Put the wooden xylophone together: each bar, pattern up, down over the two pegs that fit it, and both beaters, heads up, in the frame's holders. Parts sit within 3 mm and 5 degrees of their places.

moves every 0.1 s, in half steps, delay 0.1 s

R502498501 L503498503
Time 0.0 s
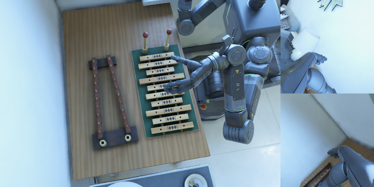C569 R518718459462516409408507539096t515488623i521606624m504606625r487607622l472604602e566779460 L529686341405521522523503597096t515512623i521394624m504394625r487393622l472396602e598727299

Lm500502500
Li498500500m500519499r500511501l500502501
Li496500500m500544485r500542494l502524507
Li495500500m501554462r502563467l506554496
L501496502m502539457r503548448l507560467
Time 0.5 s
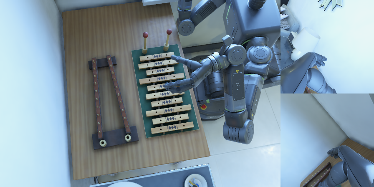C569 R519718459462516409408507539096t515488623i521606624m504606625r487607622l472604602e566779460 L529686341405521522523502597090t515512623i519395624m504419622r487412622l472404606e598727299

Li498500500m501515471l505536455
Ll501509467
Lm501501494l500499486
Lm501500496r500500498l500499496
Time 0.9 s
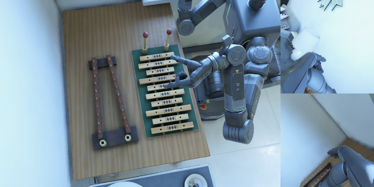C569 R519718459462516409408507539096t515488623i521606624m504606625r487607622l472604602e566779460 L529686341405521522523502597072t515512623i515395624m506456579r490460571l479462565e598727299

R503492503 L505490503r500500496l500499497e493504504
R505476503e506486513 L507476504m500500499r500499497e479504514
R506458505499500502500e514472519 L507456504499500502500r500500498e469498524
R506444505e513460523 L507444504e463492532
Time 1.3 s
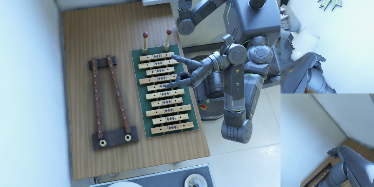C569 R519716459462516409408507539096t515488623i521606624m504606625r487607622l472604602e566777460 L529684341405521522523502597072t515512623i515394624m506456575r490460567l478461560e596728301

R503440503e512452519 L505438503e461486537
R502444501e513452517 L502444501e467482535
R501452502e517456514 L499450502e476482532
R501456502e519460513 L499456502e480484531
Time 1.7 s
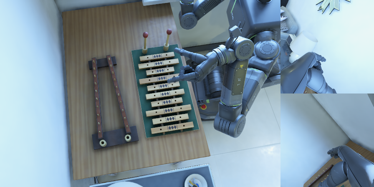C569 R519706459462516409408506539096t515488623i521606624m504606625r487607622l472604602e569768464 L530674341405520522523503597072t515512623i515394624m506456575r490460567l478461560e589725307

R501460502e519462513 L499458502e479486533
R499462502e517466516 L499460502e473492541
R497470503e524472518 L497468503e472500548
R499486502501500498500e524486518 L497486503501500498500e474514547
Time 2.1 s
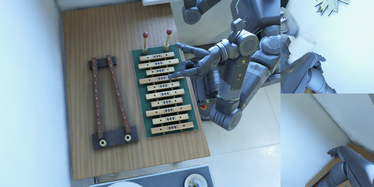C569 R519697459462516409408506539096t515488623i521606624m504606625r487607622l472604602e572761467 L529665341405520522523503597072t515512623i515394624m506456575r490460567l478461560e585722314

Re515496510 Le482516532
hold
hold
hold
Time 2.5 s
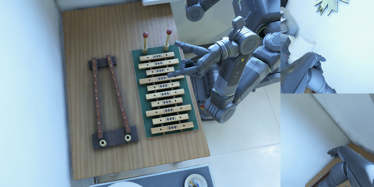C569 R519696459462517409408507539096t515488623i521606624m504606625r487607622l472604602e575759469 L529664341405522523524502597072t515512623i515394624m506456575r490460567l478461560e581724321

hold
B501503496
B505513483
B511527465
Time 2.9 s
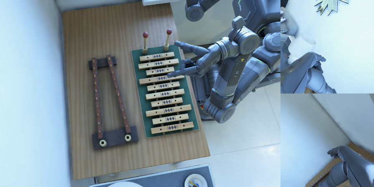C569 R519695460462517409408507540096t515488623i521606624m504606625r487607622l472604602e575759469 L528663341405521523524502597072t515512623i515394624m506456575r490460567l478461560e580724320

B516537452
B517539450
R494500495500500500500 B515533458
L500496508 B508519475
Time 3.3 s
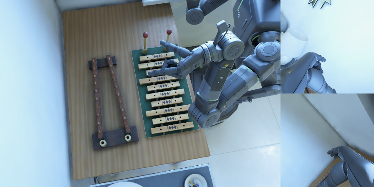C569 R518695459451517415414507551096t515488623i521606624m504606625r487607622l472604602e575759463 L513664341409521534536502593072t515512623i515394624m506456575r490460567l478461560e562724314

hold
hold
hold
hold
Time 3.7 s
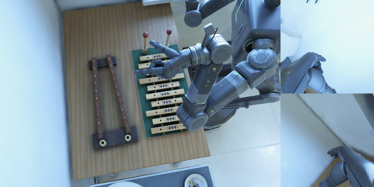C569 R517695462447516417417507555096t515488623i521606624m504606625r487607622l472604602e575759461 L507663344410521539540503592072t515512623i515394624m506456575r490460567l478461560e554723314

hold
hold
hold
hold
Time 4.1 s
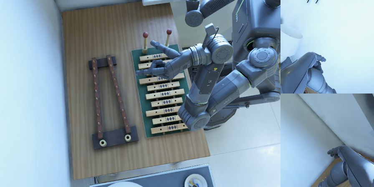C569 R517695460447517417416507554096t515488623i521606624m504606625r487607622l472604602e575759461 L507664342410521538540502592072t515512623i515394624m506456575r490460567l478461560e555724313

hold
hold
hold
L506510498492504500500t500495501i500505501
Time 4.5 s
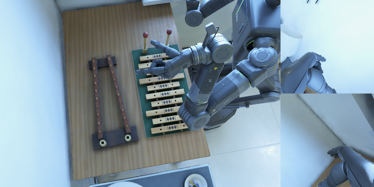C569 R517695461447516417416507554096t515488623i521606624m504606625r487607622l472604602e575759461 L507663343410521538540502592072t515512623i515394624m506456575r490460567l478461560e555724313

L509522495484510503500t500489502i500510502
L514534490478516502500t500488501i500512501
L517542487474520504500t500488500i500513500
L519546486470522503500t500490500i500511500
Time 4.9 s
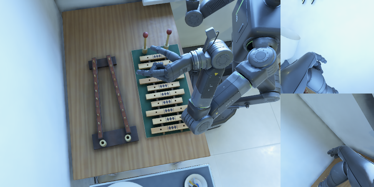C569 R517695461447516417416507554096t515488623i521606624m504606625r487607622l472604602e575759461 L508668341412524542545510589056t515502625i515405626m506456575r490460567l478461560e560729309

L519550486468522503500t500489500i500512500
L519550486466522504500t500488500i500512500
L519552486466524504500t500490500i500512500
L517552487466524504500t500491500i500505500
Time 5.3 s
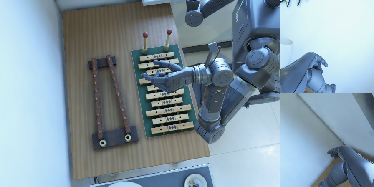C569 R517695461447516417416507554096t515488623i521606624m504606625r487607622l472604602e575759461 L512678338419532548557530576034t515488625i515421625m506456575r490460567l478461560e576742303

L517552487466524506500t500492500i500505500
L517552487466522506500t500495499i500509499m500500499r500500499l501500499
L518552484468522503500t500500499i500502500m500500499l501500500
L517552487468524503500t500497499i500503499
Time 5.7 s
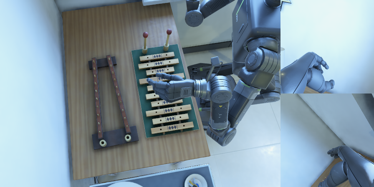C569 R517695461447516417416507554096t515488623i521606624m504606625r487607622l472604602e575759461 L515689336426541553567547557019t515478624i515430625m506456574r490460566l479461559e592753303

L517552487466524504500t500499500i500498500m500500501
L517552487466524504500
L517552487466524504500
L515552487466524504500
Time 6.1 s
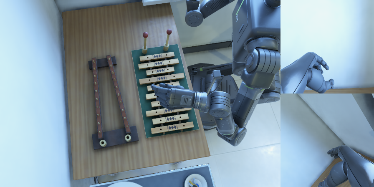C569 R517695461447516417416507554096t515488623i521606624m504606625r487607622l472604602e575759461 L519700332433552553573560534018t515477624i516431625m506457574r490460566l479461559e605759303

L515552487466522504500
L516552489466522504500
L517552489466524504500
L517554489466524504500
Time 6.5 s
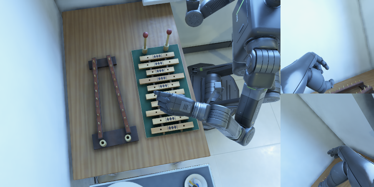C569 R517695461447516417416507554096t515488623i521606624m504606625r487607622l472604602e575759461 L522711329439562550574567508018t515477624i516430625m506456575r490460566l479461559e615761304

L517552487466524504500
L516552489465524502500
L516552489465524502500
L516554489466524504500
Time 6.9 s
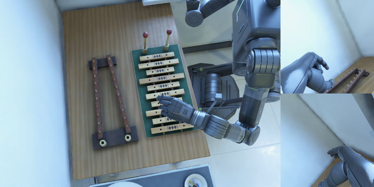C569 R518695461447516417416507554096t515488623i521606624m504606625r487607622l472604602e575759461 L526722326445571544571567480018t515477624i516430625m506456575r490460566l479461559e620761304

L517554489466524504500
L517554489466524504500
L517552489466524504500
L516554489466524504500
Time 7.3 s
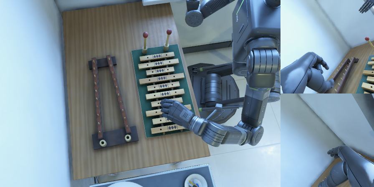C569 R518695461447516417416507554096t515488623i521606624m504606625r487607622l472604602e575759461 L529733323450579535564562454018t515477624i516430625m506456575r490460566l479461559e624761304

L516554491465524502500
L516554491463524503500
L517552489466522504500
L517554489466524504500
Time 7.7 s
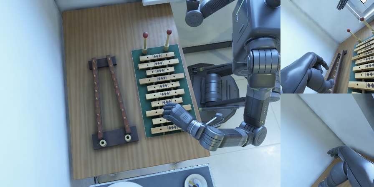C569 R518695461447516417416507554096t515488623i521606624m504606625r487607622l472604602e575759461 L532744321452585524553550432018t515477624i516430625m506456575r490460566l479461559e627760303

L518554490466524504500
L518554490465524502500
L517554489465522502500
L517556489466522504500
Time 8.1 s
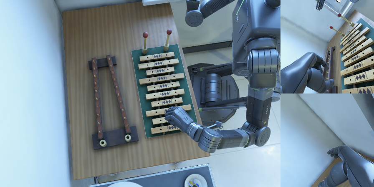C569 R518695461447516417416507554096t515488623i521606624m504606625r487607622l472604602e575759461 L536755318453587512540533414018t515477624i516430625m506456575r490460566l479461559e630759303

L518558490466524504500
L518560490466524504500
L518560490468522503500
L515554494475516501500
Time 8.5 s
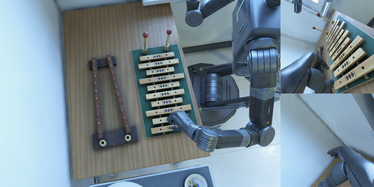C569 R518695461447516417416507554096t515488623i521606624m504606625r487607622l472604602e575759461 L539767315451587499525513404018t515477624i516430625m506456575r490460566l479461559e634758303

L509544495484512501500
L504524499492506500500
hold
hold
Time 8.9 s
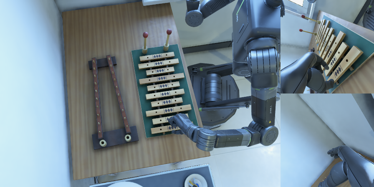C569 R518695461447516417416507554096t515488623i521606624m504606625r487607622l472604602e575759461 L542776313449586492516501401018t515477624i516430625m506456575r490460566l479461559e637758304

hold
hold
hold
L499496502
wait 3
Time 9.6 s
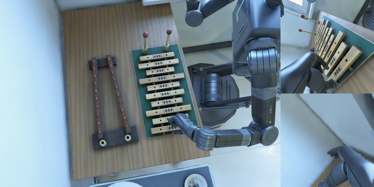C569 R518695461447516417416507554096t515488623i521606624m504606625r487607622l472604602e575759461 L542776313450586492516500401018t515477624i516430625m506456575r490460566l479461559e637758304

L504506505
L506514507
L506524507
L504530505
L503530503
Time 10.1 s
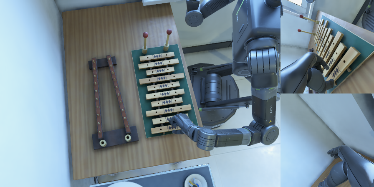C569 R518695461447516417416507554096t515488623i521606624m504606625r487607622l472604602e575759461 L542779314450586492516500401018t515477624i516430625m506456575r490460566l479461559e639758305

L501524502498498501500
L501512498
L500504494t500498500i500501500
L501506496t500496500i500503500
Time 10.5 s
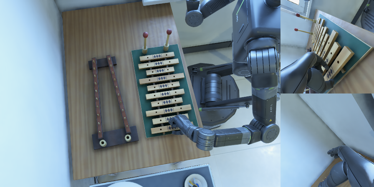C569 R518695461447516417416507554096t515488623i521606624m504606625r487607622l472604602e575759461 L543784314449586491517500401018t515477624i516430625m506456575r490460566l479461559e640760307

L500510500
L499510502t500497500i500504500
Lt500497500i500504500
Lt500500501i500499500
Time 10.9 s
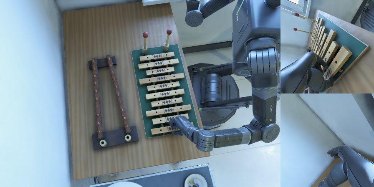C569 R518695461447516417416507554096t515488623i521606624m504606625r487607622l472604602e575759461 L543786313449586491517500401013t515473624i516433625m506457575r490460566l479461559e640760308

L501498502t500497499i500503499m500500499
Lt500493498i500508498m500500497r500500497l500500498
L499490502t501492498i501509498
L497474503t500492498m500500497r500500497l501500497
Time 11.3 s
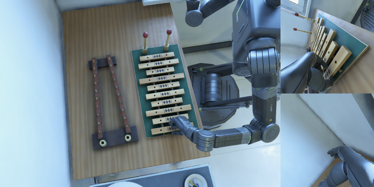C569 R518695461447516417416507554096t515488623i521606624m504606625r487607622l472604602e575759461 L543786313449586491517500401012t515472624i515434625m506456573r490460565l479461559e640760308

L487452506i501508498m500500497r500500497
L470434513m500500497r500500497l501500498
L444430521m500500497r500500497l500500498
L417442531e410486464
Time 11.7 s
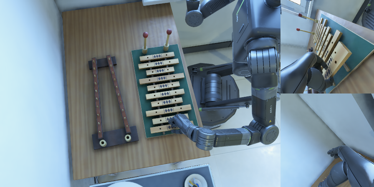C569 R518695461447516417416507554096t515488623i521606624m504606625r487607622l472604602e575759461 L541778314449586491517500401011t515472624i515434625m507456569r490460561l480461556e637758304

L399458538500498500500t501492498m500500497r500499497l500500498
L393468540
L391474541m500500497l500499498
L391476541
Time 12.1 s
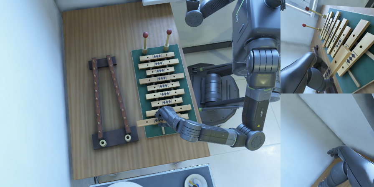C569 R517695461447516417416507555096t515488623i521606624m504606625r487607622l472604602e575759461 L523769320450586491517499402011t515472624i515434625m507456566r491460558l479461553e618755298

L392480543501498502500t500492498m500499498r499499499e391488511
L390482543e389494527
L390486543m500499499r499499499l500499499e390494539
L392490543501498502500e395492546
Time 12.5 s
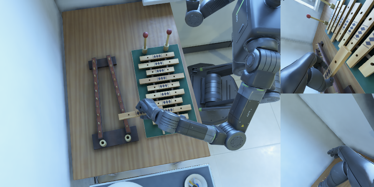C569 R517695461447516417417507555096t515488623i521606624m504606625r487607622l472604602e575759461 L504766327450586490518499402012t515472624i515434625m507456564r490459557l479460552e596751299

L392494543
L390498545r500498499
L397502541
L415510536
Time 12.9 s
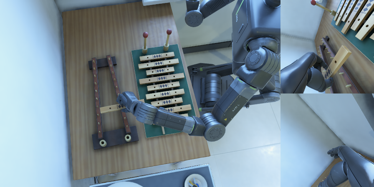C569 R517695461447516417417507555096t515488623i521606624m504606625r487607622l472604602e575759461 L480765336450586490520500402012t515472624i515434625m507455563r490458556l478459551e576749309

L437518527501498502500
L462526520
L483524511
L493514506
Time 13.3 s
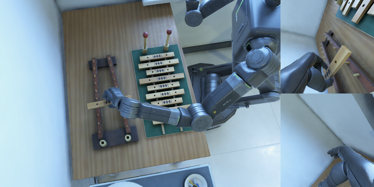C569 R517695461447516417416507555096t515488623i521606624m504606625r487607622l472604602e575759461 L466768341450586490520500402012t515472624i515434625m507455563r490457556l478459551e565746317

hold
hold
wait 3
L505496503
hold
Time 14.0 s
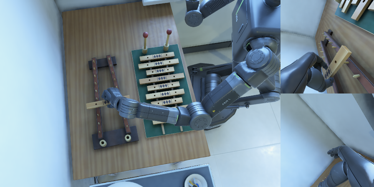C569 R517695461447516417416507554096t515488623i521606624m504606625r487607622l472604602e575759461 L465770341450586490520500402012t515472624i515434625m507455563r490457556l478459551e565747318

hold
hold
L502498499
L501502498500502500500
L501514498
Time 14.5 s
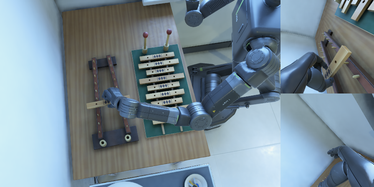C569 R517695461447516417416507554096t515488623i521606624m504606625r487607622l472604602e575759461 L465770341450586490520500402012t515472624i515434625m507455563r490457556l478459551e565747318

L502526499
L502534501
L502532501t500494499i501506499
L502522501500500500500t500498500i500502500
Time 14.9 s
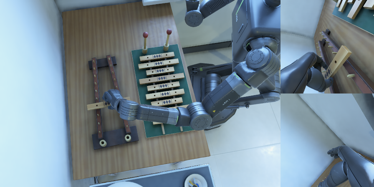C569 R517695461447516417416507554096t515488623i521606624m504606625r487607622l472604602e575759461 L465775341450586490520500402012t515472624i515434625m507455563r490457556l478459551e566748319

L502512501t500501500i500499500
Lt500501500
Lt500502500i500498500
hold
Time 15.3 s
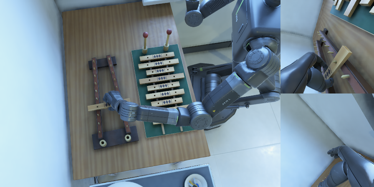C569 R517695461447516417416507554096t515488623i521606624m504606625r487607622l472604602e575759461 L465779341450586490520501402014t515473624i515433625m507455563r490457556l478459551e566749319

hold
Lt500502500i500499500m500501504r500502504l500500502
L502488501i500499500m500500506l500501503
L504472501i500499500m500500506r500502507l501502506
L520452498499500498500t500501500i500499500m500500503r500500504
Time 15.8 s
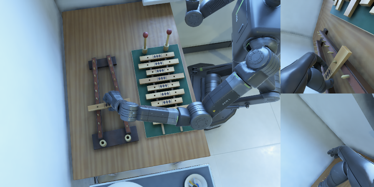C569 R517695461447516417416507554096t515488623i521606624m504606625r487607622l472604602e575759461 L465778341450586490520500402017t515476624i515431625m507456567r490459559l478459553e566749319

L548438492m500500502r500500503l500500503
L581446484501500498500m500500502r500500502l500500502
L606470479501502498500r500500502
L618496476501502496500m499500502r500500502
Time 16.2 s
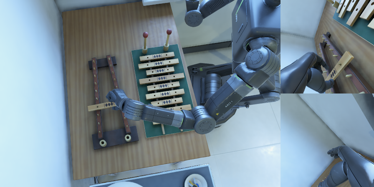C569 R517695461447516417416507554096t515488623i521606624m504606625r487607622l472604602e575759461 L473769339451586490520500402018t515476624i515430625m507456570r490459564l478460558e571749313

L622508476500502494500m499500502l501500501e602520449
L622512476502502493500r500501501
L622512476m500500502
L624514476500502494500
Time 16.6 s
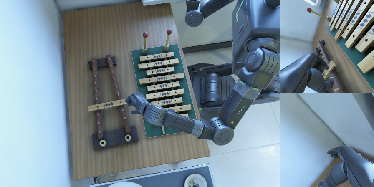C569 R517695460447516417416507554096t515488623i521606624m504606625r487607622l472604602e575759461 L493769335453588491519500402018t515476624i515429625m506456572r490459565l479461559e591752302

L622514476500502494500e614504475
L622514474500502494500m500500501e616506489
L620514475501502496500e615508501
L608516478501502496500e607508510
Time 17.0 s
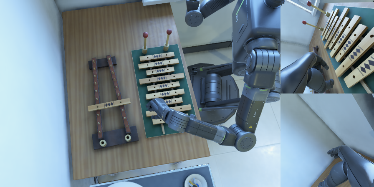C569 R517695461447516417416507554096t515488623i521606624m504606625r487607622l472604602e575759461 L517772330455589492518500402018t515476624i515429625m506456574r490460566l479461559e613753297

L592520481
L569526486501500496500
L545532491
L526528496499500496500
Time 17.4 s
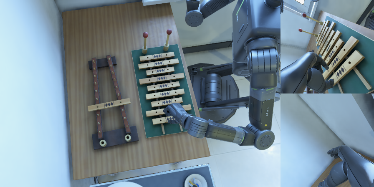C569 R518695461447516417416507554096t515488623i521606624m504606625r487607622l472604602e575759461 L539776325457590493517501401018t515476624i515429625m506456574r490460566l479461559e632755300

hold
hold
hold
hold
hold
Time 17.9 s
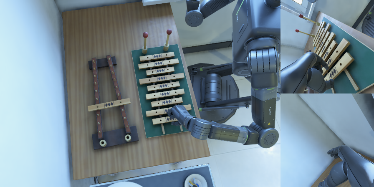C569 R518695461447516417416507554096t515488623i521606624m504606625r487607622l472604602e575759461 L542779324458591493517500401018t515476624i515429625m506456574r490460566l479461559e636756301

L498500501
L496500501
hold
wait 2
L499506502
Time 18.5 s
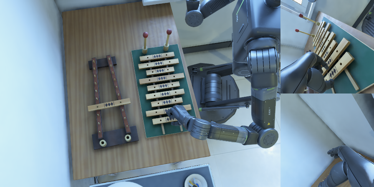C569 R518695461447516417416507554096t515488623i521606624m504606625r487607622l472604602e575759461 L541780324458591493517500401018t515476624i515429625m506456574r490460566l479461559e635756301

L499514502
L499520502
L499518502
L499510498
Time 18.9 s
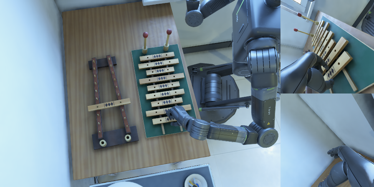C569 R518695461447516417416507554096t515488623i521606624m504606625r487607622l472604602e575759461 L541783324458591493517500401018t515476624i515429625m506456574r490460566l479461559e636756302

L500504494t500498500i500503500
L501506496t500496500i500505500
L500510500t500496500i500501500
L499508504t500496500i500498500
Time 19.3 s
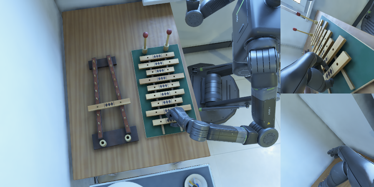C569 R518695461447516417416507554096t515488623i521606624m504606625r487607622l472604602e575759461 L541785323458591493517500401014t515474624i515432626m506456574r490460566l479461559e636756302

Lt500496500
L499500502t500496500
Lt500496500
Lt500500499i500503500
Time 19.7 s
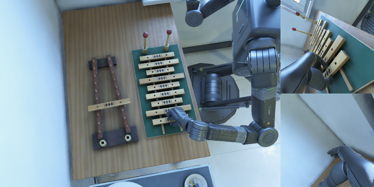C569 R518695461447516417416507554096t515488623i521606624m504606625r487607622l472604602e575759461 L541785323458591493517500401012t515470624i515429626m506456575r490460566l479461559e636757303

L499490502t500496499i500507499m500500498r500500499l500500499
L499474502t501492498i501511498m500500497r500500497l500500497
L486452508m500500497
L468434520t501491498i501509498m500500497r500500497l501500497
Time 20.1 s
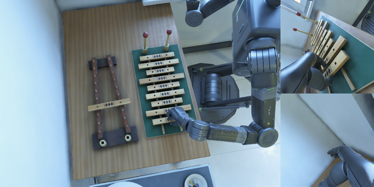C569 R518695461447516417416507554096t515488623i521606624m504606625r487607622l472604602e575759461 L541783323458591493517500401010t515469624i515432626m506456572r490460564l479461557e636756302

L444434535502498499500m500500497r500500497
L422446546m500500497l501499498
L406464555m500500497r500500497l500500498e389488485
L401472559e385492499
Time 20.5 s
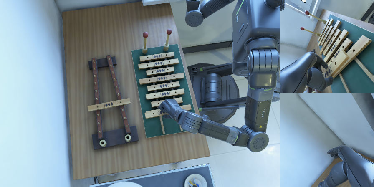C569 R518695461447516417416507555096t515488623i521606624m504606625r487607622l472604602e575759461 L529772330459591493518500402010t515469624i515432626m506456568r490460561l479460555e623753297

L397476562499498502500m500500497r500499497l500500498e383496512
L397480562e385500526
L397482562m500500497l500499498e387504540
L397484562
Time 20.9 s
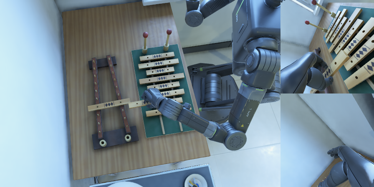C569 R517695461447516417417507555096t515488623i521606624m504606625r487607622l472604602e575759461 L509768342459591492519499402010t515469624i515432626m506456565r490459558l479460552e600752298

L397488562501498502500m500499498r500499499l500499499
L397490562
L398492564
L398494564i501509498r499499499l500499500
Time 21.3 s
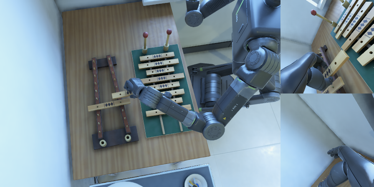C569 R517695461447516417417507555096t515488623i521606624m504606625r487607622l472604602e575759461 L489766353459591491520500402011t515469624i515432626m506455563r490458557l478459551e579751309

L400498563501500502500
L402502562501498502500
L411506558
L424512552
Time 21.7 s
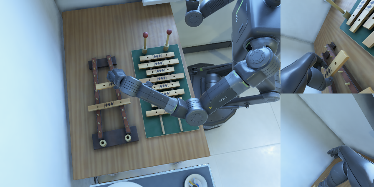C569 R517695461447516417417507555096t515488623i521606624m504606625r487607622l472604602e575759461 L469766365459591491521500402011t515469624i515432626m506455563r490458556l478458551e562747323

L442520538
L464526527
L482524516
hold
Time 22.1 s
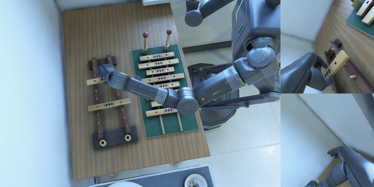C569 R517695461447516417416507555096t515488623i521606624m504606625r487607622l472604602e575759461 L459770371459591491521500402011t515469624i515432626m506455563r490458556l478458551e553742334

hold
hold
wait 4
L504496501
hold
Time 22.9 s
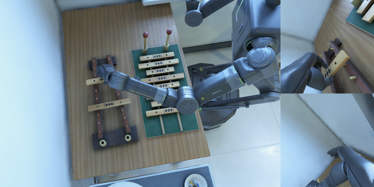C569 R517695461447516417416507554096t515488623i521606624m504606625r487607622l472604602e575759461 L458772372459591491521500402011t515469624i515432626m506455563r490458556l478458551e553743335

hold
hold
L502500499
L502502499501502502500t500491498r500499500
L502508499
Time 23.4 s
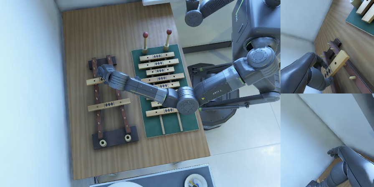C569 R517695461447516417416507554096t515488623i521606624m504606625r487607622l472604602e575759461 L458771372459591491521500402011t515469624i515432626m506455563r490458556l478458551e553743335

L502516499500502500500
L502524501
L502528501t500493498i501507498
L502522501t500498499i500502499
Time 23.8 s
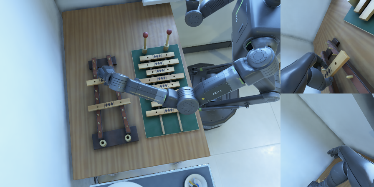C569 R517695461447516417416507554096t515488623i521606624m504606625r487607622l472604602e575759461 L458775371458591492519500402011t515469624i515432626m506455563r490457556l478458551e554744335

L502512501t500501500i500499500
Lt500501500i500499500
Lt500502500i500498500
Lt500502500i500498500
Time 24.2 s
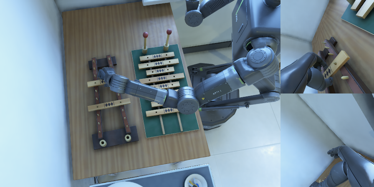C569 R517695461447516417416507554096t515488623i521606624m504606625r487607622l472604602e575759461 L458778371458591492519500402013t515471624i515430625m506455563r490457556l478458551e554745335

Lt500503500i500497500
Lt500505500i500499500m500501505r500500503l500500502
L502488499i500501500m500501506r500502506l501502505
L504472499i500502500m500500506r500501503l500501503
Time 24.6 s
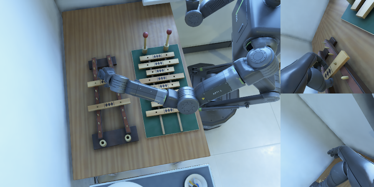C569 R517695461447516417416507554096t515488623i521606624m504606625r487607622l472604602e575759461 L458778371458591492519500402018t514474624i515427625m506455564r490457557l478458552e554745335

L519454492m500500506r500502504l501502504
L545438483r500501505l501501504
L574448470m500501503l501501503
L596470459499502498500m500500502l500500502
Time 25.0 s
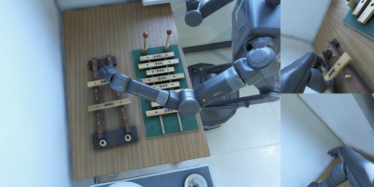C569 R517696461447516417416507554096t515488623i521606624m504606625r487607622l472604602e575759461 L462771370458590492519500402019t514477624i515429625m506456572r490460563l479461557e556745331

L610496455501502496500
L613506452e586536433
L613512452
L613512452501502496500
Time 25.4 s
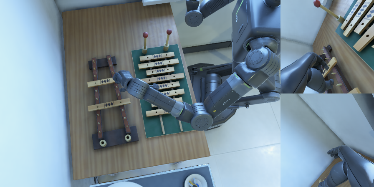C569 R517695461447516417416507554096t515488623i521606624m504606625r487607622l472604602e575759461 L482768361459591492519500402019t514477624i515429625m506456574r490459566l478461559e570751317

L615512451
L613512452
L615512453499500496500
L614512454e612490450
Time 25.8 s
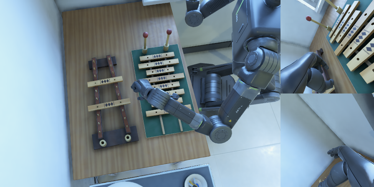C569 R517695461447516417416507554096t515488623i521606624m504606625r487607622l472604602e575759461 L501770352460591493518501402019t514477624i515429625m506456574r490459566l478461559e590754304

L614512454501502496500e618490461
L609514453501502496500e619492473
L600514456e611492486
L583518465
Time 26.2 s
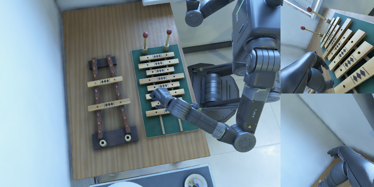C569 R517695461447516417416507554096t515488623i521606624m504606625r487607622l472604602e575759461 L523773343461592494517501402019t514477624i515429625m506456574r490459566l478461559e613752296

L563524473499500496500
L543532483
L522526491
L510514497
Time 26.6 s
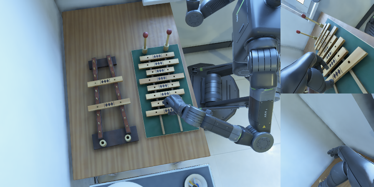C569 R518695461447516417416507554096t515488623i521606624m504606625r487607622l472604602e575759461 L539778336463593494517500401019t514477624i515429625m506456574r490459566l478461559e629752296

hold
L500500500
hold
hold
L499506502
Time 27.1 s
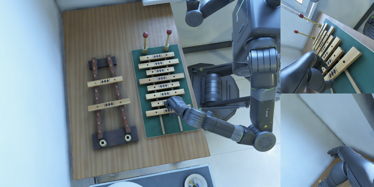C569 R518695461447516417416507554096t515488623i521606624m504606625r487607622l472604602e575759461 L540780335463593493517500401019t514477624i515429625m506456574r490459566l478461559e630752297

L496514501
L496520501
L498518499
L501512496
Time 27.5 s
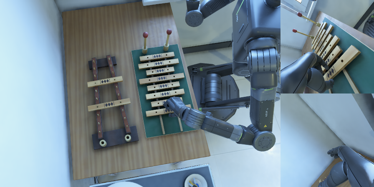C569 R518695461447516417416507554096t515488623i521606624m504606625r487607622l472604602e575759461 L539783335463593493517500401019t514477624i515429625m506456574r490459566l478461559e631753297

L502504491t501497500i500503500
L501506496t500495500i500501500
L500510500t500495500
L499510504t500496500
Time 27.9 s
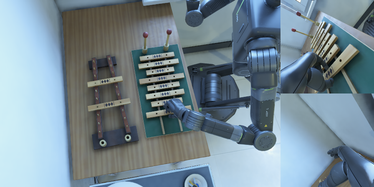C569 R518695461447516417416507554096t515488623i521606624m504606625r487607622l472604602e575759461 L539784334463593493517500401016t515474624i515430626m506456574r490459566l478461559e631753298

Lt500496500
Lt500496500
Lt500501500i500501500
Lt501497499i501506499m500500499r500500499
Lt501492498i501511498m500500497r500500497l501500497
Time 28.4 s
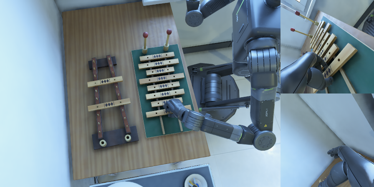C569 R518695461447516417416507554096t515488623i521606624m504606625r487607622l472604602e575759461 L539786334463593493517500401012t515470624i515430626m506456574r490459566l478461559e632754298

hold
L498498501t501491498m500500497r500500497
Lm500500497r500500497l501500498
Lm500500497l501500498
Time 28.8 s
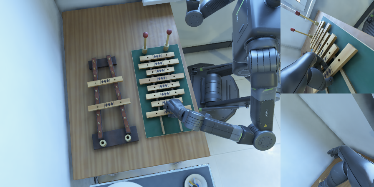C569 R518695461447516417416507554096t515488623i521606624m504606625r487607622l472604602e575759461 L539786334463593493517500401010t515470624i515432625m507456570r490460562l479461556e632754298

Lm500500497r500500497l500500498
hold
Lm500500497r500499497l500500498
L499490502
L499476502t500491497m500500497r500499498l500499498
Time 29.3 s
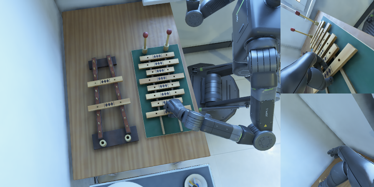C569 R518695461447516417416507554096t515488623i521606624m504606625r487607622l472604602e575759461 L539786334463593493517500401010t515470624i515432625m507456565r490459558l479460553e631754298

L487454500
L470432496
L443428490m500499499r500499499l500499499
L416442485502498499500
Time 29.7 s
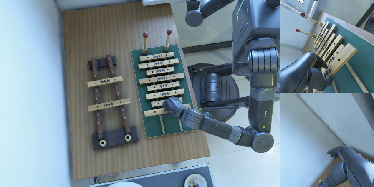C569 R518695461447516417416507554096t515488623i521606624m504606625r487607622l472604602e575759461 L536776333463593493517500401010t515469624i515432625m507456563r490459557l478459552e627751295

L396458481e395476483
L387468479500498500500e392478494
L386474480e393482506
L387478479499498502500
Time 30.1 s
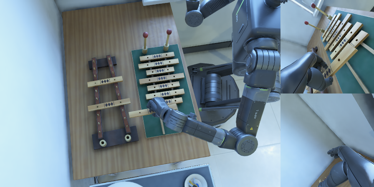C569 R517695461447516417417507555096t515488623i521606624m504606625r487607622l472604602e575759461 L516768329464593493518500402010t515469624i515432625m507455563r490458556l478459551e608746292

L387482479
L387486479501498502500
L386492480501498502500
L388498481
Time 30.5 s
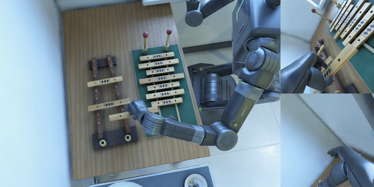C569 R517695461447516417417507555096t515488623i521606624m504606625r487607622l472604602e575759461 L493766325464593493519500402010t515469624i515432625m507455563r490458556l478459551e587743297

L397504483499498502500
L410512485
L433520491
L459528495
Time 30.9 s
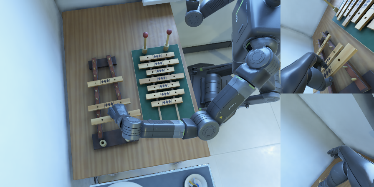C569 R517695461447516417417507555096t515488623i521606624m504606625r487607622l472604602e575759461 L473767321464593493521501402010t515469624i515432625m507455563r490458556l478459551e568738306

L481526499
L494514502
hold
hold
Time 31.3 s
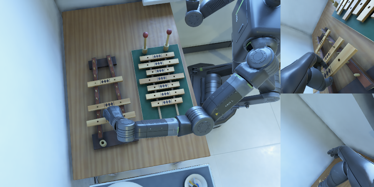C569 R517695461447516417416507555096t515488623i521606624m504606625r487607622l472604602e575759461 L469771320463593493521500402010t515469624i515432625m507455563r490458556l478459551e563736311

hold
hold
L502496501
hold
L504496501
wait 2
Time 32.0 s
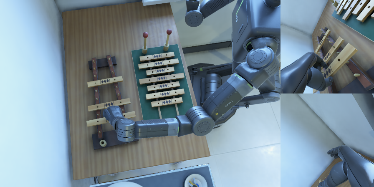C569 R517695461447516417416507554096t515488623i521606624m504606625r487607622l472604602e575759461 L469772320463593492521500402010t515469624i515432625m507455563r490458556l478459551e563737311

hold
L502496499502500499500
L502500499504500499500
L502508499
L502516501
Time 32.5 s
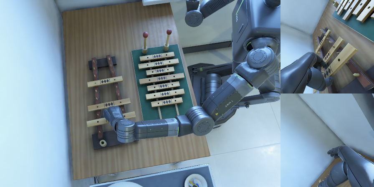C569 R517695461447516417416507554096t515488623i521606624m504606625r487607622l472604602e575759461 L469772320464593494521502402010t515469624i515432625m507455563r490458556l478459551e563736311

L502524501
L501528502t500494499i501507499r500499500
L502522501t500498500i500502500
L502510501t500501500i500499500r500501500
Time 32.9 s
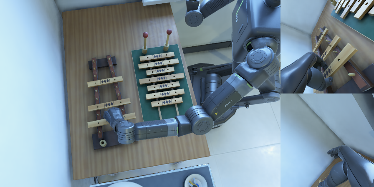C569 R517695461447516417416507554096t515488623i521606624m504606625r487607622l472604602e575759461 L469777320464593494521502402011t515470624i515432626m507455563r490457556l478459551e563738312

L502502501i500499500r500501500
Lt500502500i500498500
Lt500502500i500498500
Lt500502500
Lt500504500i500500499m500501504r500500503l500500502
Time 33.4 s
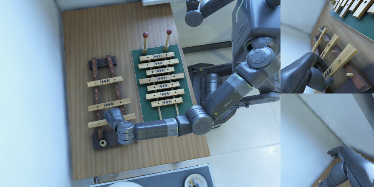C569 R517695461447516417416507554096t515488623i521606624m504606625r487607622l472604602e575759461 L469778320464593494521502402015t514472624i515429626m507455563r490458556l478459551e563738312

L502488501i500501500m500501506r500501504l500501503
L505474503m500500506r500503504l501502506
L519454507t500502500m500500506r500501506
L541440517499502502500t501501500m500500505l500500503
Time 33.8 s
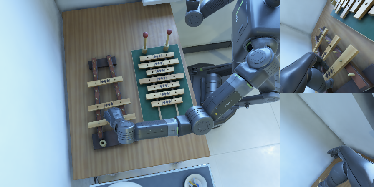C569 R517695461447516417416507554096t515488623i521606624m504606625r487607622l472604602e575759461 L470776320464593494521502402018t514476624i515429626m507456569r491460561l479461556e563738312

L569446528m500501504l500500502
L592470535m499500502r499500502l500500502
L608494541500502500500
L611508544501502502500m500500501r500500501
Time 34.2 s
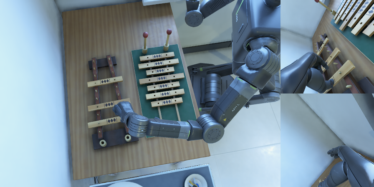C569 R517695461447516417416507554096t515488623i521606624m504606625r487607622l472604602e575759461 L483768325462592493520501402018t515476624i515429626m506457573r490460565l478461559e574742304

L612512546499502502500m500500501
L612514546
L614512546499502502500
L611514544
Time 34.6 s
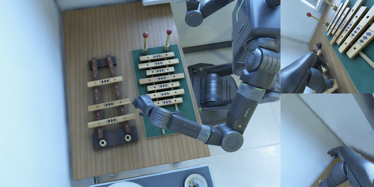C569 R517695461447516417416507554096t515488623i521606624m504606625r487607622l472604602e575759461 L505770334460592493519500402018t515476624i515429626m506457574r490460566l478461559e594746296

L609514543501502502500e595510489
L606516542500502500500e591514498
L597518540498502501500e585516506
L583522534
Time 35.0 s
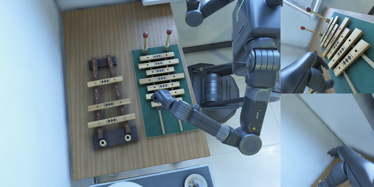C569 R517695461447516417416507554096t515488623i521606624m504606625r487607622l472604602e575759461 L526773342459591493518500402018t515476624i515429626m506457574r490460566l478461559e613748293

L560524526
L538528516500500500500
L522526510
hold
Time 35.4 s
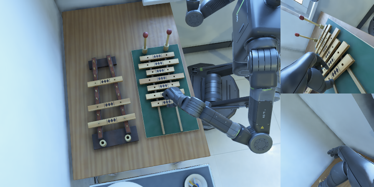C569 R518695461447516417416507554096t515488623i521606624m504606625r487607622l472604602e575759461 L537778346458591493517500402018t515476624i515429626m506457574r490460566l478461559e626750295

hold
hold
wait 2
L498500501
hold
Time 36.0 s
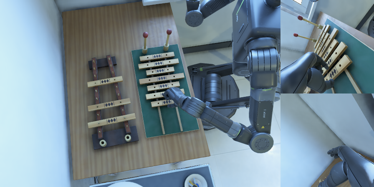C569 R518695461447516417416507554096t515488623i521606624m504606625r487607622l472604602e575759461 L538780346458591493517500402018t515476624i515429626m506457574r490460566l478461559e627751295

hold
L499498502
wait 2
L501506502
L499514502
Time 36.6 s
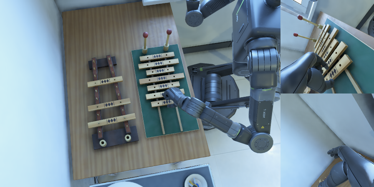C569 R517695461447516417416507554096t515488623i521606624m504606625r487607622l472604602e575759461 L538780346458591493517500402018t515476624i515429626m506457574r490460566l478461559e627751295

L499520502
L498518501
L501510496
L502504491t500498500i500505499
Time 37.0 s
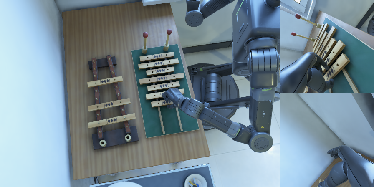C569 R517695461447516417416507554096t515488623i521606624m504606625r487607622l472604602e575759461 L537783346458591493517500402018t515476624i515429626m506457574r490460566l478461559e628752296

L503506495t500496500i500507499
L500510500t500496500i500506500
L499510504500502500500t500496500i500504500
Lt500499500i500501500
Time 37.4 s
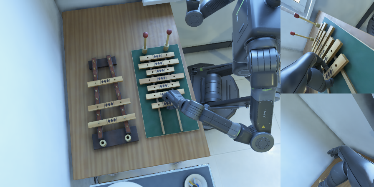C569 R518695461447516417416507554096t515488623i521606624m504606625r487607622l472604602e575759461 L538785345458591493517500402013t515474624i515434625m506457574r490460566l478461559e629752296

Lt500494498i501505498m500500498r500500498l501500499
L501498502t501491498i502508498m500500497r500500497l501500497
Li501508498m500500497r500500497
L501490502t501491498i501509498m500500497r500500497l501500497
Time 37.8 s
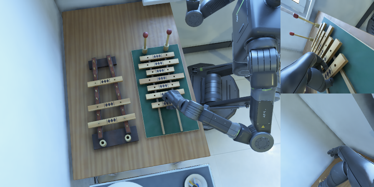C569 R517695461447516417416507554096t515488623i521606624m504606625r487607622l472604602e575759461 L537786345458591493516500401012t515473624i516435625m506457572r490460564l479461558e629752296

L499474502m500500497r500500497
L486454508m500500497r500500497l500500498
L466434520m500500497r500500497l500500498
L443434534500498500500e408496492
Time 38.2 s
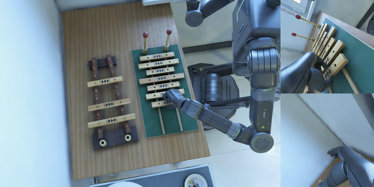C569 R518695461447516417416507554096t515488623i521606624m504606625r487607622l472604602e575759461 L537781346458591493516500401011t515472624i515435625m506457569r491460560l479460555e627751295

L420446547m500500497r500499498l500499498e385504507
L405464553e374514527
L398472557500498500500m500500497r499499498e375516541
L399478559e381518556
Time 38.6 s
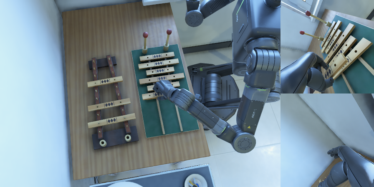C569 R517695461447516417417507555096t515488623i521606624m504606625r487607622l472604602e575759461 L523771353459591493517500402011t515472624i515435625m506456565r491459558l479460552e606751296

L399480561m500499498r499499499l500499499
L399482561
L399484561501498502500
L397486562m500499500r500498499
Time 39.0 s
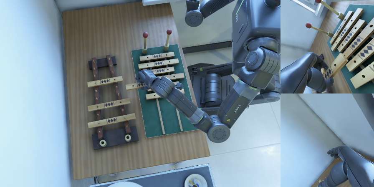C569 R517695461447516417417507555096t515488623i521606624m504606625r487607622l472604602e575759461 L505768363459591492518500402012t515472624i515435625m506456563r490459557l478459552e583753308

L397490562
L399494561501498502500
L399496561
L399498561
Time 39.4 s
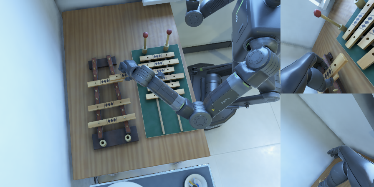C569 R517695461447516417417507555096t515488623i521606624m504606625r487607622l472604602e575759461 L482766376459591492520500402012t515472624i515435625m506455563r490457556l478458551e566751323

L399502561
L408508556499498502500
L422514548
L442520536
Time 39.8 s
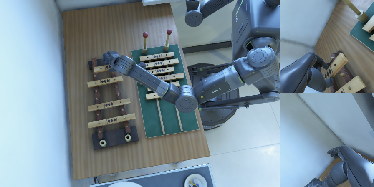C569 R517695461447516417417507555096t515488623i521606624m504606625r487607622l472604602e575759461 L462766388459591491521500402012t515472624i515435625m506455563r490457556l478458551e552743339

L465528523
L483526513
L493516506
hold
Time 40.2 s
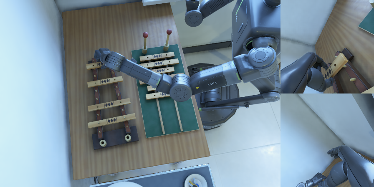C569 R517695461447516417416507555096t515488623i521606624m504606625r487607622l472604602e575759461 L454771393459591491521499402012t515472624i515435625m506455563r490457556l478458551e547738348

hold
hold
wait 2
L504498501
L506496500
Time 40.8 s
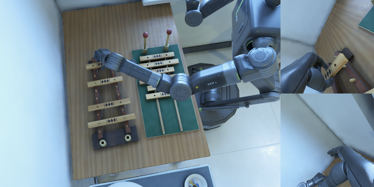C569 R517695461447516417416507554096t515488623i521606624m504606625r487607622l472604602e575759461 L453772393459591491521500402012t515472624i515435625m506455563r490457556l478458551e547738348

hold
hold
hold
L501500498502500501500
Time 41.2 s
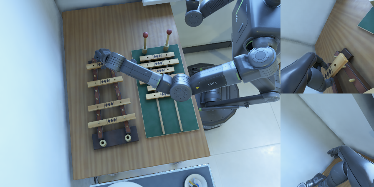C569 R517695461447516417416507554096t515488623i521606624m504606625r487607622l472604602e575759461 L454771393459591491521500402012t515472624i515435625m506455563r490457556l478458551e547739348

L501502496505502503500
L501510496
L501516498
L502526499
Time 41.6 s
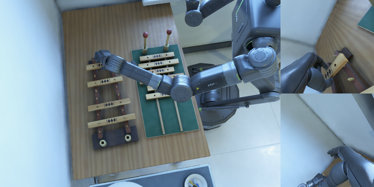C569 R517695461447516417416507554096t515488623i521606624m504606625r487607622l472604602e575759461 L453773392457590493520502402012t515472624i515435625m506455563r490457556l478458551e548739347

L502528501t501494499i500507498
L502522501t500498500i500502500
L502512501t500501500i500499500
Lt500501500
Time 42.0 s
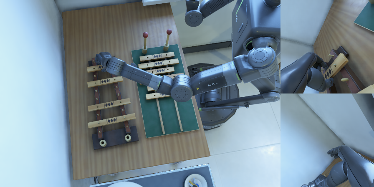C569 R517695461447516417416507554096t515488623i521606624m504606625r487607622l472604602e575759461 L453778392458590493520502402013t515473624i515434626m506455563r490457556l478458551e549741348

Lt500502500i500498500
Lt500502500i500498500
Li500498500
Li500498500m500501504r500502504l500501502
L502488499t500501500m500502507r500501503l501502505
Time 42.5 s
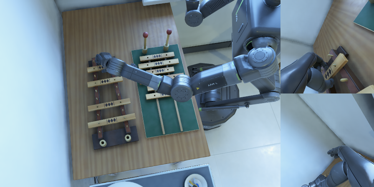C569 R517695461447516417416507554096t515488623i521606624m504606625r487607622l472604602e575759461 L453779392458590493520502402017t515476624i515432625m506455563r490457556l478458551e549741348

L504472499i500499500m500502507r500502506l500501504
L521452492m500500506r500501505
L547440482m500500505r500500504l500500502
L574448470501500502500m500500502r500500502
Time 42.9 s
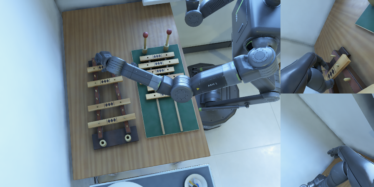C569 R517695461447516417416507554096t515488623i521606624m504606625r487607622l472604602e575759461 L455774392457590493520502402018t515476624i515430625m506457571r490459562l478460556e549741346

L597472461499502502500m500500502r500500502l500500502
L612496454499502502500
L617508451r500500502l501500502
L617512451499500502500e588544424
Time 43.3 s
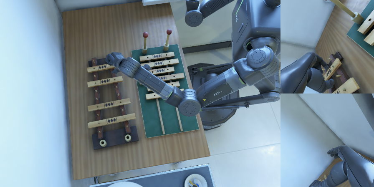C569 R517695461447516417416507554096t515488623i521606624m504606625r487607622l472604602e575759461 L471767385455589493519502402018t515476624i515430625m506457574r490459565l478460558e559749332

L615514453
L616514455498502501500l500501501
L614512454498502501500
L615512453499502502500
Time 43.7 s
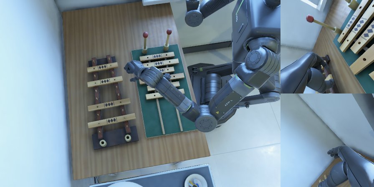C569 R517695461447516417416507554096t515488623i521606624m504606625r487607622l472604602e575759461 L494770375454588492519502402018t515476624i515430625m506457574r490459566l479461559e577756316

L617512453497502503500e610494428
L615512453e616484432
L612514454498502501500e617474436
L603516459498502501500e613466446
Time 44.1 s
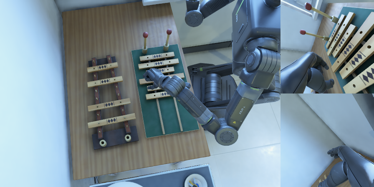C569 R517695461447516417416507554096t515488623i521606624m504606625r487607622l472604602e575759461 L516772366451587492518501402018t515476624i515430625m506457574r490459566l478461560e598755302

L586520466
L564524475498500501500
L543530483498500501500
L524526491
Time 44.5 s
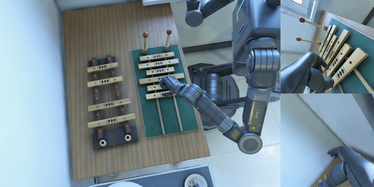C569 R518695461447516417416507554096t515488623i521606624m504606625r487607622l472604602e575759461 L533776359451587492517500401018t515476624i515430625m506457574r490459566l478461560e618749294

L510514497
hold
hold
hold
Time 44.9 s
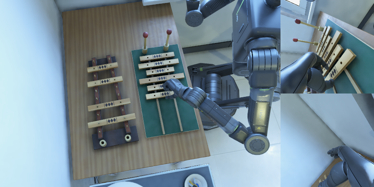C569 R517695461447516417416507554096t515488623i521606624m504606625r487607622l472604602e575759461 L536780357450586491517500401018t515476624i515430625m506457574r490459566l478461560e623749293

hold
hold
L499500502
hold
hold
L499498502
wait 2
L501506502
L500514500
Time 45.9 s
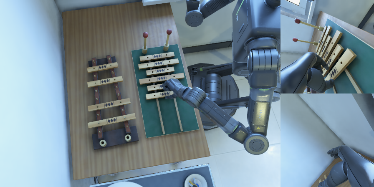C569 R517695461447516417416507554096t515488623i521606624m504606625r487607622l472604602e575759461 L536780358450586491517500401018t515476624i515430625m506457574r490459566l478461560e622749293

L498518501
L498518501501500502500
L499510498
L502504493t500497500i500503500
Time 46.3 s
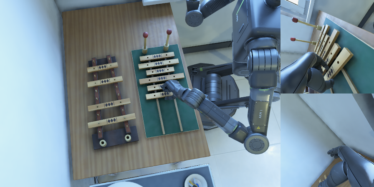C569 R517695461447516417416507554096t515488623i521606624m504606625r487607622l472604602e575759461 L536784357450586492517500401018t515476624i515430625m506457574r490459566l478461560e623750294

L501506496t500495500i500505500
L500510500i500506500
L501510504t500496500i500506500
Lt500498499i500503499
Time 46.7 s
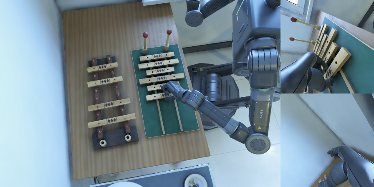C569 R518695461447516417416507554096t515488623i521606624m504606625r487607622l472604602e575759461 L536785356450586492517500401013t515473625i515433626m506457574r490459566l478461560e625750294

Lt501493498i501507498m500500498r500500498l501500498
Lt501490497i501509497m500500497r500500497
Lm500500497r500500497l501499497
L498490501m500500497r500500497
L498474501t501491498m500500497r500500497l501500497
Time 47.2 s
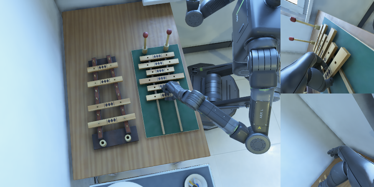C569 R517695461447516417416507554096t515488623i521606624m504606625r487607622l472604602e575759461 L536786357450586492517500401011t515472624i515435625m507457571r490459564l479461558e625750294

L485452500m500500497r500500497l500500498e475494493
L466432499
L439428499500498500500m500500497r500500497l500500498
L412440497
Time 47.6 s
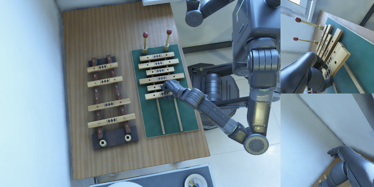C569 R518695461447516417416507554096t515488623i521606624m504606625r487607622l472604602e575759461 L533778356450586492517500401011t515472624i515435625m507457568r490460560l479460555e620749293

L392460494499498498500m500500497r500499497l500499498e394504517
L383470493e394508529
L386476494500498500500m500499498l500499499e401510538
L386478494r500499499l500499499
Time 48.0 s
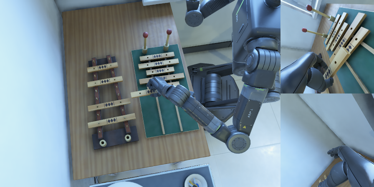C569 R517695461447516417417507555096t515488623i521606624m504606625r487607622l472604602e575759461 L514769355451587491518500402011t515472624i515435625m507457565r490459557l478460552e600748295

L384482495501498502500
L384486495
L383492493501498502500m500499499r499499499
L381496493
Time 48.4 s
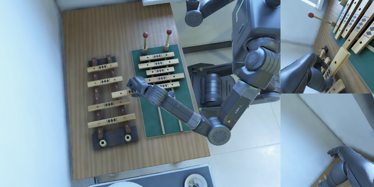C569 R517695461447516417417507555096t515488623i521606624m504606625r487607622l472604602e575759461 L491766354451587491519500402012t515472624i515435625m507456563r490458557l478459551e582748304

L392502494499498502500
L407510496
L432520495499498502500
L457528496
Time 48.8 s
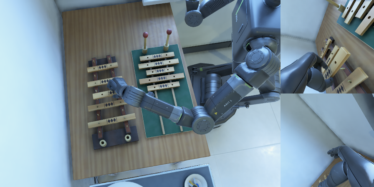C569 R517695461447517417417507555096t515488623i521606624m504606625r487607622l472604602e575759461 L469767352451587490520500402012t515472624i515435625m507455563r490457556l478459551e566745315

L480526497
hold
L501502502
hold
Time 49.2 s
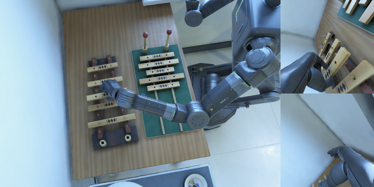C569 R517695461447516417416507554096t515488623i521606624m504606625r487607622l472604602e575759461 L463771352451586490521500402012t515472624i515435625m507455563r490457556l478459551e562744319

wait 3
L502496501
L504494501
hold
hold
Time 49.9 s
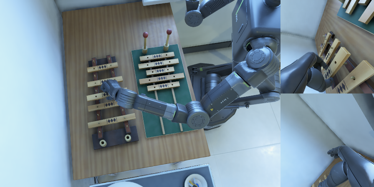C569 R517695461447516417416507554096t515488623i521606624m504606625r487607622l472604602e575759461 L463771352450586490521500402012t515472624i515435625m507455563r490457556l478459551e562744319

hold
L500500500500502500500
L498502499
L498508499
L500516500
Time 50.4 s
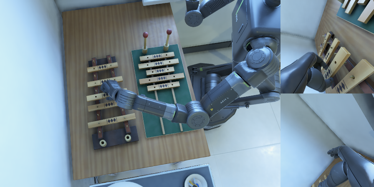C569 R517695461447516417416507554096t515488623i521606624m504606625r487607622l472604602e575759461 L462772351450586490520500402012t515472624i515435625m507455563r490457556l478459551e562744319

L502520501
L503520503t500493499i501507499
L502514501t500498500i500502500
L502510501t500501500i500499500
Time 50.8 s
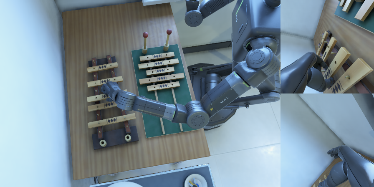C569 R517695461447516417416507554096t515488623i521606624m504606625r487607622l472604602e575759461 L462776351450586490520500402012t515472624i515434626m507455563r490457556l478459551e563745320

Lt500501500
Lt500502500i500498500
Lt500503500i500498500
hold
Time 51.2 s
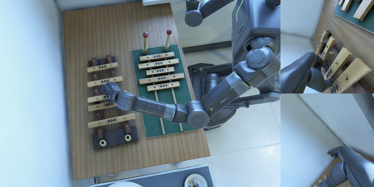C569 R517695461447516417416507554096t515488623i521606624m504606625r487607622l472604602e575759461 L462777351450586490520500402015t515474624i515432626m507455563r490457556l478459551e563746320

hold
L504482501t500503500
L511464503500502500500
L534448509t500503500
L559446516t500501500i500499500m500501505r500502503l500501503
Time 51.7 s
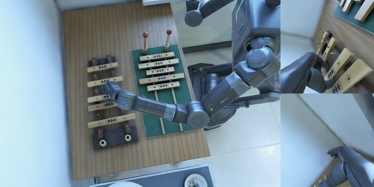C569 R517695461447516417416507554096t515488623i521606624m504606625r487607622l472604602e575759461 L463775351450586490520500402018t515476624i515431626m507455563r490457556l478459551e563745319

L588466522m500501506r500502506
L606486527m500500506r500501504l501503504
L615504529500502500500m500500503r500500502l501502503
L615510529m499500502r500500502l501501503e580524460
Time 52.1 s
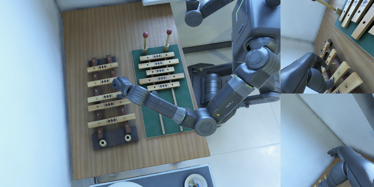C569 R517695461447516417416507554096t515488623i521606624m504606625r487607622l472604602e575759461 L478768355450586490519500402019t515477624i515430626m507456568r490459561l478460555e573748311

L613514529m499500502e580520466
L615514531m500500502r500500502l501500502
L615512531500502500500m500500502r500500502
L615514531m500500502r500500502l500500501
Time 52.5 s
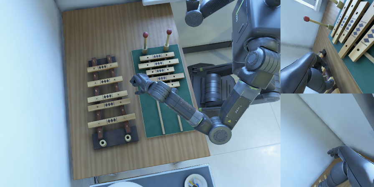C569 R517695461447516417416507554096t515488623i521606624m504606625r487607622l472604602e575759461 L500770360449586491519500402019t515477624i515430626m506456571r490459563l479461558e588752303

L613514529m500500502r500500502l500500501
L606516527m500500502l500499501e573504480
L590518523e566506489
L575524522499502498500e559506495
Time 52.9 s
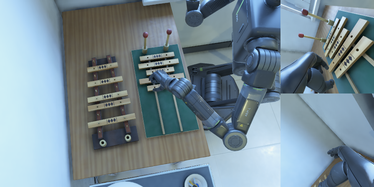C569 R517695461447516417416507554096t515488623i521606624m504606625r487607622l472604602e575759461 L522773365449586491518500402019t515477624i515430626m506456573r490459566l479461559e604752297

L550526514
L532528509
L514520506
hold
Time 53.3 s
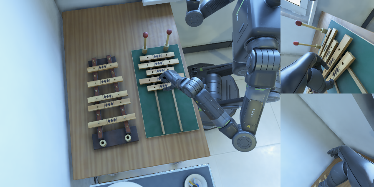C569 R518695461447516417416507554096t515488623i521606624m504606625r487607622l472604602e575759461 L533779368449586491517500401019t515477624i515430626m506456574r490459566l479461559e613753297

L501500502
hold
hold
L498506501
L498514501
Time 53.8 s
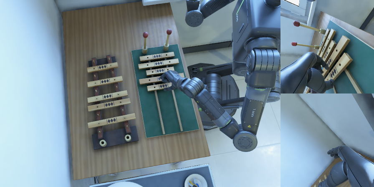C569 R517695461447516417416507554096t515488623i521606624m504606625r487607622l472604602e575759461 L534780368450586491517500401019t515477624i515430626m506456574r490459566l479461559e614753297

L498520501
L500520500
L501512496
L502504493t500498501i500504500
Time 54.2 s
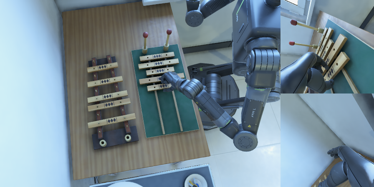C569 R517695461447516417416507554096t515488623i521606624m504606625r487607622l472604602e575759461 L534783368450586491517500401019t515477624i515430626m506456574r490459566l479461559e615754297

L501504496t500496501i500506500
L500510500t500495500i500506500
L501510502t500494500i500507500
Lt500497499i500503499
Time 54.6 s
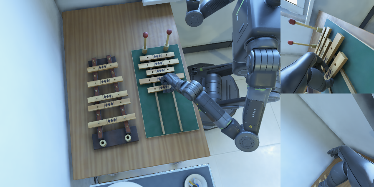C569 R517695461447516417416507554096t515488623i521606624m504606625r487607622l472604602e575759461 L534785367450586491517500401014t515475625i515433626m506456574r490459566l479461559e617753297

Lt501493498i501507498m500500499r500500499l500500499
Lt502489497i502511497m500500497r500500497l500500497
Ll501500497
Lm500500497r500500497
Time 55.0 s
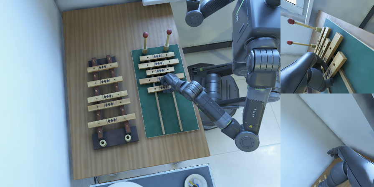C569 R517695461447516417416507554096t515488623i521606624m504606625r487607622l472604602e575759461 L534786367450586491517500401012t515473624i515435626m506456572r490459564l478461557e617753297

L501496502t501490498m500500497r500500497l501499498
L499484502m500500497l501500498
L495468504i501510497m500500497r500500497l500500498
L481444506501498502500
L461430509m500500497r500499497l500500498e442502507
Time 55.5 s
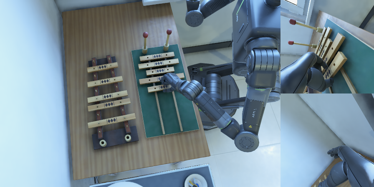C569 R517695461447516417416507554096t515488623i521606624m504606625r487607622l472604602e575759461 L534783367450586491517500401012t515473624i515436626m507456568r490459560l479460554e616753296

L432436516e413512524
L408452521m500500497r500499498l500499498e397516539
L396466522e395514548
L394472523500498500500
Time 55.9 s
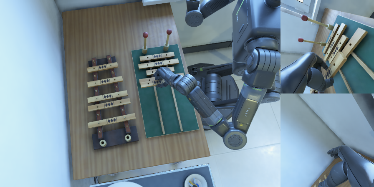C569 R518695461447516417416507555096t515488623i521606624m504606625r487607622l472604602e575759461 L522772370449586491518500402012t515473625i515436626m507456565r490459557l479460552e601754300

L392476524m500499499r500499499l500499499
L392478524
L390482522498498501500
L392486522
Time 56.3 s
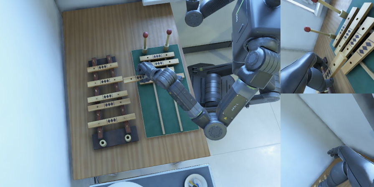C569 R517695461447516417417507555096t515488623i521606624m504606625r487607622l472604602e575759461 L501767374450586491519500402012t515473625i515436626m507455563r490458556l478459551e581755311

L392490522501498502500
L392494524501498502500
L392498524
L398502522
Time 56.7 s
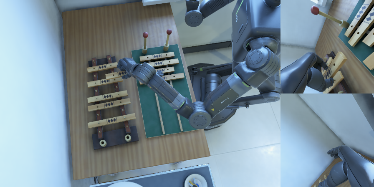C569 R517695461447516417417507555096t515488623i521606624m504606625r487607622l472604602e575759461 L479766378451586490520500402012t515473625i515436626m507455563r490458556l478458551e566751322

L410508518501498502500
L427516513
L451524510
L473528506
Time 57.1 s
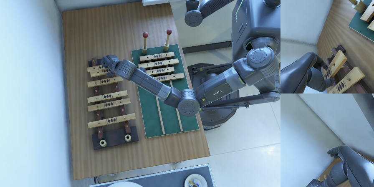C569 R517696461447516417417507555096t515488623i521606624m504606625r487607622l472604602e575759461 L460767382451586490521500402012t515473625i515436626m507455563r490458556l478458551e554744334

L490520503
hold
hold
hold
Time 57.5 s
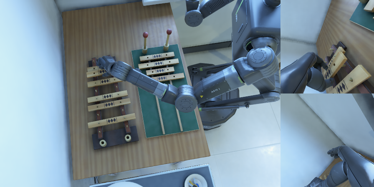C569 R517695461447516417416507554096t515488623i521606624m504606625r487607622l472604602e575759461 L456771383450586489521500402012t515473625i515436626m507455563r490458556l478458551e553744337

L501500498500502500500
L499502498501504502500
L499508498
L502516499
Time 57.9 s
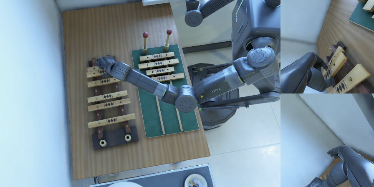C569 R517695461447516417416507554096t515488623i521606624m504606625r487607622l472604602e575759461 L456772383450586490520500402012t515473625i515436626m507455563r490458556l478458551e553744337

L502520501
L502520501t501492498i501507498
L502514501t500497499i500502499
L502508501t500501500i500499500
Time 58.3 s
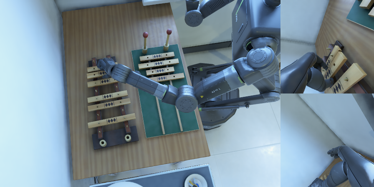C569 R517695461447516417416507554096t515488623i521606624m504606625r487607622l472604602e575759461 L456776382449586491519501402013t515473625i515436626m507455563r490458556l478458551e554745338

L502502501t500502500i500499500
Lt500502500i500499500
L502498499t500502500i500498500
Lt500504500i500496500
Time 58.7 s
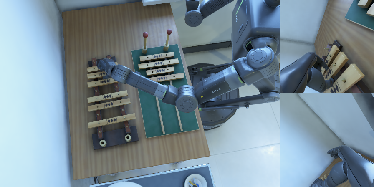C569 R517695461447516417416507554096t515488623i521606624m504606625r487607622l472604602e575759461 L456777383449586491519501402015t515475624i515434626m507455563r490458556l478458551e554746338

Lt500505500
Lt500506500i500497500
Lt500507500i500496500
Lt500507501
L501498498t500508501i500495501
Lt500509501
Li499494501
Lt500510501
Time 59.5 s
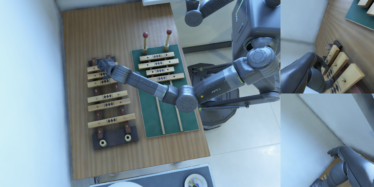C569 R517695461447516417416507554096t515488623i521606624m504606625r487607622l472604602e575759461 L456777382449586491519501402017t515475624i515432625m507455563r490458556l478458551e554746338

Lt499511501i499494501
L504490499498500499500i499493501
L506474498t499512502
L522456498t499513502i499493501
L551440497t499513501
L585454498t500498500i500502500m500501504r500502502l500501501
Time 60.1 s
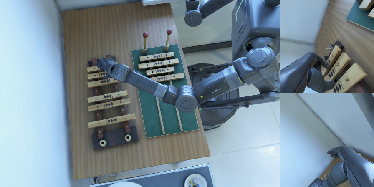C569 R517696461447516417416507554096t515488623i521606624m504606625r487607622l472604602e575759461 L457773382450586490519500402028t514484625i514426626m507455563r490458556l478458551e554745336

L606478498t501491499i501504499m500501506r500502506l501502505e557540448
L616502499t501490499m500500506l500501504
L621510500502502499500m500500506l500501503
L623512499m499501505r500500502l500500502
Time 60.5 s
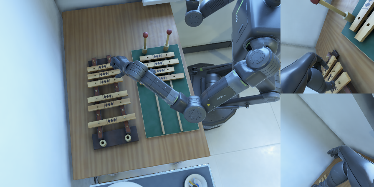C569 R517695461447516417416507554096t515488623i521606624m504606625r487607622l472604602e575759461 L476768381449586490519500402022t515479625i515429625m507456568r490460561l478460555e564752326

L625514499499502498500m499500502r500500502
L625514499m500500502r500500502l501500502
L625514499r500500502e583518455
L620514498501502498500r500500502l500500502e586514458
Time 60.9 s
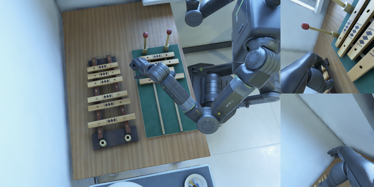C569 R517695461447516417416507554096t515488623i521606624m504606625r487607622l472604602e575759461 L499771380449586490518500402019t515477624i515429625m506456573r490460564l478460557e579757315

L616514497r500500502l500500502e584508460
L606518498
L592522500
L567524501
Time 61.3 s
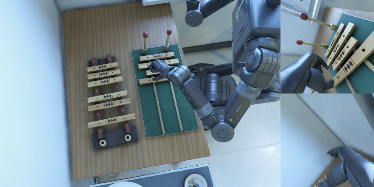C569 R517695461447516417416507554096t515488623i521606624m504606625r487607622l472604602e575759461 L522774380450586491517500402019t515477624i515429625m507456574r490460566l478461559e596759307

L544530502
L525526501
hold
hold
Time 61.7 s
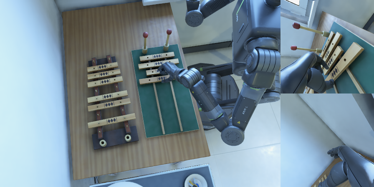C569 R517695461447516417416507554096t515488623i521606624m504606625r487607622l472604602e575759461 L532779379450586491517500402019t515477624i515429625m507456574r490460566l478461559e606759304

hold
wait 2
L499500502
hold
hold
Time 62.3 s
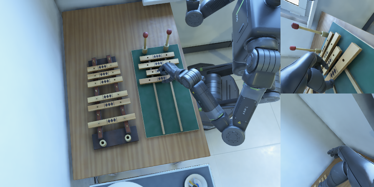C569 R517695461447516417416507554096t515488623i521606624m504606625r487607622l472604602e575759461 L532780379450586491517500402019t515477624i515429625m507456574r490460566l478461559e606759304

hold
L501506502
L500514500
L500518500
L499516498
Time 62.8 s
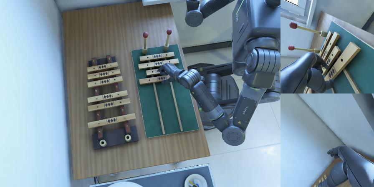C569 R517695461447516417416507554096t515488623i521606624m504606625r487607622l472604602e575759461 L532782379450586491517500402019t515477624i515429625m507456574r490460566l478461559e606759304

L503510495
L504506493t500497500i500502500
L501506496t500495500i500505500
L500510500i500499500
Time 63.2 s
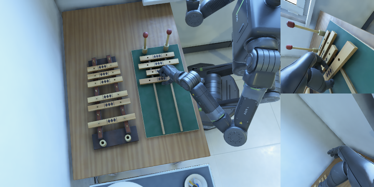C569 R517695461447516417416507554096t515488623i521606624m504606625r487607622l472604602e575759461 L532784378450586491517500402017t515475624i515430625m507456574r490460566l478461559e608759303

L501510502t500496500i500498500
Lt500496500
Lt500496500
Lt500496500
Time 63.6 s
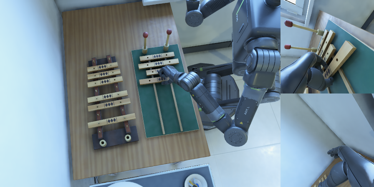C569 R517695461447516417416507554096t515488623i521606624m504606625r487607622l472604602e575759461 L532786378450586491517500402013t515471624i515429625m507456574r490460566l478461559e609759303

Lt500501500i500501500
L499490502t500497499i500505499r500500499
L498476501t501492497i501509498m500500497r500500497l500500497
L491454492t501491497i501509498l501500497e481490491
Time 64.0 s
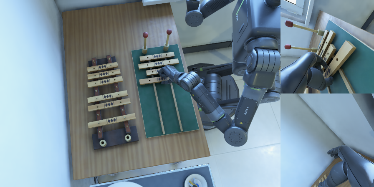C569 R517695461447516417416507554096t515488623i521606624m504606625r487607622l472604602e575759461 L532785378450586491517500402011t515469624i515430625m507456574r490460566l478461559e609759303

L481436478m500500497r500500497e470478484
L463434459t500493498m500500497r500500497l501499498e465464473
L444446437m500500497r500500497l500500498e469454465
L434462424m500500497r500500497l500500498e477454465
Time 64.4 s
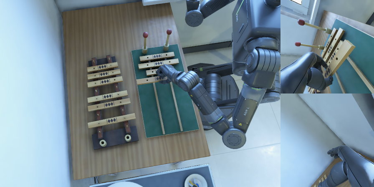C569 R517695461447516417416507554096t515488623i521606624m504606625r487607622l472604602e575759461 L527774372450586491517500402010t516468624i515430625m507456569r490460562l479460556e604755300

L428470417500498500500m500500497r500500497l500500498
L428476417
L428480417m500500497r500499498l500499498
L428482417498498501500
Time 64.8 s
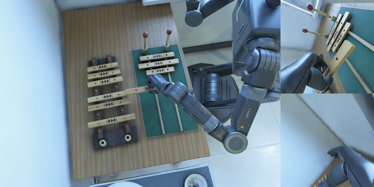C569 R517695461447516417416507554096t515488623i521606624m504606625r487607622l472604602e575759461 L513769356450586491518500402010t515468624i515431625m507456566r491460558l479460553e599746294

L427484415
L427486415m500499498r499499499l500499499
L428490417500498500500
L428492417
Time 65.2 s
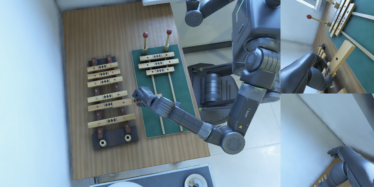C569 R517695461447516417416507555096t515488623i521606624m504606625r487607622l472604602e575759461 L498766339450586490519500402010t515468624i515431625m507455563r490459557l478459552e594742293

L427496415r500499499
L427496415499498502500
L430500419499496502500
L437504427
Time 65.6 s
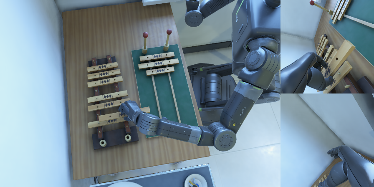C569 R517695461447516417416507555096t515488623i521606624m504606625r487607622l472604602e575759461 L483766322450586490520500402010t515468624i515431625m507455562r490458556l478458551e585740296

L446512437
L459518454
L474524470
L490520486
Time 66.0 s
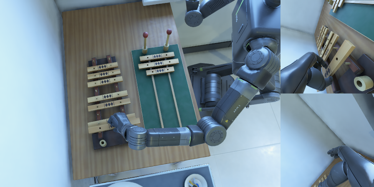C569 R517695461447516417416507555096t515488623i521606624m504606625r487607622l472604602e575759461 L473769311450586490521500402010t515468624i515431625m507455562r490458556l478458551e574737301

L498510494
hold
hold
hold
hold
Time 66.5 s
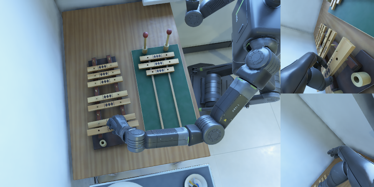C569 R517695461447516417416507554096t515488623i521606624m504606625r487607622l472604602e575759461 L472771309450586489521500402010t515468624i515431625m507455562r490458556l478458551e573738302

hold
hold
L505496503
hold
L502496501
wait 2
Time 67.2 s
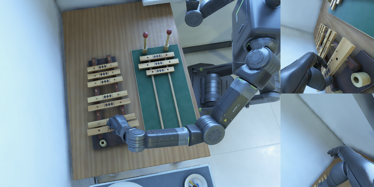C569 R517695461447516417416507554096t515488623i521606624m504606625r487607622l472604602e575759461 L472771309450586489521500402010t515468624i515431625m507455562r490458556l478458551e573738302

L500498500504500501500
L498500499509500502500
L500508500
L501516502
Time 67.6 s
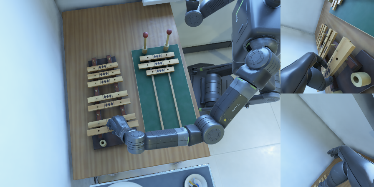C569 R517695461447516417416507554096t515488623i521606624m504606625r487607622l472604602e575759461 L472772309450586492521503402010t515468624i515431625m507455562r490458556l478458551e573738302

L502520501
L502518501t500495499i501507499
L502514501t500498500i500502500
L502508501t500501500i500499500
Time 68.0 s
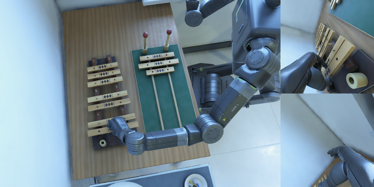C569 R517695461447516417416507554096t515488623i521606624m504606625r487607622l472604602e575759461 L472776309450586493521504402010t515468624i515431625m507455562r490458556l478458551e573739303

L501502502i500498500
Lt500501500
Li500499500
hold
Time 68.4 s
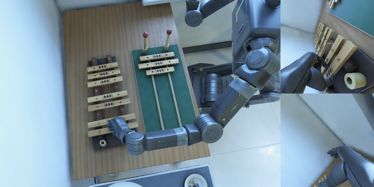C569 R517695461447516417416507554096t515488623i521606624m504606625r487607622l472604602e575759461 L471777309449586492521504402014t515470624i515428625m507455562r490458556l478458551e572740304

Li500501500
L503488503t500504500i500502500m500501503r500501502l500501502
L506472505t500505500m500501506r500501504l501502503
L515456516t500505500m500500506r500501503l501502503
L530444539m500500506r500501506l501502503
L549452567m500500505l501502503
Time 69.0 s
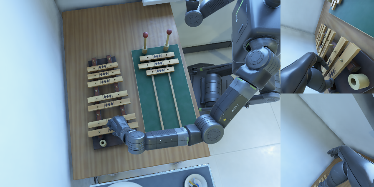C569 R517695461447516417416507554096t515488623i521606624m504606625r487607622l472604602e575759461 L472773310449586492521504402017t515475624i515430625m507456568r490459560l479460554e574739302

L563474586t500501500m500501504r500500504l500500502
L568496597500502500500m500500502r500500502l500500502
L571504600498502501500m500500502r500500502
L571508600l500500502
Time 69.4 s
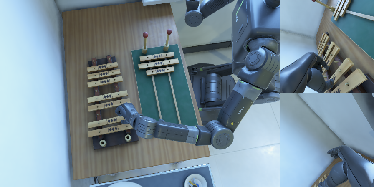C569 R517695461447516417416507554096t515488623i521606624m504606625r487607622l472604602e575759461 L483768325449586492521503402018t515476624i515430625m507457573r490460565l479461557e584742297

L571510600500502500500
L571510600500504500500
L572508602
L572508602498502501500
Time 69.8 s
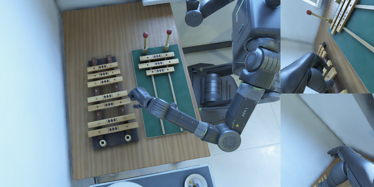C569 R517695461447516417416507554096t515488623i521606624m504606625r487607622l472604602e575759461 L497770344449586492520502402018t515477624i515430625m507457574r490460566l479461559e592745295

L569508599
L571510598498502501500e512536526
L571510600e508544535
L571510598e504546543
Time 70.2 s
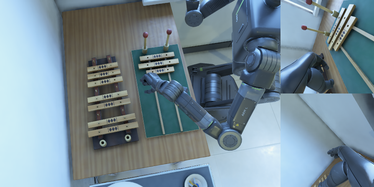C569 R517695461447516417416507554096t515488623i521606624m504606625r487607622l472604602e575759461 L511772364448585491519501402018t515477624i515430625m507457574r490460566l479461559e596750298

L568510597500502500500e502546548
L562512588e502544549
L554518576498502501500e503540547
L540522557e509534539
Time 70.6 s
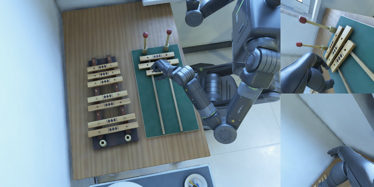C569 R517695461447516417416507554096t515488623i521606624m504606625r487607622l472604602e575759461 L524774382448585491518501402018t515477624i515430625m507457574r490460566l479461559e597759307

L526528538
L514524519
L507514508
hold
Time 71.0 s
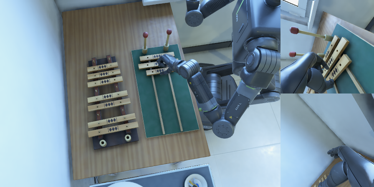C569 R517695461447516417416507554096t515488623i521606624m504606625r487607622l472604602e575759461 L530779390448585491518500402018t515477624i515430625m507457574r490460566l479461559e599765313

L501500502
hold
hold
L500506500
L500514500499500498500
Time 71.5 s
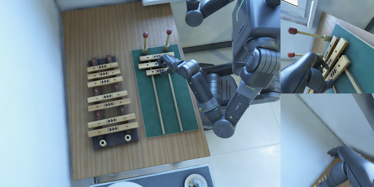C569 R517695461447516417416507554096t515488623i521606624m504606625r487607622l472604602e575759461 L530780391448585491517500402018t515477624i515430625m507457574r490460566l479461559e599765313

L502520499
L502518499
L503512495
L502504491t500498500i500502500
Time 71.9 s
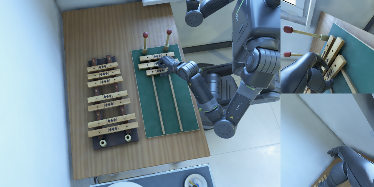C569 R517695461447516417416507554096t515488623i521606624m504606625r487607622l472604602e575759461 L530784390449585491517500402018t515477624i515430625m507457574r490460566l479461559e601765313

L500506494t500496500i500504500
L500510500t500496500i500505500
L501510502t500496500i500505500
Lt500501500i499500500
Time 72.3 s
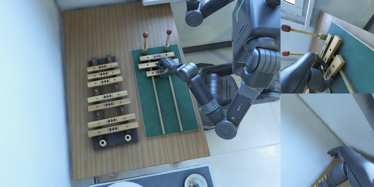C569 R517695461447516417416507554096t515488623i521606624m504606625r487607622l472604602e575759461 L530785389449585491517500402014t515474624i515433625m507457574r490460566l479461559e602765312

Lt500496499i500504499m500500499r500500499
Lt501492498i501508498m500500497r500500497l501499498
Lt501491498i501509498
Lt501491498i501509498m500500497r500500497l501499497
Lt501491498m500500497r500500497
Lm500500497r500500497l500500498
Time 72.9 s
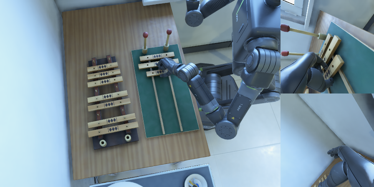C569 R517695461447516417416507554096t515488623i521606624m504606625r487607622l472604602e575759461 L530786389449585491517500402012t515473624i515435625m507456571r490460563l479460557e602765312

L498500501m500500497r500500497l500500498
hold
Lm500500497r500499497l500499498
hold
Lm500500497l500499498
L501492502m500500497r499499498l500499498
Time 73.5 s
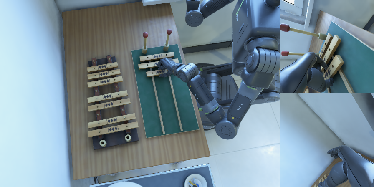C569 R517695461447516417416507554096t515488623i521606624m504606625r487607622l472604602e575759461 L530786389449585491517500402012t515473624i515435625m507456566r490459558l479459553e602765312

L499478502
L488456503m499499499r500499499
L473434506
L447430510
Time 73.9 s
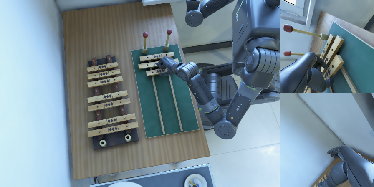C569 R517695461447516417416507554096t515488623i521606624m504606625r487607622l472604602e575759461 L530782389449585491517500402012t515473624i515435625m507456563r490458556l478458551e600764312

L419442516
L399460517500498500500e416492548
L391470520
L391476520
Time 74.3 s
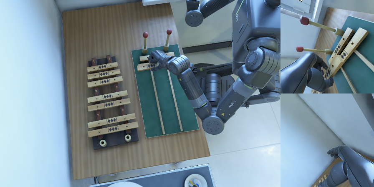C569 R517695461447516417416507555096t515488623i521606624m504606625r487607622l472604602e575759461 L515771392449585490518500402012t515473624i515435625m506455563r490458556l478458551e584762318

L393478519501498502500
L391480520
L391484520
L391488520501498502500
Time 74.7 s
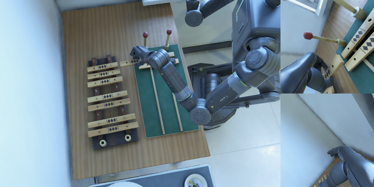C569 R517695461447516417417507555096t515488623i521606624m504606625r487607622l472604602e575759461 L493767396449585490519500402012t515472624i515435625m506455563r490458556l478458551e569758328

L391492520
L391494520
L391498520501498502500
L399504517
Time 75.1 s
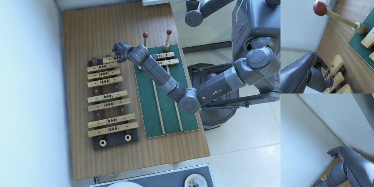C569 R517695461447516417417507555096t515488623i521606624m504606625r487607622l472604602e575759461 L472766400449586490520500402012t515472624i515435625m506455563r490458556l478458551e557750339

L415512515
L436520510499498502500
L462526505
L482524501
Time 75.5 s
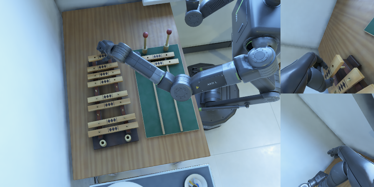C569 R517696461447516417417507555096t515488623i521606624m504606625r487607622l472604602e575759461 L454768403449586489521500402012t515472624i515435625m506455563r490458556l478458551e548741350

hold
hold
hold
Lt500491498r499499500
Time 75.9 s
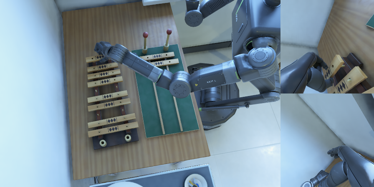C569 R517695461447516417416507554096t515488623i521606624m504606625r487607622l472604602e575759461 L452771403449585489521500402012t515472624i515435625m506455563r490458556l478458551e548740352

hold
hold
hold
hold
L504500499502502499500
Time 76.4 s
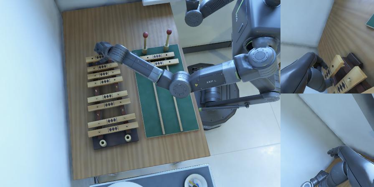C569 R517695461447516417416507554096t515488623i521606624m504606625r487607622l472604602e575759461 L452771403449585489521500402012t515472624i515435625m506455563r490457556l478458551e548740352

L506502498
L506510498
L504516499
L502522499
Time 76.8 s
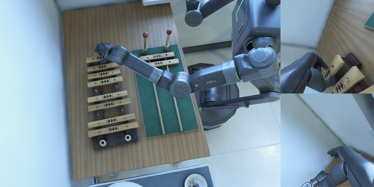C569 R517695461447516417416507554096t515488623i521606624m504606625r487607622l472604602e575759461 L452773403449585490521501402012t515472624i515435625m506455563r490457556l478458551e548741352

L502522501t500493498i501507498
L502516501t500498500i500502500
L502508501t500501500i500499500
L502502499t500501500i500499500
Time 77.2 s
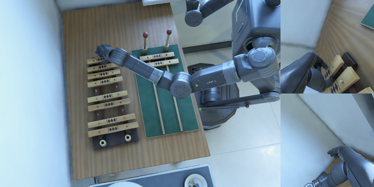C569 R517695461447516417416507554096t515488623i521606624m504606625r487607622l472604602e575759461 L452777403449585490521500402013t514473624i515434626m506455563r490457556l478458551e549742352

Lt500502500i500499500
Lt500503500i500498500
Lt500504500i500498500
hold
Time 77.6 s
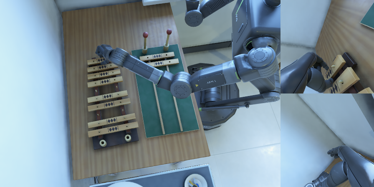C569 R517695461447516417416507554096t515488623i521606624m504606625r487607622l472604602e575759461 L452778403449585490521501402015t514474624i515432626m506455563r490457556l478458551e549743352

L502496499t500505500
L504482499
L510466497t501505501
L530448489502500499500
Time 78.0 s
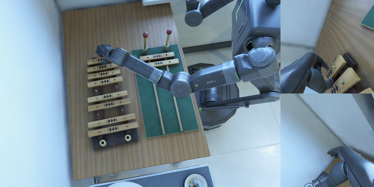C569 R517696461447516417416507554096t515488623i521606624m504606625r487607622l472604602e575759461 L452776403449585490520500402018t514476624i515431626m506455563r490457556l478458551e549742352

L558442483501502498500t500500501i500499500m500501504r500500503l500501501
L587460478t500498500m500500506r500500504l501502505
L608486476501502496500m500500506r501504505l500501504
L620508477500502494500m500500503r500502505l500501503e563556438
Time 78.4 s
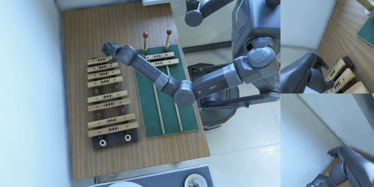C569 R517695461447516417416507554096t515488623i521606624m504606625r487607622l472604602e575759461 L464767399449586491520501402020t515478624i515430626m506456568r490457560l479460554e552746344

L623514480500502494500m500500502r500500503l500500502
L624514488500502494500m500500502r500499503
L622514495500502494500m500500502r500500502l501500502
L622514504502502491500m500500502
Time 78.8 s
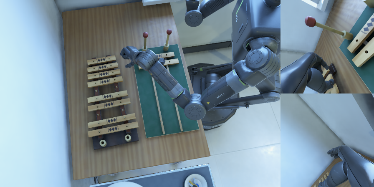C569 R517695461447516417416507554096t515488623i521606624m504606625r487607622l472604602e575759461 L488770396452587491519501402019t515477624i515429626m506456571r490459564l478460557e565756332

L622514510m500500502r500501501l500500502
L624514518500502494500m500500502
L621514522500502494500m500500502r500500501e557530489
L607516525500502494500m500500502l501501501
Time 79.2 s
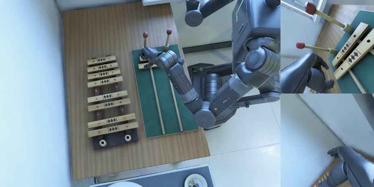C569 R517695461447516417416507554096t515488623i521606624m504606625r487607622l472604602e575759461 L512773398455589492517500402019t515477624i515429626m506457573r490460566l478460559e577762324

L588522522500500494500
L561528517
L536530510
L516522506
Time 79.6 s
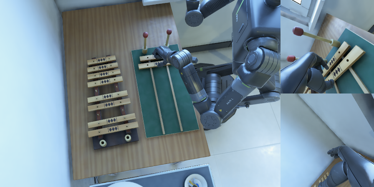C569 R517695461447516417416507554096t515488623i521606624m504606625r487607622l472604602e575759461 L527778401458590492517500402019t515477624i515429626m506457574r490460566l479461560e587766323

L507510502
hold
hold
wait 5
L498506501
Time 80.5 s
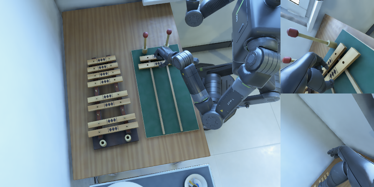C569 R517695461447516417416507554096t515488623i521606624m504606625r487607622l472604602e575759461 L528780402458591492517500402019t515477624i515429626m506457574r490460566l479461560e589767323

L498514501
L499518498
L501518498502502499500
L502510493
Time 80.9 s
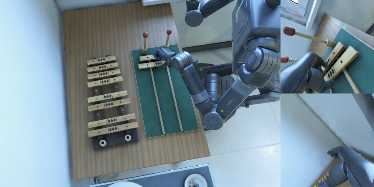C569 R517695461447516417416507554096t515488623i521606624m504606625r487607622l472604602e575759461 L528783401458591493517500401019t515477624i515429626m506457574r490460566l479461560e590768323

L502504491500500500500t500497500i500504500
L501506496t500495500i500507500
L500512500i500507500
Lt500496500i501507499
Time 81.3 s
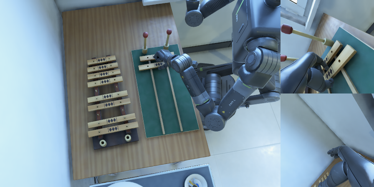C569 R517695461447516417416507554096t515488623i521606624m504606625r487607622l472604602e575759461 L528785400458591493517500401014t515474624i515433626m506457574r490460566l479461560e592767321

Lt500498500
Lt501494498i501508497m500500498r500500498l500499498
Lt501490497i501510497m500500497r500500497l501500497
Lm500500497r500500497l501500497
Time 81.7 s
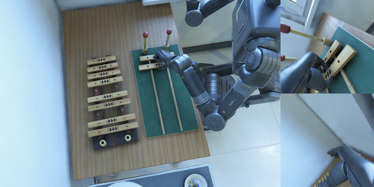C569 R517695461447516417416507554096t515488623i521606624m504606625r487607622l472604602e575759461 L528786400458591493517500401012t515474624i515436625m506456573r490460565l479461558e592768321

L500490500m500500497r500500497l501500497
L500476500m500500497r500500497
L491456492m500500497r500500497l500500498
L481436477m500500497r500500497l500500498
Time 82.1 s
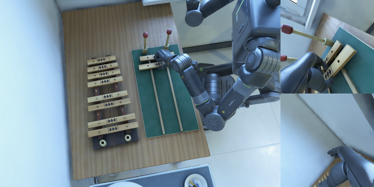C569 R517695461447516417416507554096t515488623i521606624m504606625r487607622l472604602e575759461 L528783400458591493517500401012t515473624i515436625m506456569r490460561l479461555e591767321

L462432455
L446444437m500500497r500499497l500499498e468466470
L432460424500498500500e478464467
L428472419m500500497e483464465
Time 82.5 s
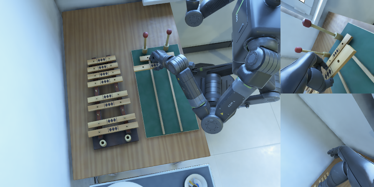C569 R517695461447516417416507554096t515488623i521606624m504606625r487607622l472604602e575759461 L520772391458591493517500401012t515473624i515436625m507456566r490460558l479460553e585762317

L425476416500498500500m500499498r499499499l500499499e483462465
L426480413500498500500e483466472
L426482413
L427484415498498501500m500500499r500499499l500499499
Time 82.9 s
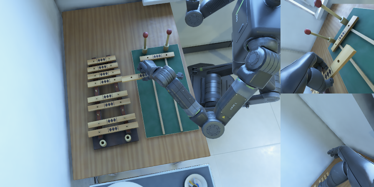C569 R517695461447516417416507554096t515488623i521606624m504606625r487607622l472604602e575759461 L505768374459591493518500402012t515473624i515436625m507455563r490459557l478459551e582755311

L428486417
L428488417
L427492415501498502500
L427494415501496502500
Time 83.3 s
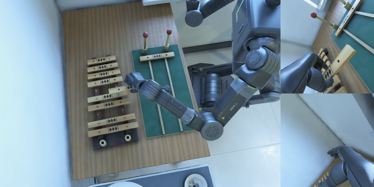C569 R517695461447516417416507555096t515488623i521606624m504606625r487607622l472604602e575759461 L490766357459591492519500402012t515473624i515436625m507455562r490458556l478458551e577749308

L428496417
L428498419498498501500
L434504426
L446512437
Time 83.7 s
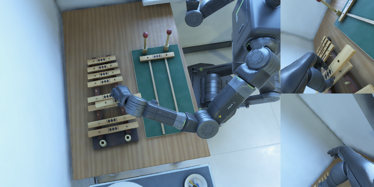C569 R517695461447516417416507555096t515488623i521606624m504606625r487607622l472604602e575759461 L475766341459591492520500402012t515473624i515436625m507455562r490458556l478458551e570743309

L461518453
L475524472
L488520487
L496512495
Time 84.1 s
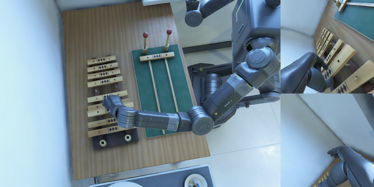C569 R517695461447516417416507554096t515488623i521606624m504606625r487607622l472604602e575759461 L467770332459591491521500402012t515473624i515436625m507455562r490458556l478458551e564740312

hold
hold
L503496503500498500500
hold
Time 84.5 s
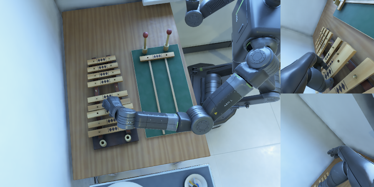C569 R517695461447516417416507554096t515488623i521606624m504606625r487607622l472604602e575759461 L467772331459591491521500402012t515473624i515436625m507455562r490458556l478458551e564740312

L502496501
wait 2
L502496501
L502494501
hold
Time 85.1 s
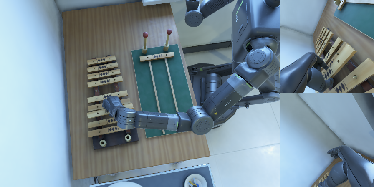C569 R517695461447516417416507554096t515488623i521606624m504606625r487607622l472604602e575759461 L467771331459591491521500402012t515473624i515436625m507455562r490458556l478458551e564740312

hold
hold
L500498500502504501500
L499502498502506501500
L500510500
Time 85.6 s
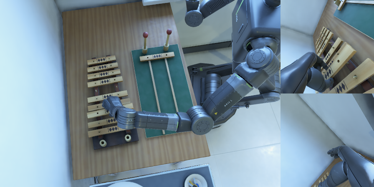C569 R517695461447516417416507554096t515488623i521606624m504606625r487607622l472604602e575759461 L467771331459591492521500402012t515473624i515436625m507455562r490458556l478458551e564740312

L501518502500502500500
L501522502
L502520501t501493499i501507499r500499500
L502514501t500498500i500502500
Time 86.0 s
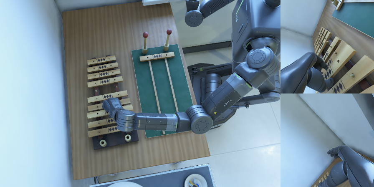C569 R517695461447516417416507554096t515488623i521606624m504606625r487607622l472604602e575759461 L467775331458591493518501402012t515473624i515436625m507455562r490458556l478458551e564740313

L502508501t500501500i500500499r500501500
Lt500501500i500499500r500501500
Lt500502500i500498500
Lt500502500i500498500
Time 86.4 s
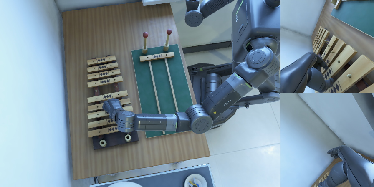C569 R517695461447516417416507554096t515488623i521606624m504606625r487607622l472604602e575759461 L467777331458591493519501402014t515475624i515434625m507455562r490458556l478458551e564741314

Lt500503500i500497500
Lt500503500
Lt500504500i500498500
L502494501
L503480503t500505500i500497500
L507464508
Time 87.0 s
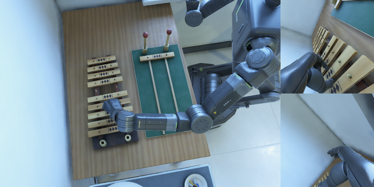C569 R517695461447516417416507554096t515488623i521606624m504606625r487607622l472604602e575759461 L467777331458591493519501402016t515476624i515433625m507455562r490458556l478458551e564741314

L521446529
L541444553499500498500t500499500i500498500m500501505r500500503l500502504
L559462579t500497500i500499500m500502507r500501503l500501503
L567484593m500502507r500501507l501502505
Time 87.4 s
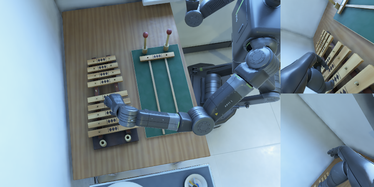C569 R517695461447516417416507554096t515488623i521606624m504606625r487607622l472604602e575759461 L470769336458591493519501402021t515479624i515430625m507456564r490458557l478459552e566741311

L571502600501502498500m500500506l501500503
L571508600m500499505l500500503
L571510600r500500502l500500502
L572510602501500498500r500500502
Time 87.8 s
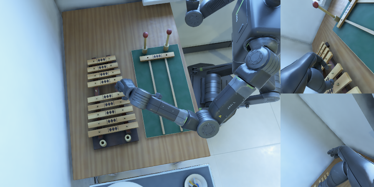C569 R517695461447516417416507554096t515488623i521606624m504606625r487607622l472604602e575759461 L484768354459591493518500402018t515477624i515429625m507457573r490459563l478460557e573747310

L574508601l500500501
L573508599499502498500r500500501l500500501
L573508597499502498500
L573510599e508536539
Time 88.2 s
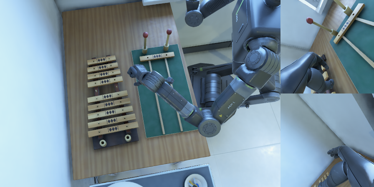C569 R517695461447516417416507554096t515488623i521606624m504606625r487607622l472604602e575759461 L498770373460592493518500402019t515477624i515429625m507457574r490459565l478460558e577753313

L574510601501500498500l501501501
L572508602
L571508598499500498500
L567510593499502498500
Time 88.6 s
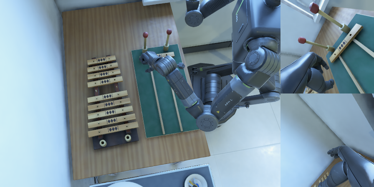C569 R517695461447516417416507554096t515488623i521606624m504606625r487607622l472604602e575759461 L512773393462592493518500402019t515477624i515429625m507457574r490459566l479461559e578760321

L559514580
L548520565
L534526544499500498500
L521528529
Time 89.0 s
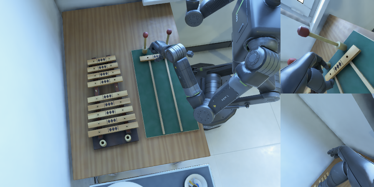C569 R517695461447516417416507554096t515488623i521606624m504606625r487607622l472604602e575759461 L523776409462592493517500401019t515477624i515429625m507457574r490460566l479461559e579766330

L510520514
hold
hold
hold
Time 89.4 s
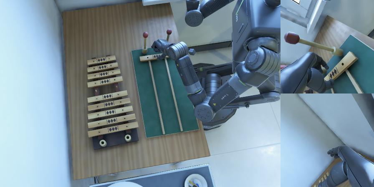C569 R517695461447516417416507554096t515488623i521606624m504606625r487607622l472604602e575759461 L526780413463593493517499401019t515477624i515429625m507457574r490460566l479461559e581768332

hold
hold
hold
L500500500
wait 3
L502508501
L504518501502500501500t500499500i500502500
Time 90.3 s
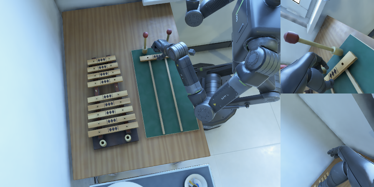C569 R517695461447516417416507554096t515488623i521606624m504606625r487607622l472604602e575759461 L526780412463593493517500401019t515477624i515429625m507457574r490460566l479461559e581768332

L504526501t500497500i500505500
L502526499
Lt500497501i500505500
L500506500t500497501i500505500
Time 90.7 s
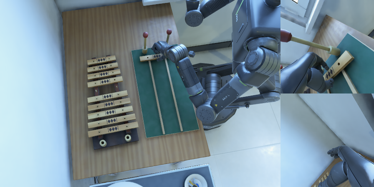C569 R517695461447516417416507554096t515488623i521606624m504606625r487607622l472604602e575759461 L526785413463593494517501401015t515475624i515433625m507457574r490460566l479461559e584769331

Lt500496500i500500499
Lt500497499i500503499
Lt501493498i501508498m500500498r500500498l500499498
L500490500t501492498i502511498m500500497r500500497l501500497
L499474498t501491498m500500497r500500497l501500497e492498507
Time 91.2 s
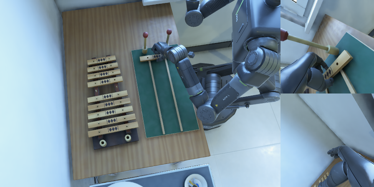C569 R517695461447516417416507554096t515488623i521606624m504606625r487607622l472604602e575759461 L526786413463593494517501401012t515473624i515435625m507457574r490459565l479461559e584769331

L493452490i501509498m500500497r500500497l501500498
L480434475m500500497r500500497l500500498
L461430451m500500497r500500497l500500498
L444444431499498498500
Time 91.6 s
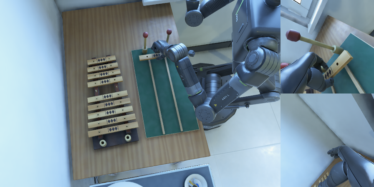C569 R517695461447516417416507554096t515488623i521606624m504606625r487607622l472604602e575759461 L524778410463593494517501401012t515473624i515436625m507456569r490460561l479461555e581767331

L432462418m500500497r500499497l500499498
L424472414
L421476417500498500500m500500497l500499498
L416478421m500500497r499499498e479468477
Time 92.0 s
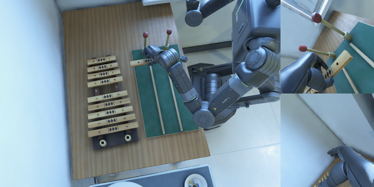C569 R517695461447516417416507554096t515488623i521606624m504606625r487607622l472604602e575759461 L512769396464593494518500402012t515473624i515436625m507456566r490459558l479460553e575759323

L413482424499498502500e475470486
L410486429498498501500m500499499r500499499l500499499e471470494
L407488432
L405490439
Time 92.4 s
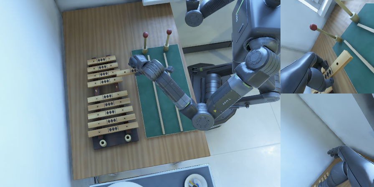C569 R517695461447516417416507555096t515488623i521606624m504606625r487607622l472604602e575759461 L494766380463593493519500402012t515473624i515436625m507456563r490458556l478459551e570753319

L402496444501498502500
L399498448
L407504454499498502500
L418510464
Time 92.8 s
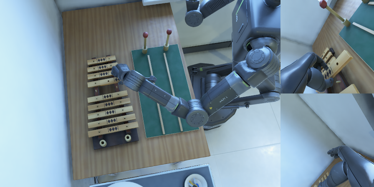C569 R517695461447516417416507555096t515488623i521606624m504606625r487607622l472604602e575759461 L475766368464593493520501402012t515473624i515436625m507455563r490458556l478458551e561746322

L440518472498498501500
L462524484
L481522493
L494512500
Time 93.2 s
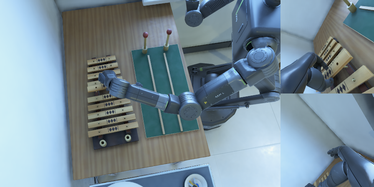C569 R517695461447516417416507555096t515488623i521606624m504606625r487607622l472604602e575759461 L461769362464593492521500402012t515473624i515436625m507455563r490458556l478458551e554740328

hold
hold
hold
hold
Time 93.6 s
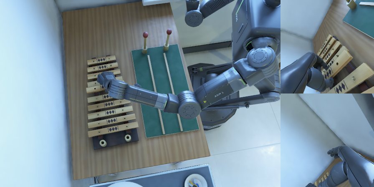C569 R517695461447516417416507554096t515488623i521606624m504606625r487607622l472604602e575759461 L460771362464593492521500402012t515473624i515436625m507455563r490458556l478458551e554740329

hold
L502496501
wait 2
L504498501503500503500
L504502501504502505500
L504510501
L502516501
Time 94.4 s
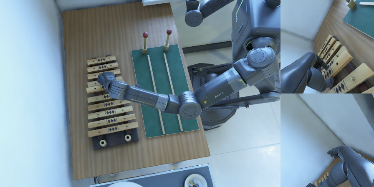C569 R517695461447516417416507554096t515488623i521606624m504606625r487607622l472604602e575759461 L460772362462592493521502402012t515473624i515436625m507455563r490458556l478458551e555741328

L502522501
L502520501t500493498i501507498
L502514501t500498500i500502500
L502508501t500501500i500499500
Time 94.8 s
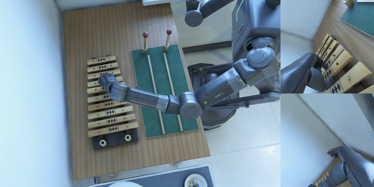C569 R517695461447516417416507554096t515488623i521606624m504606625r487607622l472604602e575759461 L461776362462592494520502402012t515473624i515435625m507455563r490458556l478458551e555742329

Lt500501500i500499500
Lt500502500i500498500
Lt500502500i500498500
Lt500504500i500496500
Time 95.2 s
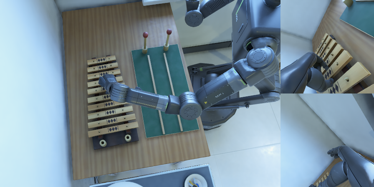C569 R517695461447516417416507554096t515488623i521606624m504606625r487607622l472604602e575759461 L461777362462592494520502402015t515475625i515434626m507455563r490458556l478458551e556743329

Lt500504500
Lt500505500
L502490501i500497500
L502474501t501506500
L503448503i500496500
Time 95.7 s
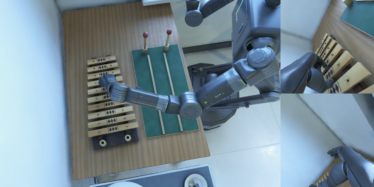C569 R517695461447516417416507554096t515488623i521606624m504606625r487607622l472604602e575759461 L461777362462592494520502402017t515476624i515432625m507455563r490458556l478458551e556743329

L508420506t500503500m500500502r500501501l500501501
L520406517500502500500i500497500m500501506r500503503
L541404532500506500500m499502507r500501506l501502505
L563420550500508500500t500499500i500499500m499501507r500500505l501501504
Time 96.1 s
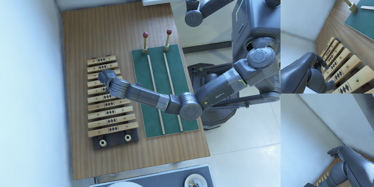C569 R517695461447516417416507554096t515488623i521606624m504606625r487607622l472604602e575759461 L462764363461592494520502402023t516480624i515428625m507456566r490459558l478459552e554739327

L581444564499510502500m500500505r500501503
L591466573499512502500m500499503r500500502l500500502
L594476577501514502500r500500502
L594478577500514500500m500500501r500499503l500500502
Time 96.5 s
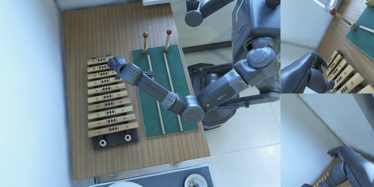C569 R517695461447516417416507554096t515488623i521606624m504606625r487607622l472604602e575759461 L474752372460591495515502401023t516480624i515427625m506457573r491460563l479460556e558742324

L594480577500514500500r500500502l500500502
L594478577501514502500
L594478577501514502500l500500501
L594478577499512502500
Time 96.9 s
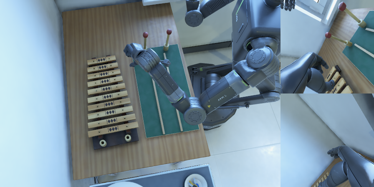C569 R517695461447516417416507554096t515488623i521606624m504606625r487607622l472604602e575759461 L494748389458591499504501400023t516480624i515427625m506457574r491460566l478461559e560746324

L596478576498512501500
L596478576500514500500
L593476575501514502500
L594476577501514502500e486510550
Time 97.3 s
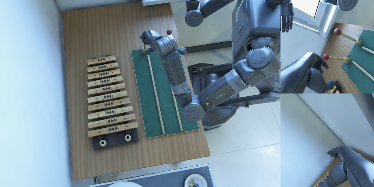C569 R517695461447516417416507554096t515488623i521606624m504606625r487607622l472604602e575759461 L510744402457590502497500400023t516480624i515427625m506457574r491460566l478460559e560748328

L593478575499512502500
L587482568499512502500
L576488561501510502500
L560496549500508500500
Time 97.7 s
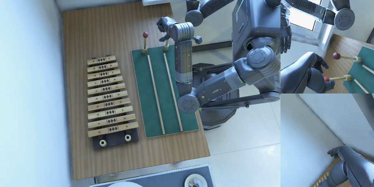C569 R517695461447516417416507554096t515488623i521606624m504606625r487607622l472604602e575759461 L530740418455589506487500401023t516480624i515427625m506457574r491460566l478460559e557749338

L543508533500506500500
L529512521
L513508509500502500500
L505502503500502500500
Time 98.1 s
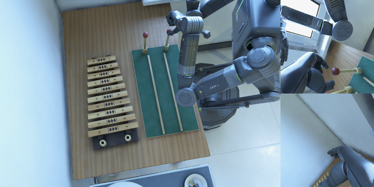C569 R517695461447516417416507554096t515488623i521606624m504606625r487607622l472604602e575759461 L539741426455589507483500401023t516480624i515427625m506457574r491460566l478460559e556750344

hold
L502498499
hold
hold
L499510504
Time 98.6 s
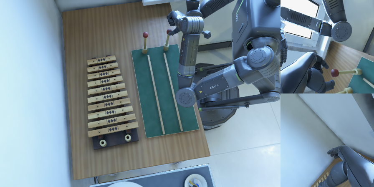C569 R517695461447516417416507554096t515488623i521606624m504606625r487607622l472604602e575759461 L540741426455589508482500402023t516480624i515427625m506457574r491460566l478460559e556751345

L498522507
L498530507
L499528502t500498500i500502500
L501522502t500496500i500504500
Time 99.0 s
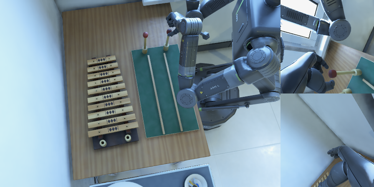C569 R517695461447516417416507554096t515488623i521606624m504606625r487607622l472604602e575759461 L539746427455589508482500402022t516480624i515427625m506457574r491460566l478460559e558752344

L502510499i500504500
Lt499497500i499504500
Lt499497500i499504500
Li500505500
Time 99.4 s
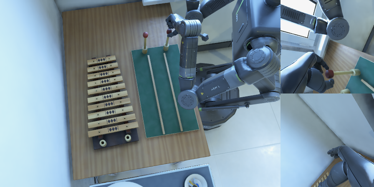C569 R517695461447516417416507554096t515488623i521606624m504606625r487607622l472604602e575759461 L539748427455589508482500402016t515475624i515432625m506457574r491460566l478460559e560754343

Lt500497500i501505500
Lt500497500i501505500
L502490499t500498500i500503499
L502474499t501494499i501507498m500500498r499500498l501500499
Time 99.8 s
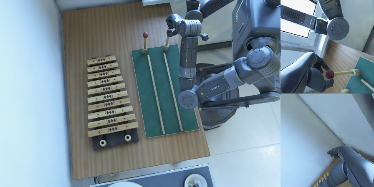C569 R517695461447516417416507554096t515488623i521606624m504606625r487607622l472604602e575759461 L539748427455589508482500402013t515474624i515435626m506457574r491460566l478460559e560754343

L502446499t501491498i501508498m500500497r500500497l501500497
L500416500m500500497r500500497e456458536
L497398488500498500500t501490498i501509498m500500497r500500497l500500498e446432520
L488394468500496500500m500500497r500500497l500500498e441402476
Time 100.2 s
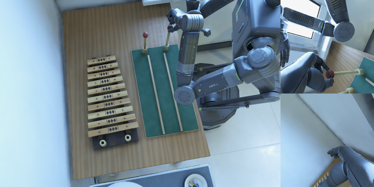C569 R517695461447516417416507554096t515488623i521606624m504606625r487607622l472604602e575759461 L539736427455589508482500402012t515473624i515436625m507457571r490460562l479460556e554749346

L477410438500490500500m500500497r500500497l500499498e457404433
L468440412500488500500m500500497r500500497l501499498e490440415
L462468394500486500500e518480411
L460488387500484500500m500500497r500499498l500499498
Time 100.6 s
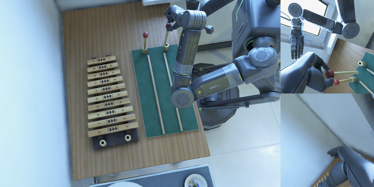C569 R517696461447516417416507554096t515488623i521606624m504606625r487607622l472604602e575759461 L534721414454589505489500401011t515473624i515436626m507456567r490460559l479459554e547733338

L458498387500484500500
L459500389500484500500m500500497l500500498
L456498388500484500500m500499498r499499499l500499499
L458498387498484501500
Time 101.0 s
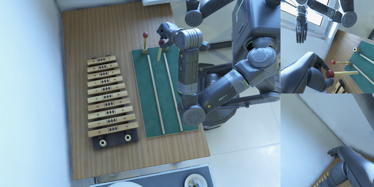C569 R517695461447516417416507554096t515488623i521606624m504606625r487607622l472604602e575759461 L525721391454589501499501400012t515473624i515436626m507456564r490459557l479459552e555733320

L459498389498484501500
L459498391498486501500r500499499e550498443
L456498388500484500500
L457498390500484500500
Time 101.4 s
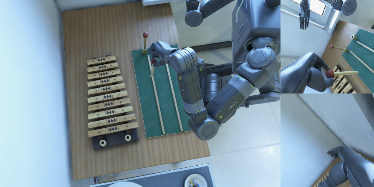C569 R517695461447516417416507554096t515488623i521606624m504606625r487607622l472604602e575759461 L517721372454589497508501400012t515473624i515436626m507456563r490458557l478458551e566733305

L457498390498484501500
L457498392498484501500
L457498390498484501500
L459496389498484501500
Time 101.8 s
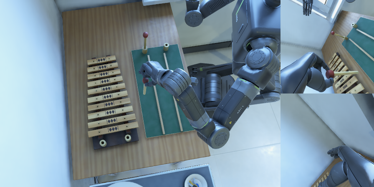C569 R517695461447516417416507554096t515488623i521606624m504606625r487607622l472604602e575759461 L507721347455589491520501402012t515473624i515436626m507455563r490458556l478458551e574731297

L458498387498484501500
L457498390500484500500
L457498392500484500500
L458496394498484501500
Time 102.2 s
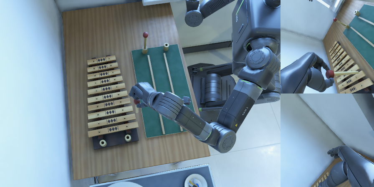C569 R517695461447516417416507554096t515488623i521606624m504606625r487607622l472604602e575759461 L498721324457589487530501405012t515473624i515436626m507455563r490458556l478458551e579727292

L463500404498486501500
L470504419498488501500
L477510438498492501500
L485516456498494501500
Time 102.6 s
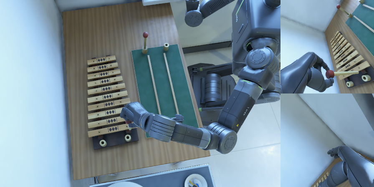C569 R517695461447516417416507554096t515488623i521606624m504606625r487607622l472604602e575759461 L491722306458589483539501408012t515473624i515436626m507455563r490458556l478458551e578724291

L491518476498496501500
L497510490
hold
hold
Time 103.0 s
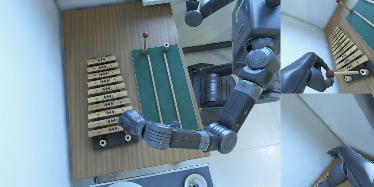C569 R517695461447516417416507554096t515488623i521606624m504606625r487607622l472604602e575759461 L489725301459589482541500409012t515473624i515436626m507455563r490458556l478458551e578724291

hold
hold
L501508502
L501520502
L501530502
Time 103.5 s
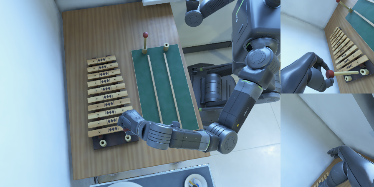C569 R517695461447516417416507554096t515488623i521606624m504606625r487607622l472604602e575759461 L489726301458589481541500409012t515473624i515436626m507455563r490458556l478458551e579724291

L501534502
L501532502
L501528502
L501522502
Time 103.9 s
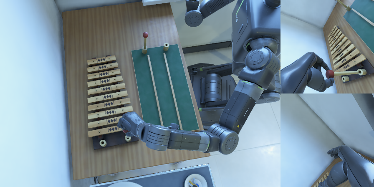C569 R517695461447516417416507554096t515488623i521606624m504606625r487607622l472604602e575759461 L489733301459589481541500409012t515473624i515436626m507455563r490458556l478458551e581727291

L503520503
L503516503
L502514501
L501508502
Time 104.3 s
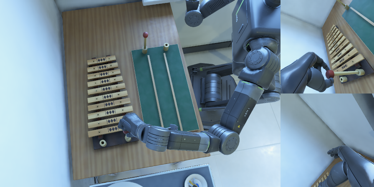C569 R517695461447516417416507554096t515488623i521606624m504606625r487607622l472604602e575759461 L489737301459589481541500409012t515473624i515436626m507455563r490458556l478458551e582729291

hold
hold
hold
L502504501
L502514501
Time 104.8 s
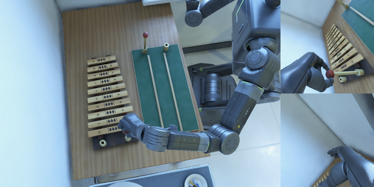C569 R517695461447516417416507554096t515488623i521606624m504606625r487607622l472604602e575759461 L489739301459589481541500409012t515473624i515436626m507455563r490458556l478458551e583730291

L502524501e506518507
L501526502
L501524504
L501516502t501493498i501507498r500499500
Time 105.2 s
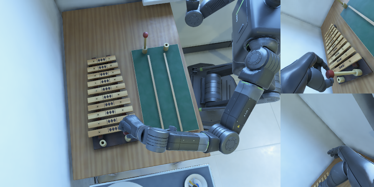C569 R517695461447516417416507554096t515488623i521606624m504606625r487607622l472604602e575759461 L489744301458589481541500409012t515473624i515436626m507455563r490458556l478458551e584732292

L503510503t500498499i500502499r500499500
L502504501t500501500i500499500r500501500
Lt500501500i500499500r500501500
Lt500502500i500498500
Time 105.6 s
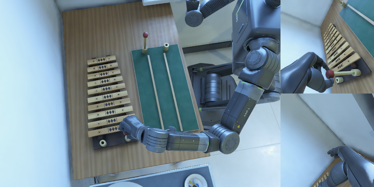C569 R517695461447516417416507554096t515488623i521606624m504606625r487607622l472604602e575759461 L489746301458589481541500409014t515474624i515435626m507455563r490458556l478458551e584734292

Lt500502500i500498500
Lt500505500i500494500m500500502r500500501l500501501
Lt500505500i500493500m500501506r500502503
Lt500503500m500502507r500501506l500501503
Lm499501507r500501504l501502506
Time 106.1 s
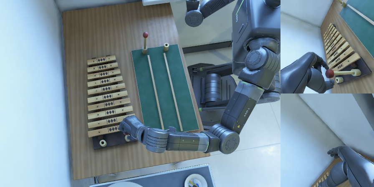C569 R517695461447516417416507554096t515488623i521606624m504606625r487607622l472604602e575759461 L489746301459589481541500409021t515479624i515429626m507456566r490459558l478459552e584734292

Lm499500505r500500503l500501504
Lr500500502l500500503
Lm500499502r500500502l500500502
L501496504r500500502
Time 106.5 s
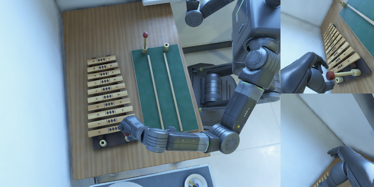C569 R517695461447516417416507554096t515488623i521606624m504606625r487607622l472604602e575759461 L489746301459589481541500409023t515480624i515426626m506457573r490460563l478460557e584734292

L502482506r500500502
L503466512i500501500r500500502l501501501
L508452535501502502500
L513450565501506502500
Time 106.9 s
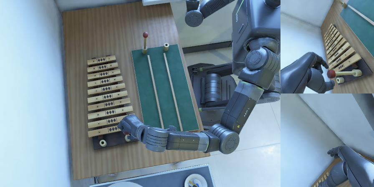C569 R517695461447516417416507554096t515488623i521606624m504606625r487607622l472604602e575759461 L489744301458589481541500409024t515480624i515426626m506456574r490460565l478460559e584733292

L517462593500510500500
L519478607500510500500
L521494615500512500500
L520498617501512502500
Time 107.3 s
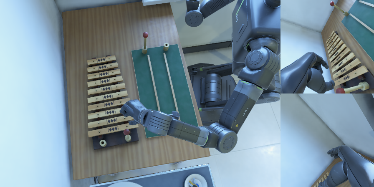C569 R517695461447516417416507554096t515488623i521606624m504606625r487607622l472604602e575759461 L491736317457589483536500407023t515480624i515426626m506456574r490460566l479461560e582733293

L521500619501512502500
L521500619501512502500
L521498615500512500500
L521498615500512500500
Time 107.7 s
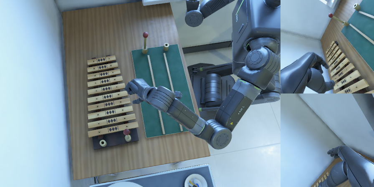C569 R517695461447516417416507554096t515488623i521606624m504606625r487607622l472604602e575759461 L495736337455588486529500404023t515480624i515426626m506456574r490460566l479461560e578737298

L522498617501512502500
L521500619501512502500
L519500615501512502500e456520557
L522500617500512500500
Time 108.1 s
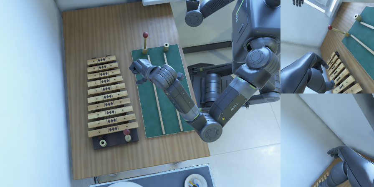C569 R517695461447516417416507555096t515488623i521606624m504606625r487607622l472604602e575759461 L499737363454588490521500402023t515480624i515426626m506456574r490460566l479461560e571740306

L522500617500510500500
L521498615501510502500
L522498617501512502500
L522498617501512502500
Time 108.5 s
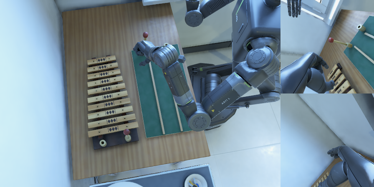C569 R517695461447516417416507555096t515488623i521606624m504606625r487607622l472604602e575759461 L503737385453588493514500401023t515480624i515426626m506456574r490460566l479461560e562743318

L521498613501512502500
L519500607501510502500
L518504595500510500500
L516508576500508500500
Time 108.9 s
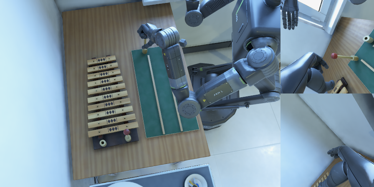C569 R517695461447516417416507555096t515488623i521606624m504606625r487607622l472604602e575759461 L506737407452587497506500400023t515480624i515426626m506456574r490460566l479461560e554743332

L512514555
L509518537501504502500e504516526
L505514517
L504506505
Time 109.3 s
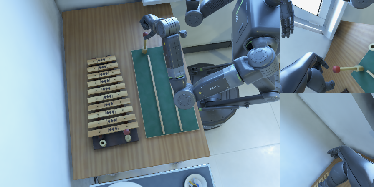C569 R517695461447516417416507554096t515488623i521606624m504606625r487607622l472604602e575759461 L509740420451587498502499400023t515480624i515426626m506456574r490460566l479461560e552744341

L502500499
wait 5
L502498499
hold
hold
L504510505
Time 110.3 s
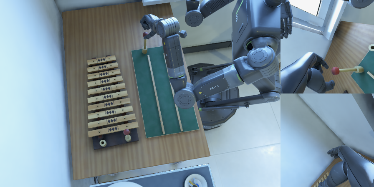C569 R517695461447516417416507554096t515488623i521606624m504606625r487607622l472604602e575759461 L509741420451587499501500400023t515480624i515426626m506456574r490460566l479461560e553745341

L505522511502500499500
L505530511
L504530507t500498500i500503500
L502520501t500496500i500506500
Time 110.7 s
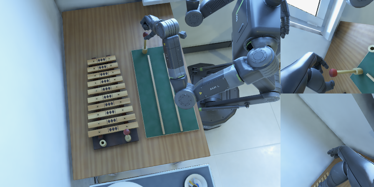C569 R517695461447516417416507554096t515488623i521606624m504606625r487607622l472604602e575759461 L509744422452588500501500400023t515480624i515426626m506456574r490460566l479461560e554747341

L502510499t500496500
Lt500496500i500506500
Lt500496500i500506500
Lt500496500i500506500
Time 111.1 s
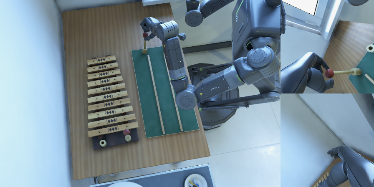C569 R517695461447516417416507554096t515488623i521606624m504606625r487607622l472604602e575759461 L509748422452587500501500400017t515476624i515432626m506456574r490460566l479461560e556749341

L502498501t500499500
Lt500497499i500505498
Lt501492498i501509497m500500497r500500497l500500498
L502496499t501490498i501509497
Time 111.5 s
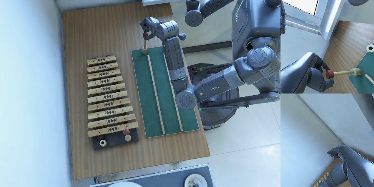C569 R517695461447516417416507554096t515488623i521606624m504606625r487607622l472604602e575759461 L509748422452587500501500400013t515475624i515436626m506456574r490460566l479461560e556749341

L502480499t501490498m500500497r500500497l501500497
L502460499m500500497r500500497
L502428499m500500497r500500497l501499497
L501406496500498500500m500500497r500500497
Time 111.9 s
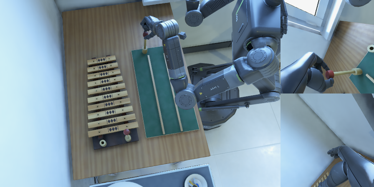C569 R517696461447516417416507554096t515488623i521606624m504606625r487607622l472604602e575759461 L509746422452587500501500400012t515474624i515437625m506456571r490460563l479461557e554747341

L493394477500494500500
L484398453500490500500m500500497r500499497l500500498
L471426423500484500500
L464458400500480500500m500500497l500500498e502478451
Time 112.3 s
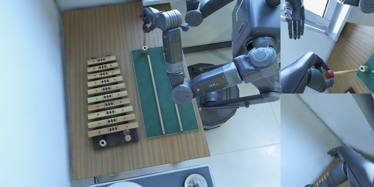C569 R517695461447516417416507554096t515488623i521606624m504606625r487607622l472604602e575759461 L508726418451587498505501400012t515474624i515437625m506456567r491460559l479460554e547736343

L459484389499478498500e516494441
L458494385500478500500m500499498r499499499l500499499e521498437
L458498387498478501500
L458498385498476501500
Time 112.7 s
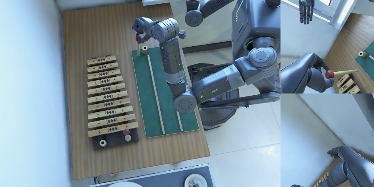C569 R517695461447516417416507554096t515488623i521606624m504606625r487607622l472604602e575759461 L500721397453588492519501402012t515474624i515437625m506455564r490459557l479460552e549734332

L456496388500476500500t500490498m500500499r500499499l500499499
L456498388500476500500
L456498388498476501500
L458498387498476501500
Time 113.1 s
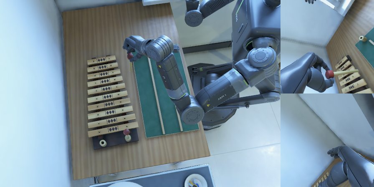C569 R517695461447516417416507554096t515488623i521606624m504606625r487607622l472604602e575759461 L491721374455588484534501406013t515474624i515437625m506455563r490458556l478458551e554733320

L459498389498478501500
L459498389499478502500
L457498390501476502500
L457496390500476500500
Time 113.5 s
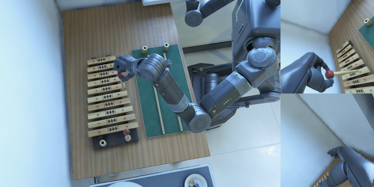C569 R517695461447516417416507554096t515488623i521606624m504606625r487607622l472604602e575759461 L482721352458588477548500412012t515474624i515437625m506455563r490458556l478458551e559730311

L456496388498476501500
L459496389498478501500
L458496387499476502500
L457496390499476502500
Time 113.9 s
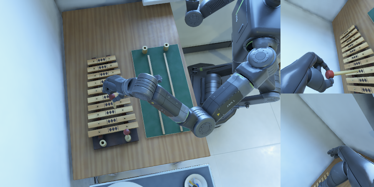C569 R517695461447516417416507554096t515488623i521606624m504606625r487607622l472604602e575759461 L474722332462588471560500420012t515474624i515437625m506455563r490458556l478458551e561726307

L458496394498478501500
L461498397498478501500
L465502410499482502500
L472506427499484502500
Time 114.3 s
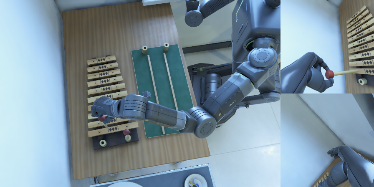C569 R517695461447516417416507555096t515488623i521606624m504606625r487607622l472604602e575759461 L464722307467588465573500431012t515474624i515437625m506455563r490458556l478458551e559720306

L481512449498488501500
L488518468498492501500
L494514485
hold
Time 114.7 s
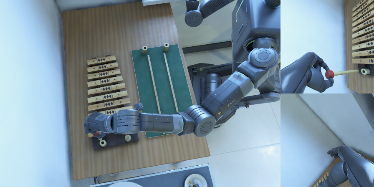C569 R517695461447516417416507554096t515488623i521606624m504606625r487607622l472604602e575759461 L460724296470588462578500438012t515474624i515437625m506455563r490458556l478458551e558717306

hold
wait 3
L503496503
L503494503
hold
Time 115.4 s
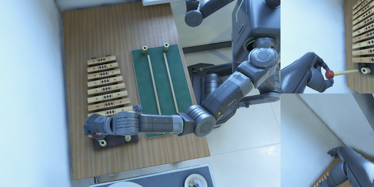C569 R517695461447516417416507554096t515488623i521606624m504606625r487607622l472604602e575759461 L459726294470587462579500438012t515474624i515437625m506455563r490458556l478458551e558718306

hold
hold
L501508504
L501520504499500498500
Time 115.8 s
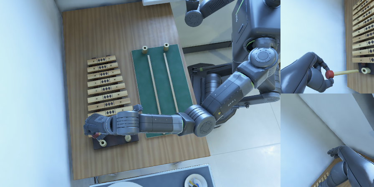C569 R517695461447516417416507554096t515488623i521606624m504606625r487607622l472604602e575759461 L459725294470587462579500438012t515474624i515437625m506455563r490458556l478458551e558718306

L502532506
L501534504499500496500
L501532504
L501526504
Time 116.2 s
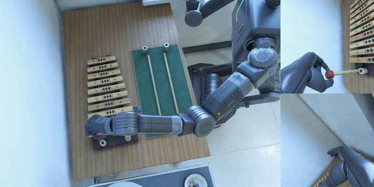C569 R517695461447516417416507554096t515488623i521606624m504606625r487607622l472604602e575759461 L459731295471588461579498438012t515474624i515437625m506455563r490458556l478458551e559720307

L503522503
L503518503
L502516501
L502516501
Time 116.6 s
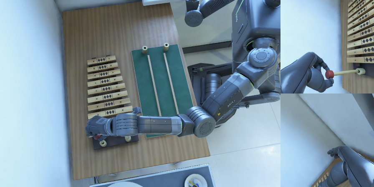C569 R517695461447516417416507554096t515488623i521606624m504606625r487607622l472604602e575759461 L459737295472588461579498438012t515474624i515437625m506455563r490458556l478458551e560723306

hold
L502504501499500498500
hold
hold
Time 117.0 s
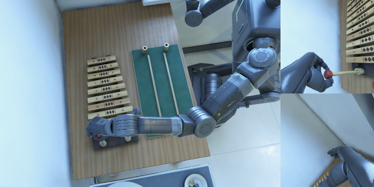C569 R517695461447516417416507554096t515488623i521606624m504606625r487607622l472604602e575759461 L459739295472588461579498438012t514473624i515437625m506455563r490458556l478458551e560724307

hold
L503488503t502491498i501508498r500499500
L502480501
L502472501
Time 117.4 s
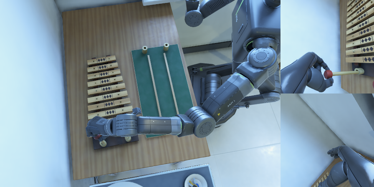C569 R517695461447516417416507554096t515488623i521606624m504606625r487607622l472604602e575759461 L459738295472588461579497438011t515472624i515437625m506455563r490457556l478458551e560724307

L502472501
L502472501
L502472501
L503470503
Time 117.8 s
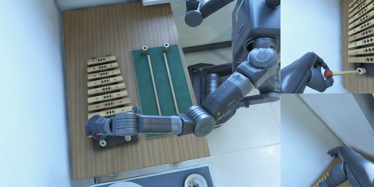C569 R517695461447516417416507554096t515488623i521606624m504606625r487607622l472604602e575759461 L459733295472588461579497438011t515472624i515437625m506455563r490457556l478458551e559721307

L503470503
L503472503
L502476501
L501482502
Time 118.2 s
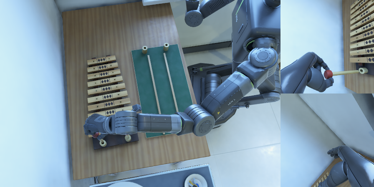C569 R517695461447516417416507554096t515488623i521606624m504606625r487607622l472604602e575759461 L459728295472588461579497438011t515472624i515437625m506455563r490457556l478458551e558719307

hold
hold
hold
L504512501499500502500
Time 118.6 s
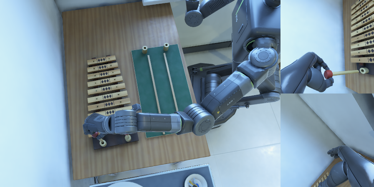C569 R517695461447516417416507554096t515488623i521606624m504606625r487607622l472604602e575759461 L459727295472588461579497438011t515472624i515437625m506455563r490457556l478458551e557717307

L504528501499500504500
L504540501499500504500
L504540501499500504500
L504534501
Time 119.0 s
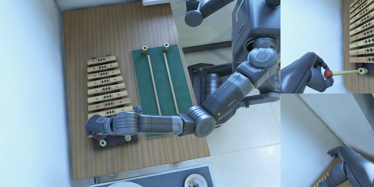C569 R517695461447516417416507554096t515488623i521606624m504606625r487607622l472604602e575759461 L459733295470587461579499438011t515472624i515437625m506455563r490457556l478458551e559721306

L502526501501500502500
L502522501
L501520502
hold
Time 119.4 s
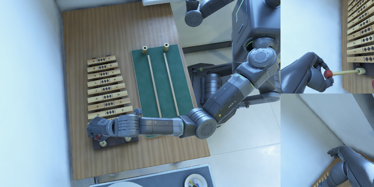C569 R517695461447516417416507554096t515488623i521606624m504606625r487607622l472604602e575759461 L459739295469587461579500438011t515472624i515437625m506455563r490457556l478458551e561725306

L503502503
hold
hold
L502496501
L502502501
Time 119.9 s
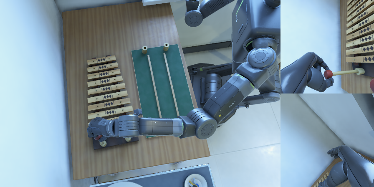C569 R517695461447516417416507554096t515488623i521606624m504606625r487607622l472604602e575759461 L459740295469587461579500438011t515472624i515437625m506455563r490457556l478458551e562726306

L501510502
L501518502
L501524502
L502526501
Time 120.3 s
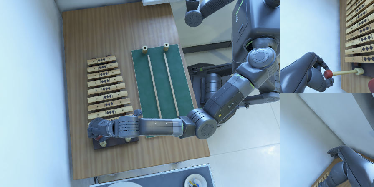C569 R517695461447516417416507554096t515488623i521606624m504606625r487607622l472604602e575759461 L459742295470587461579500438011t515472624i515437625m506455563r490457556l478458551e562727306

L503522503
L503512503t500496499i501504499
L503506503t500501500i500500501
Li500499500
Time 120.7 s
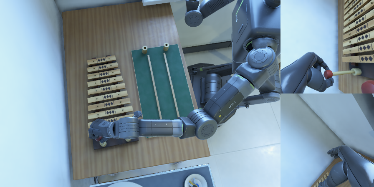C569 R517695461447516417416507554096t515488623i521606624m504606625r487607622l472604602e575759461 L459747295470587461579500438011t515472624i515437625m506455563r490457556l478458551e563729306

L502498501t500502500i500499500
Lt500502500i500498499
Lt500503500i500497500
Lt500506500i500492500m500501504r500502503l500501503
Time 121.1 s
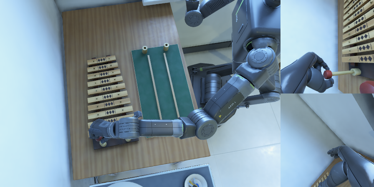C569 R517695461447516417416507554096t515488623i521606624m504606625r487607622l472604602e575759461 L459748295469587461579500438015t515475624i515435626m506455562r490457556l478458551e563730306

L502496501t500504500m500501506r500503504
L502494501m500500506r500500505l501502506
L502482501t500501500m500500506r500501504
L504466501m500500505r500500502l500500503
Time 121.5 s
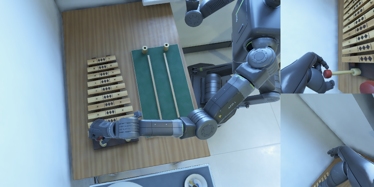C569 R517695461447516417416507554096t515488623i521606624m504606625r487607622l472604602e575759461 L459748295469587461579500438022t515479624i515427626m506456568r490459560l478460555e563729306

L510444497m500501504r500500502l500500502
L522430491m500500502r500500502l500500502
L550432477
L575448463r500500502
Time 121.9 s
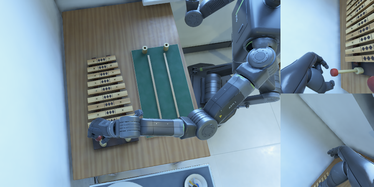C569 R517695461447516417416507554096t515488623i521606624m504606625r487607622l472604602e575759461 L461739294469587461579500438023t515480624i515427626m506457574r490459564l478461558e563726304

L590464452r500500502
L594472451
L596474451
L597476453
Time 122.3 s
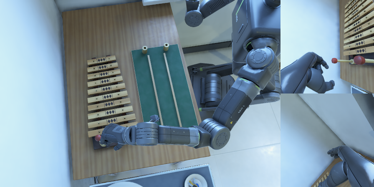C569 R517695460447516417416507554096t515488623i521606624m504606625r487607622l472604602e575759461 L476731285469586460579500438023t515480624i515427626m506456574r490459566l478461559e575725294

L591476454e577490458
L580478460
L562482469
L542488479
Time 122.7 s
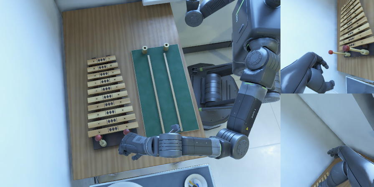C569 R517695461447516417416507554096t515488623i521606624m504606625r487607622l472604602e575759461 L493727276469586461579500438023t515480624i515427626m506456574r490459566l478461559e590724286

L522492491
hold
L502498501
hold
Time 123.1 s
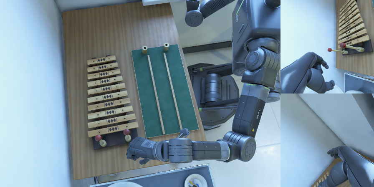C569 R517695461447516417416507554096t515488623i521606624m504606625r487607622l472604602e575759461 L499725273469587461579500438023t515480624i515427626m506456574r490459566l478461559e594723284

hold
hold
hold
L501498502
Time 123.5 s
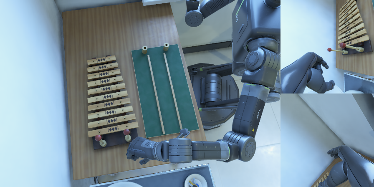C569 R517695461447516417416507554096t515488623i521606624m504606625r487607622l472604602e575759461 L499725273469587461579500438023t515480624i515427626m506456574r490459566l478461559e594723284

hold
hold
hold
hold
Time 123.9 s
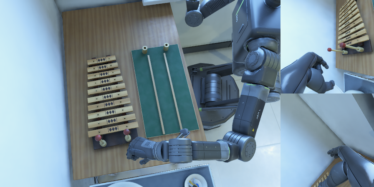C569 R517695461447516417416507554096t515488623i521606624m504606625r487607622l472604602e575759461 L499725273469587461579500438023t515480624i515427626m506456574r490459566l478461559e594723284

done
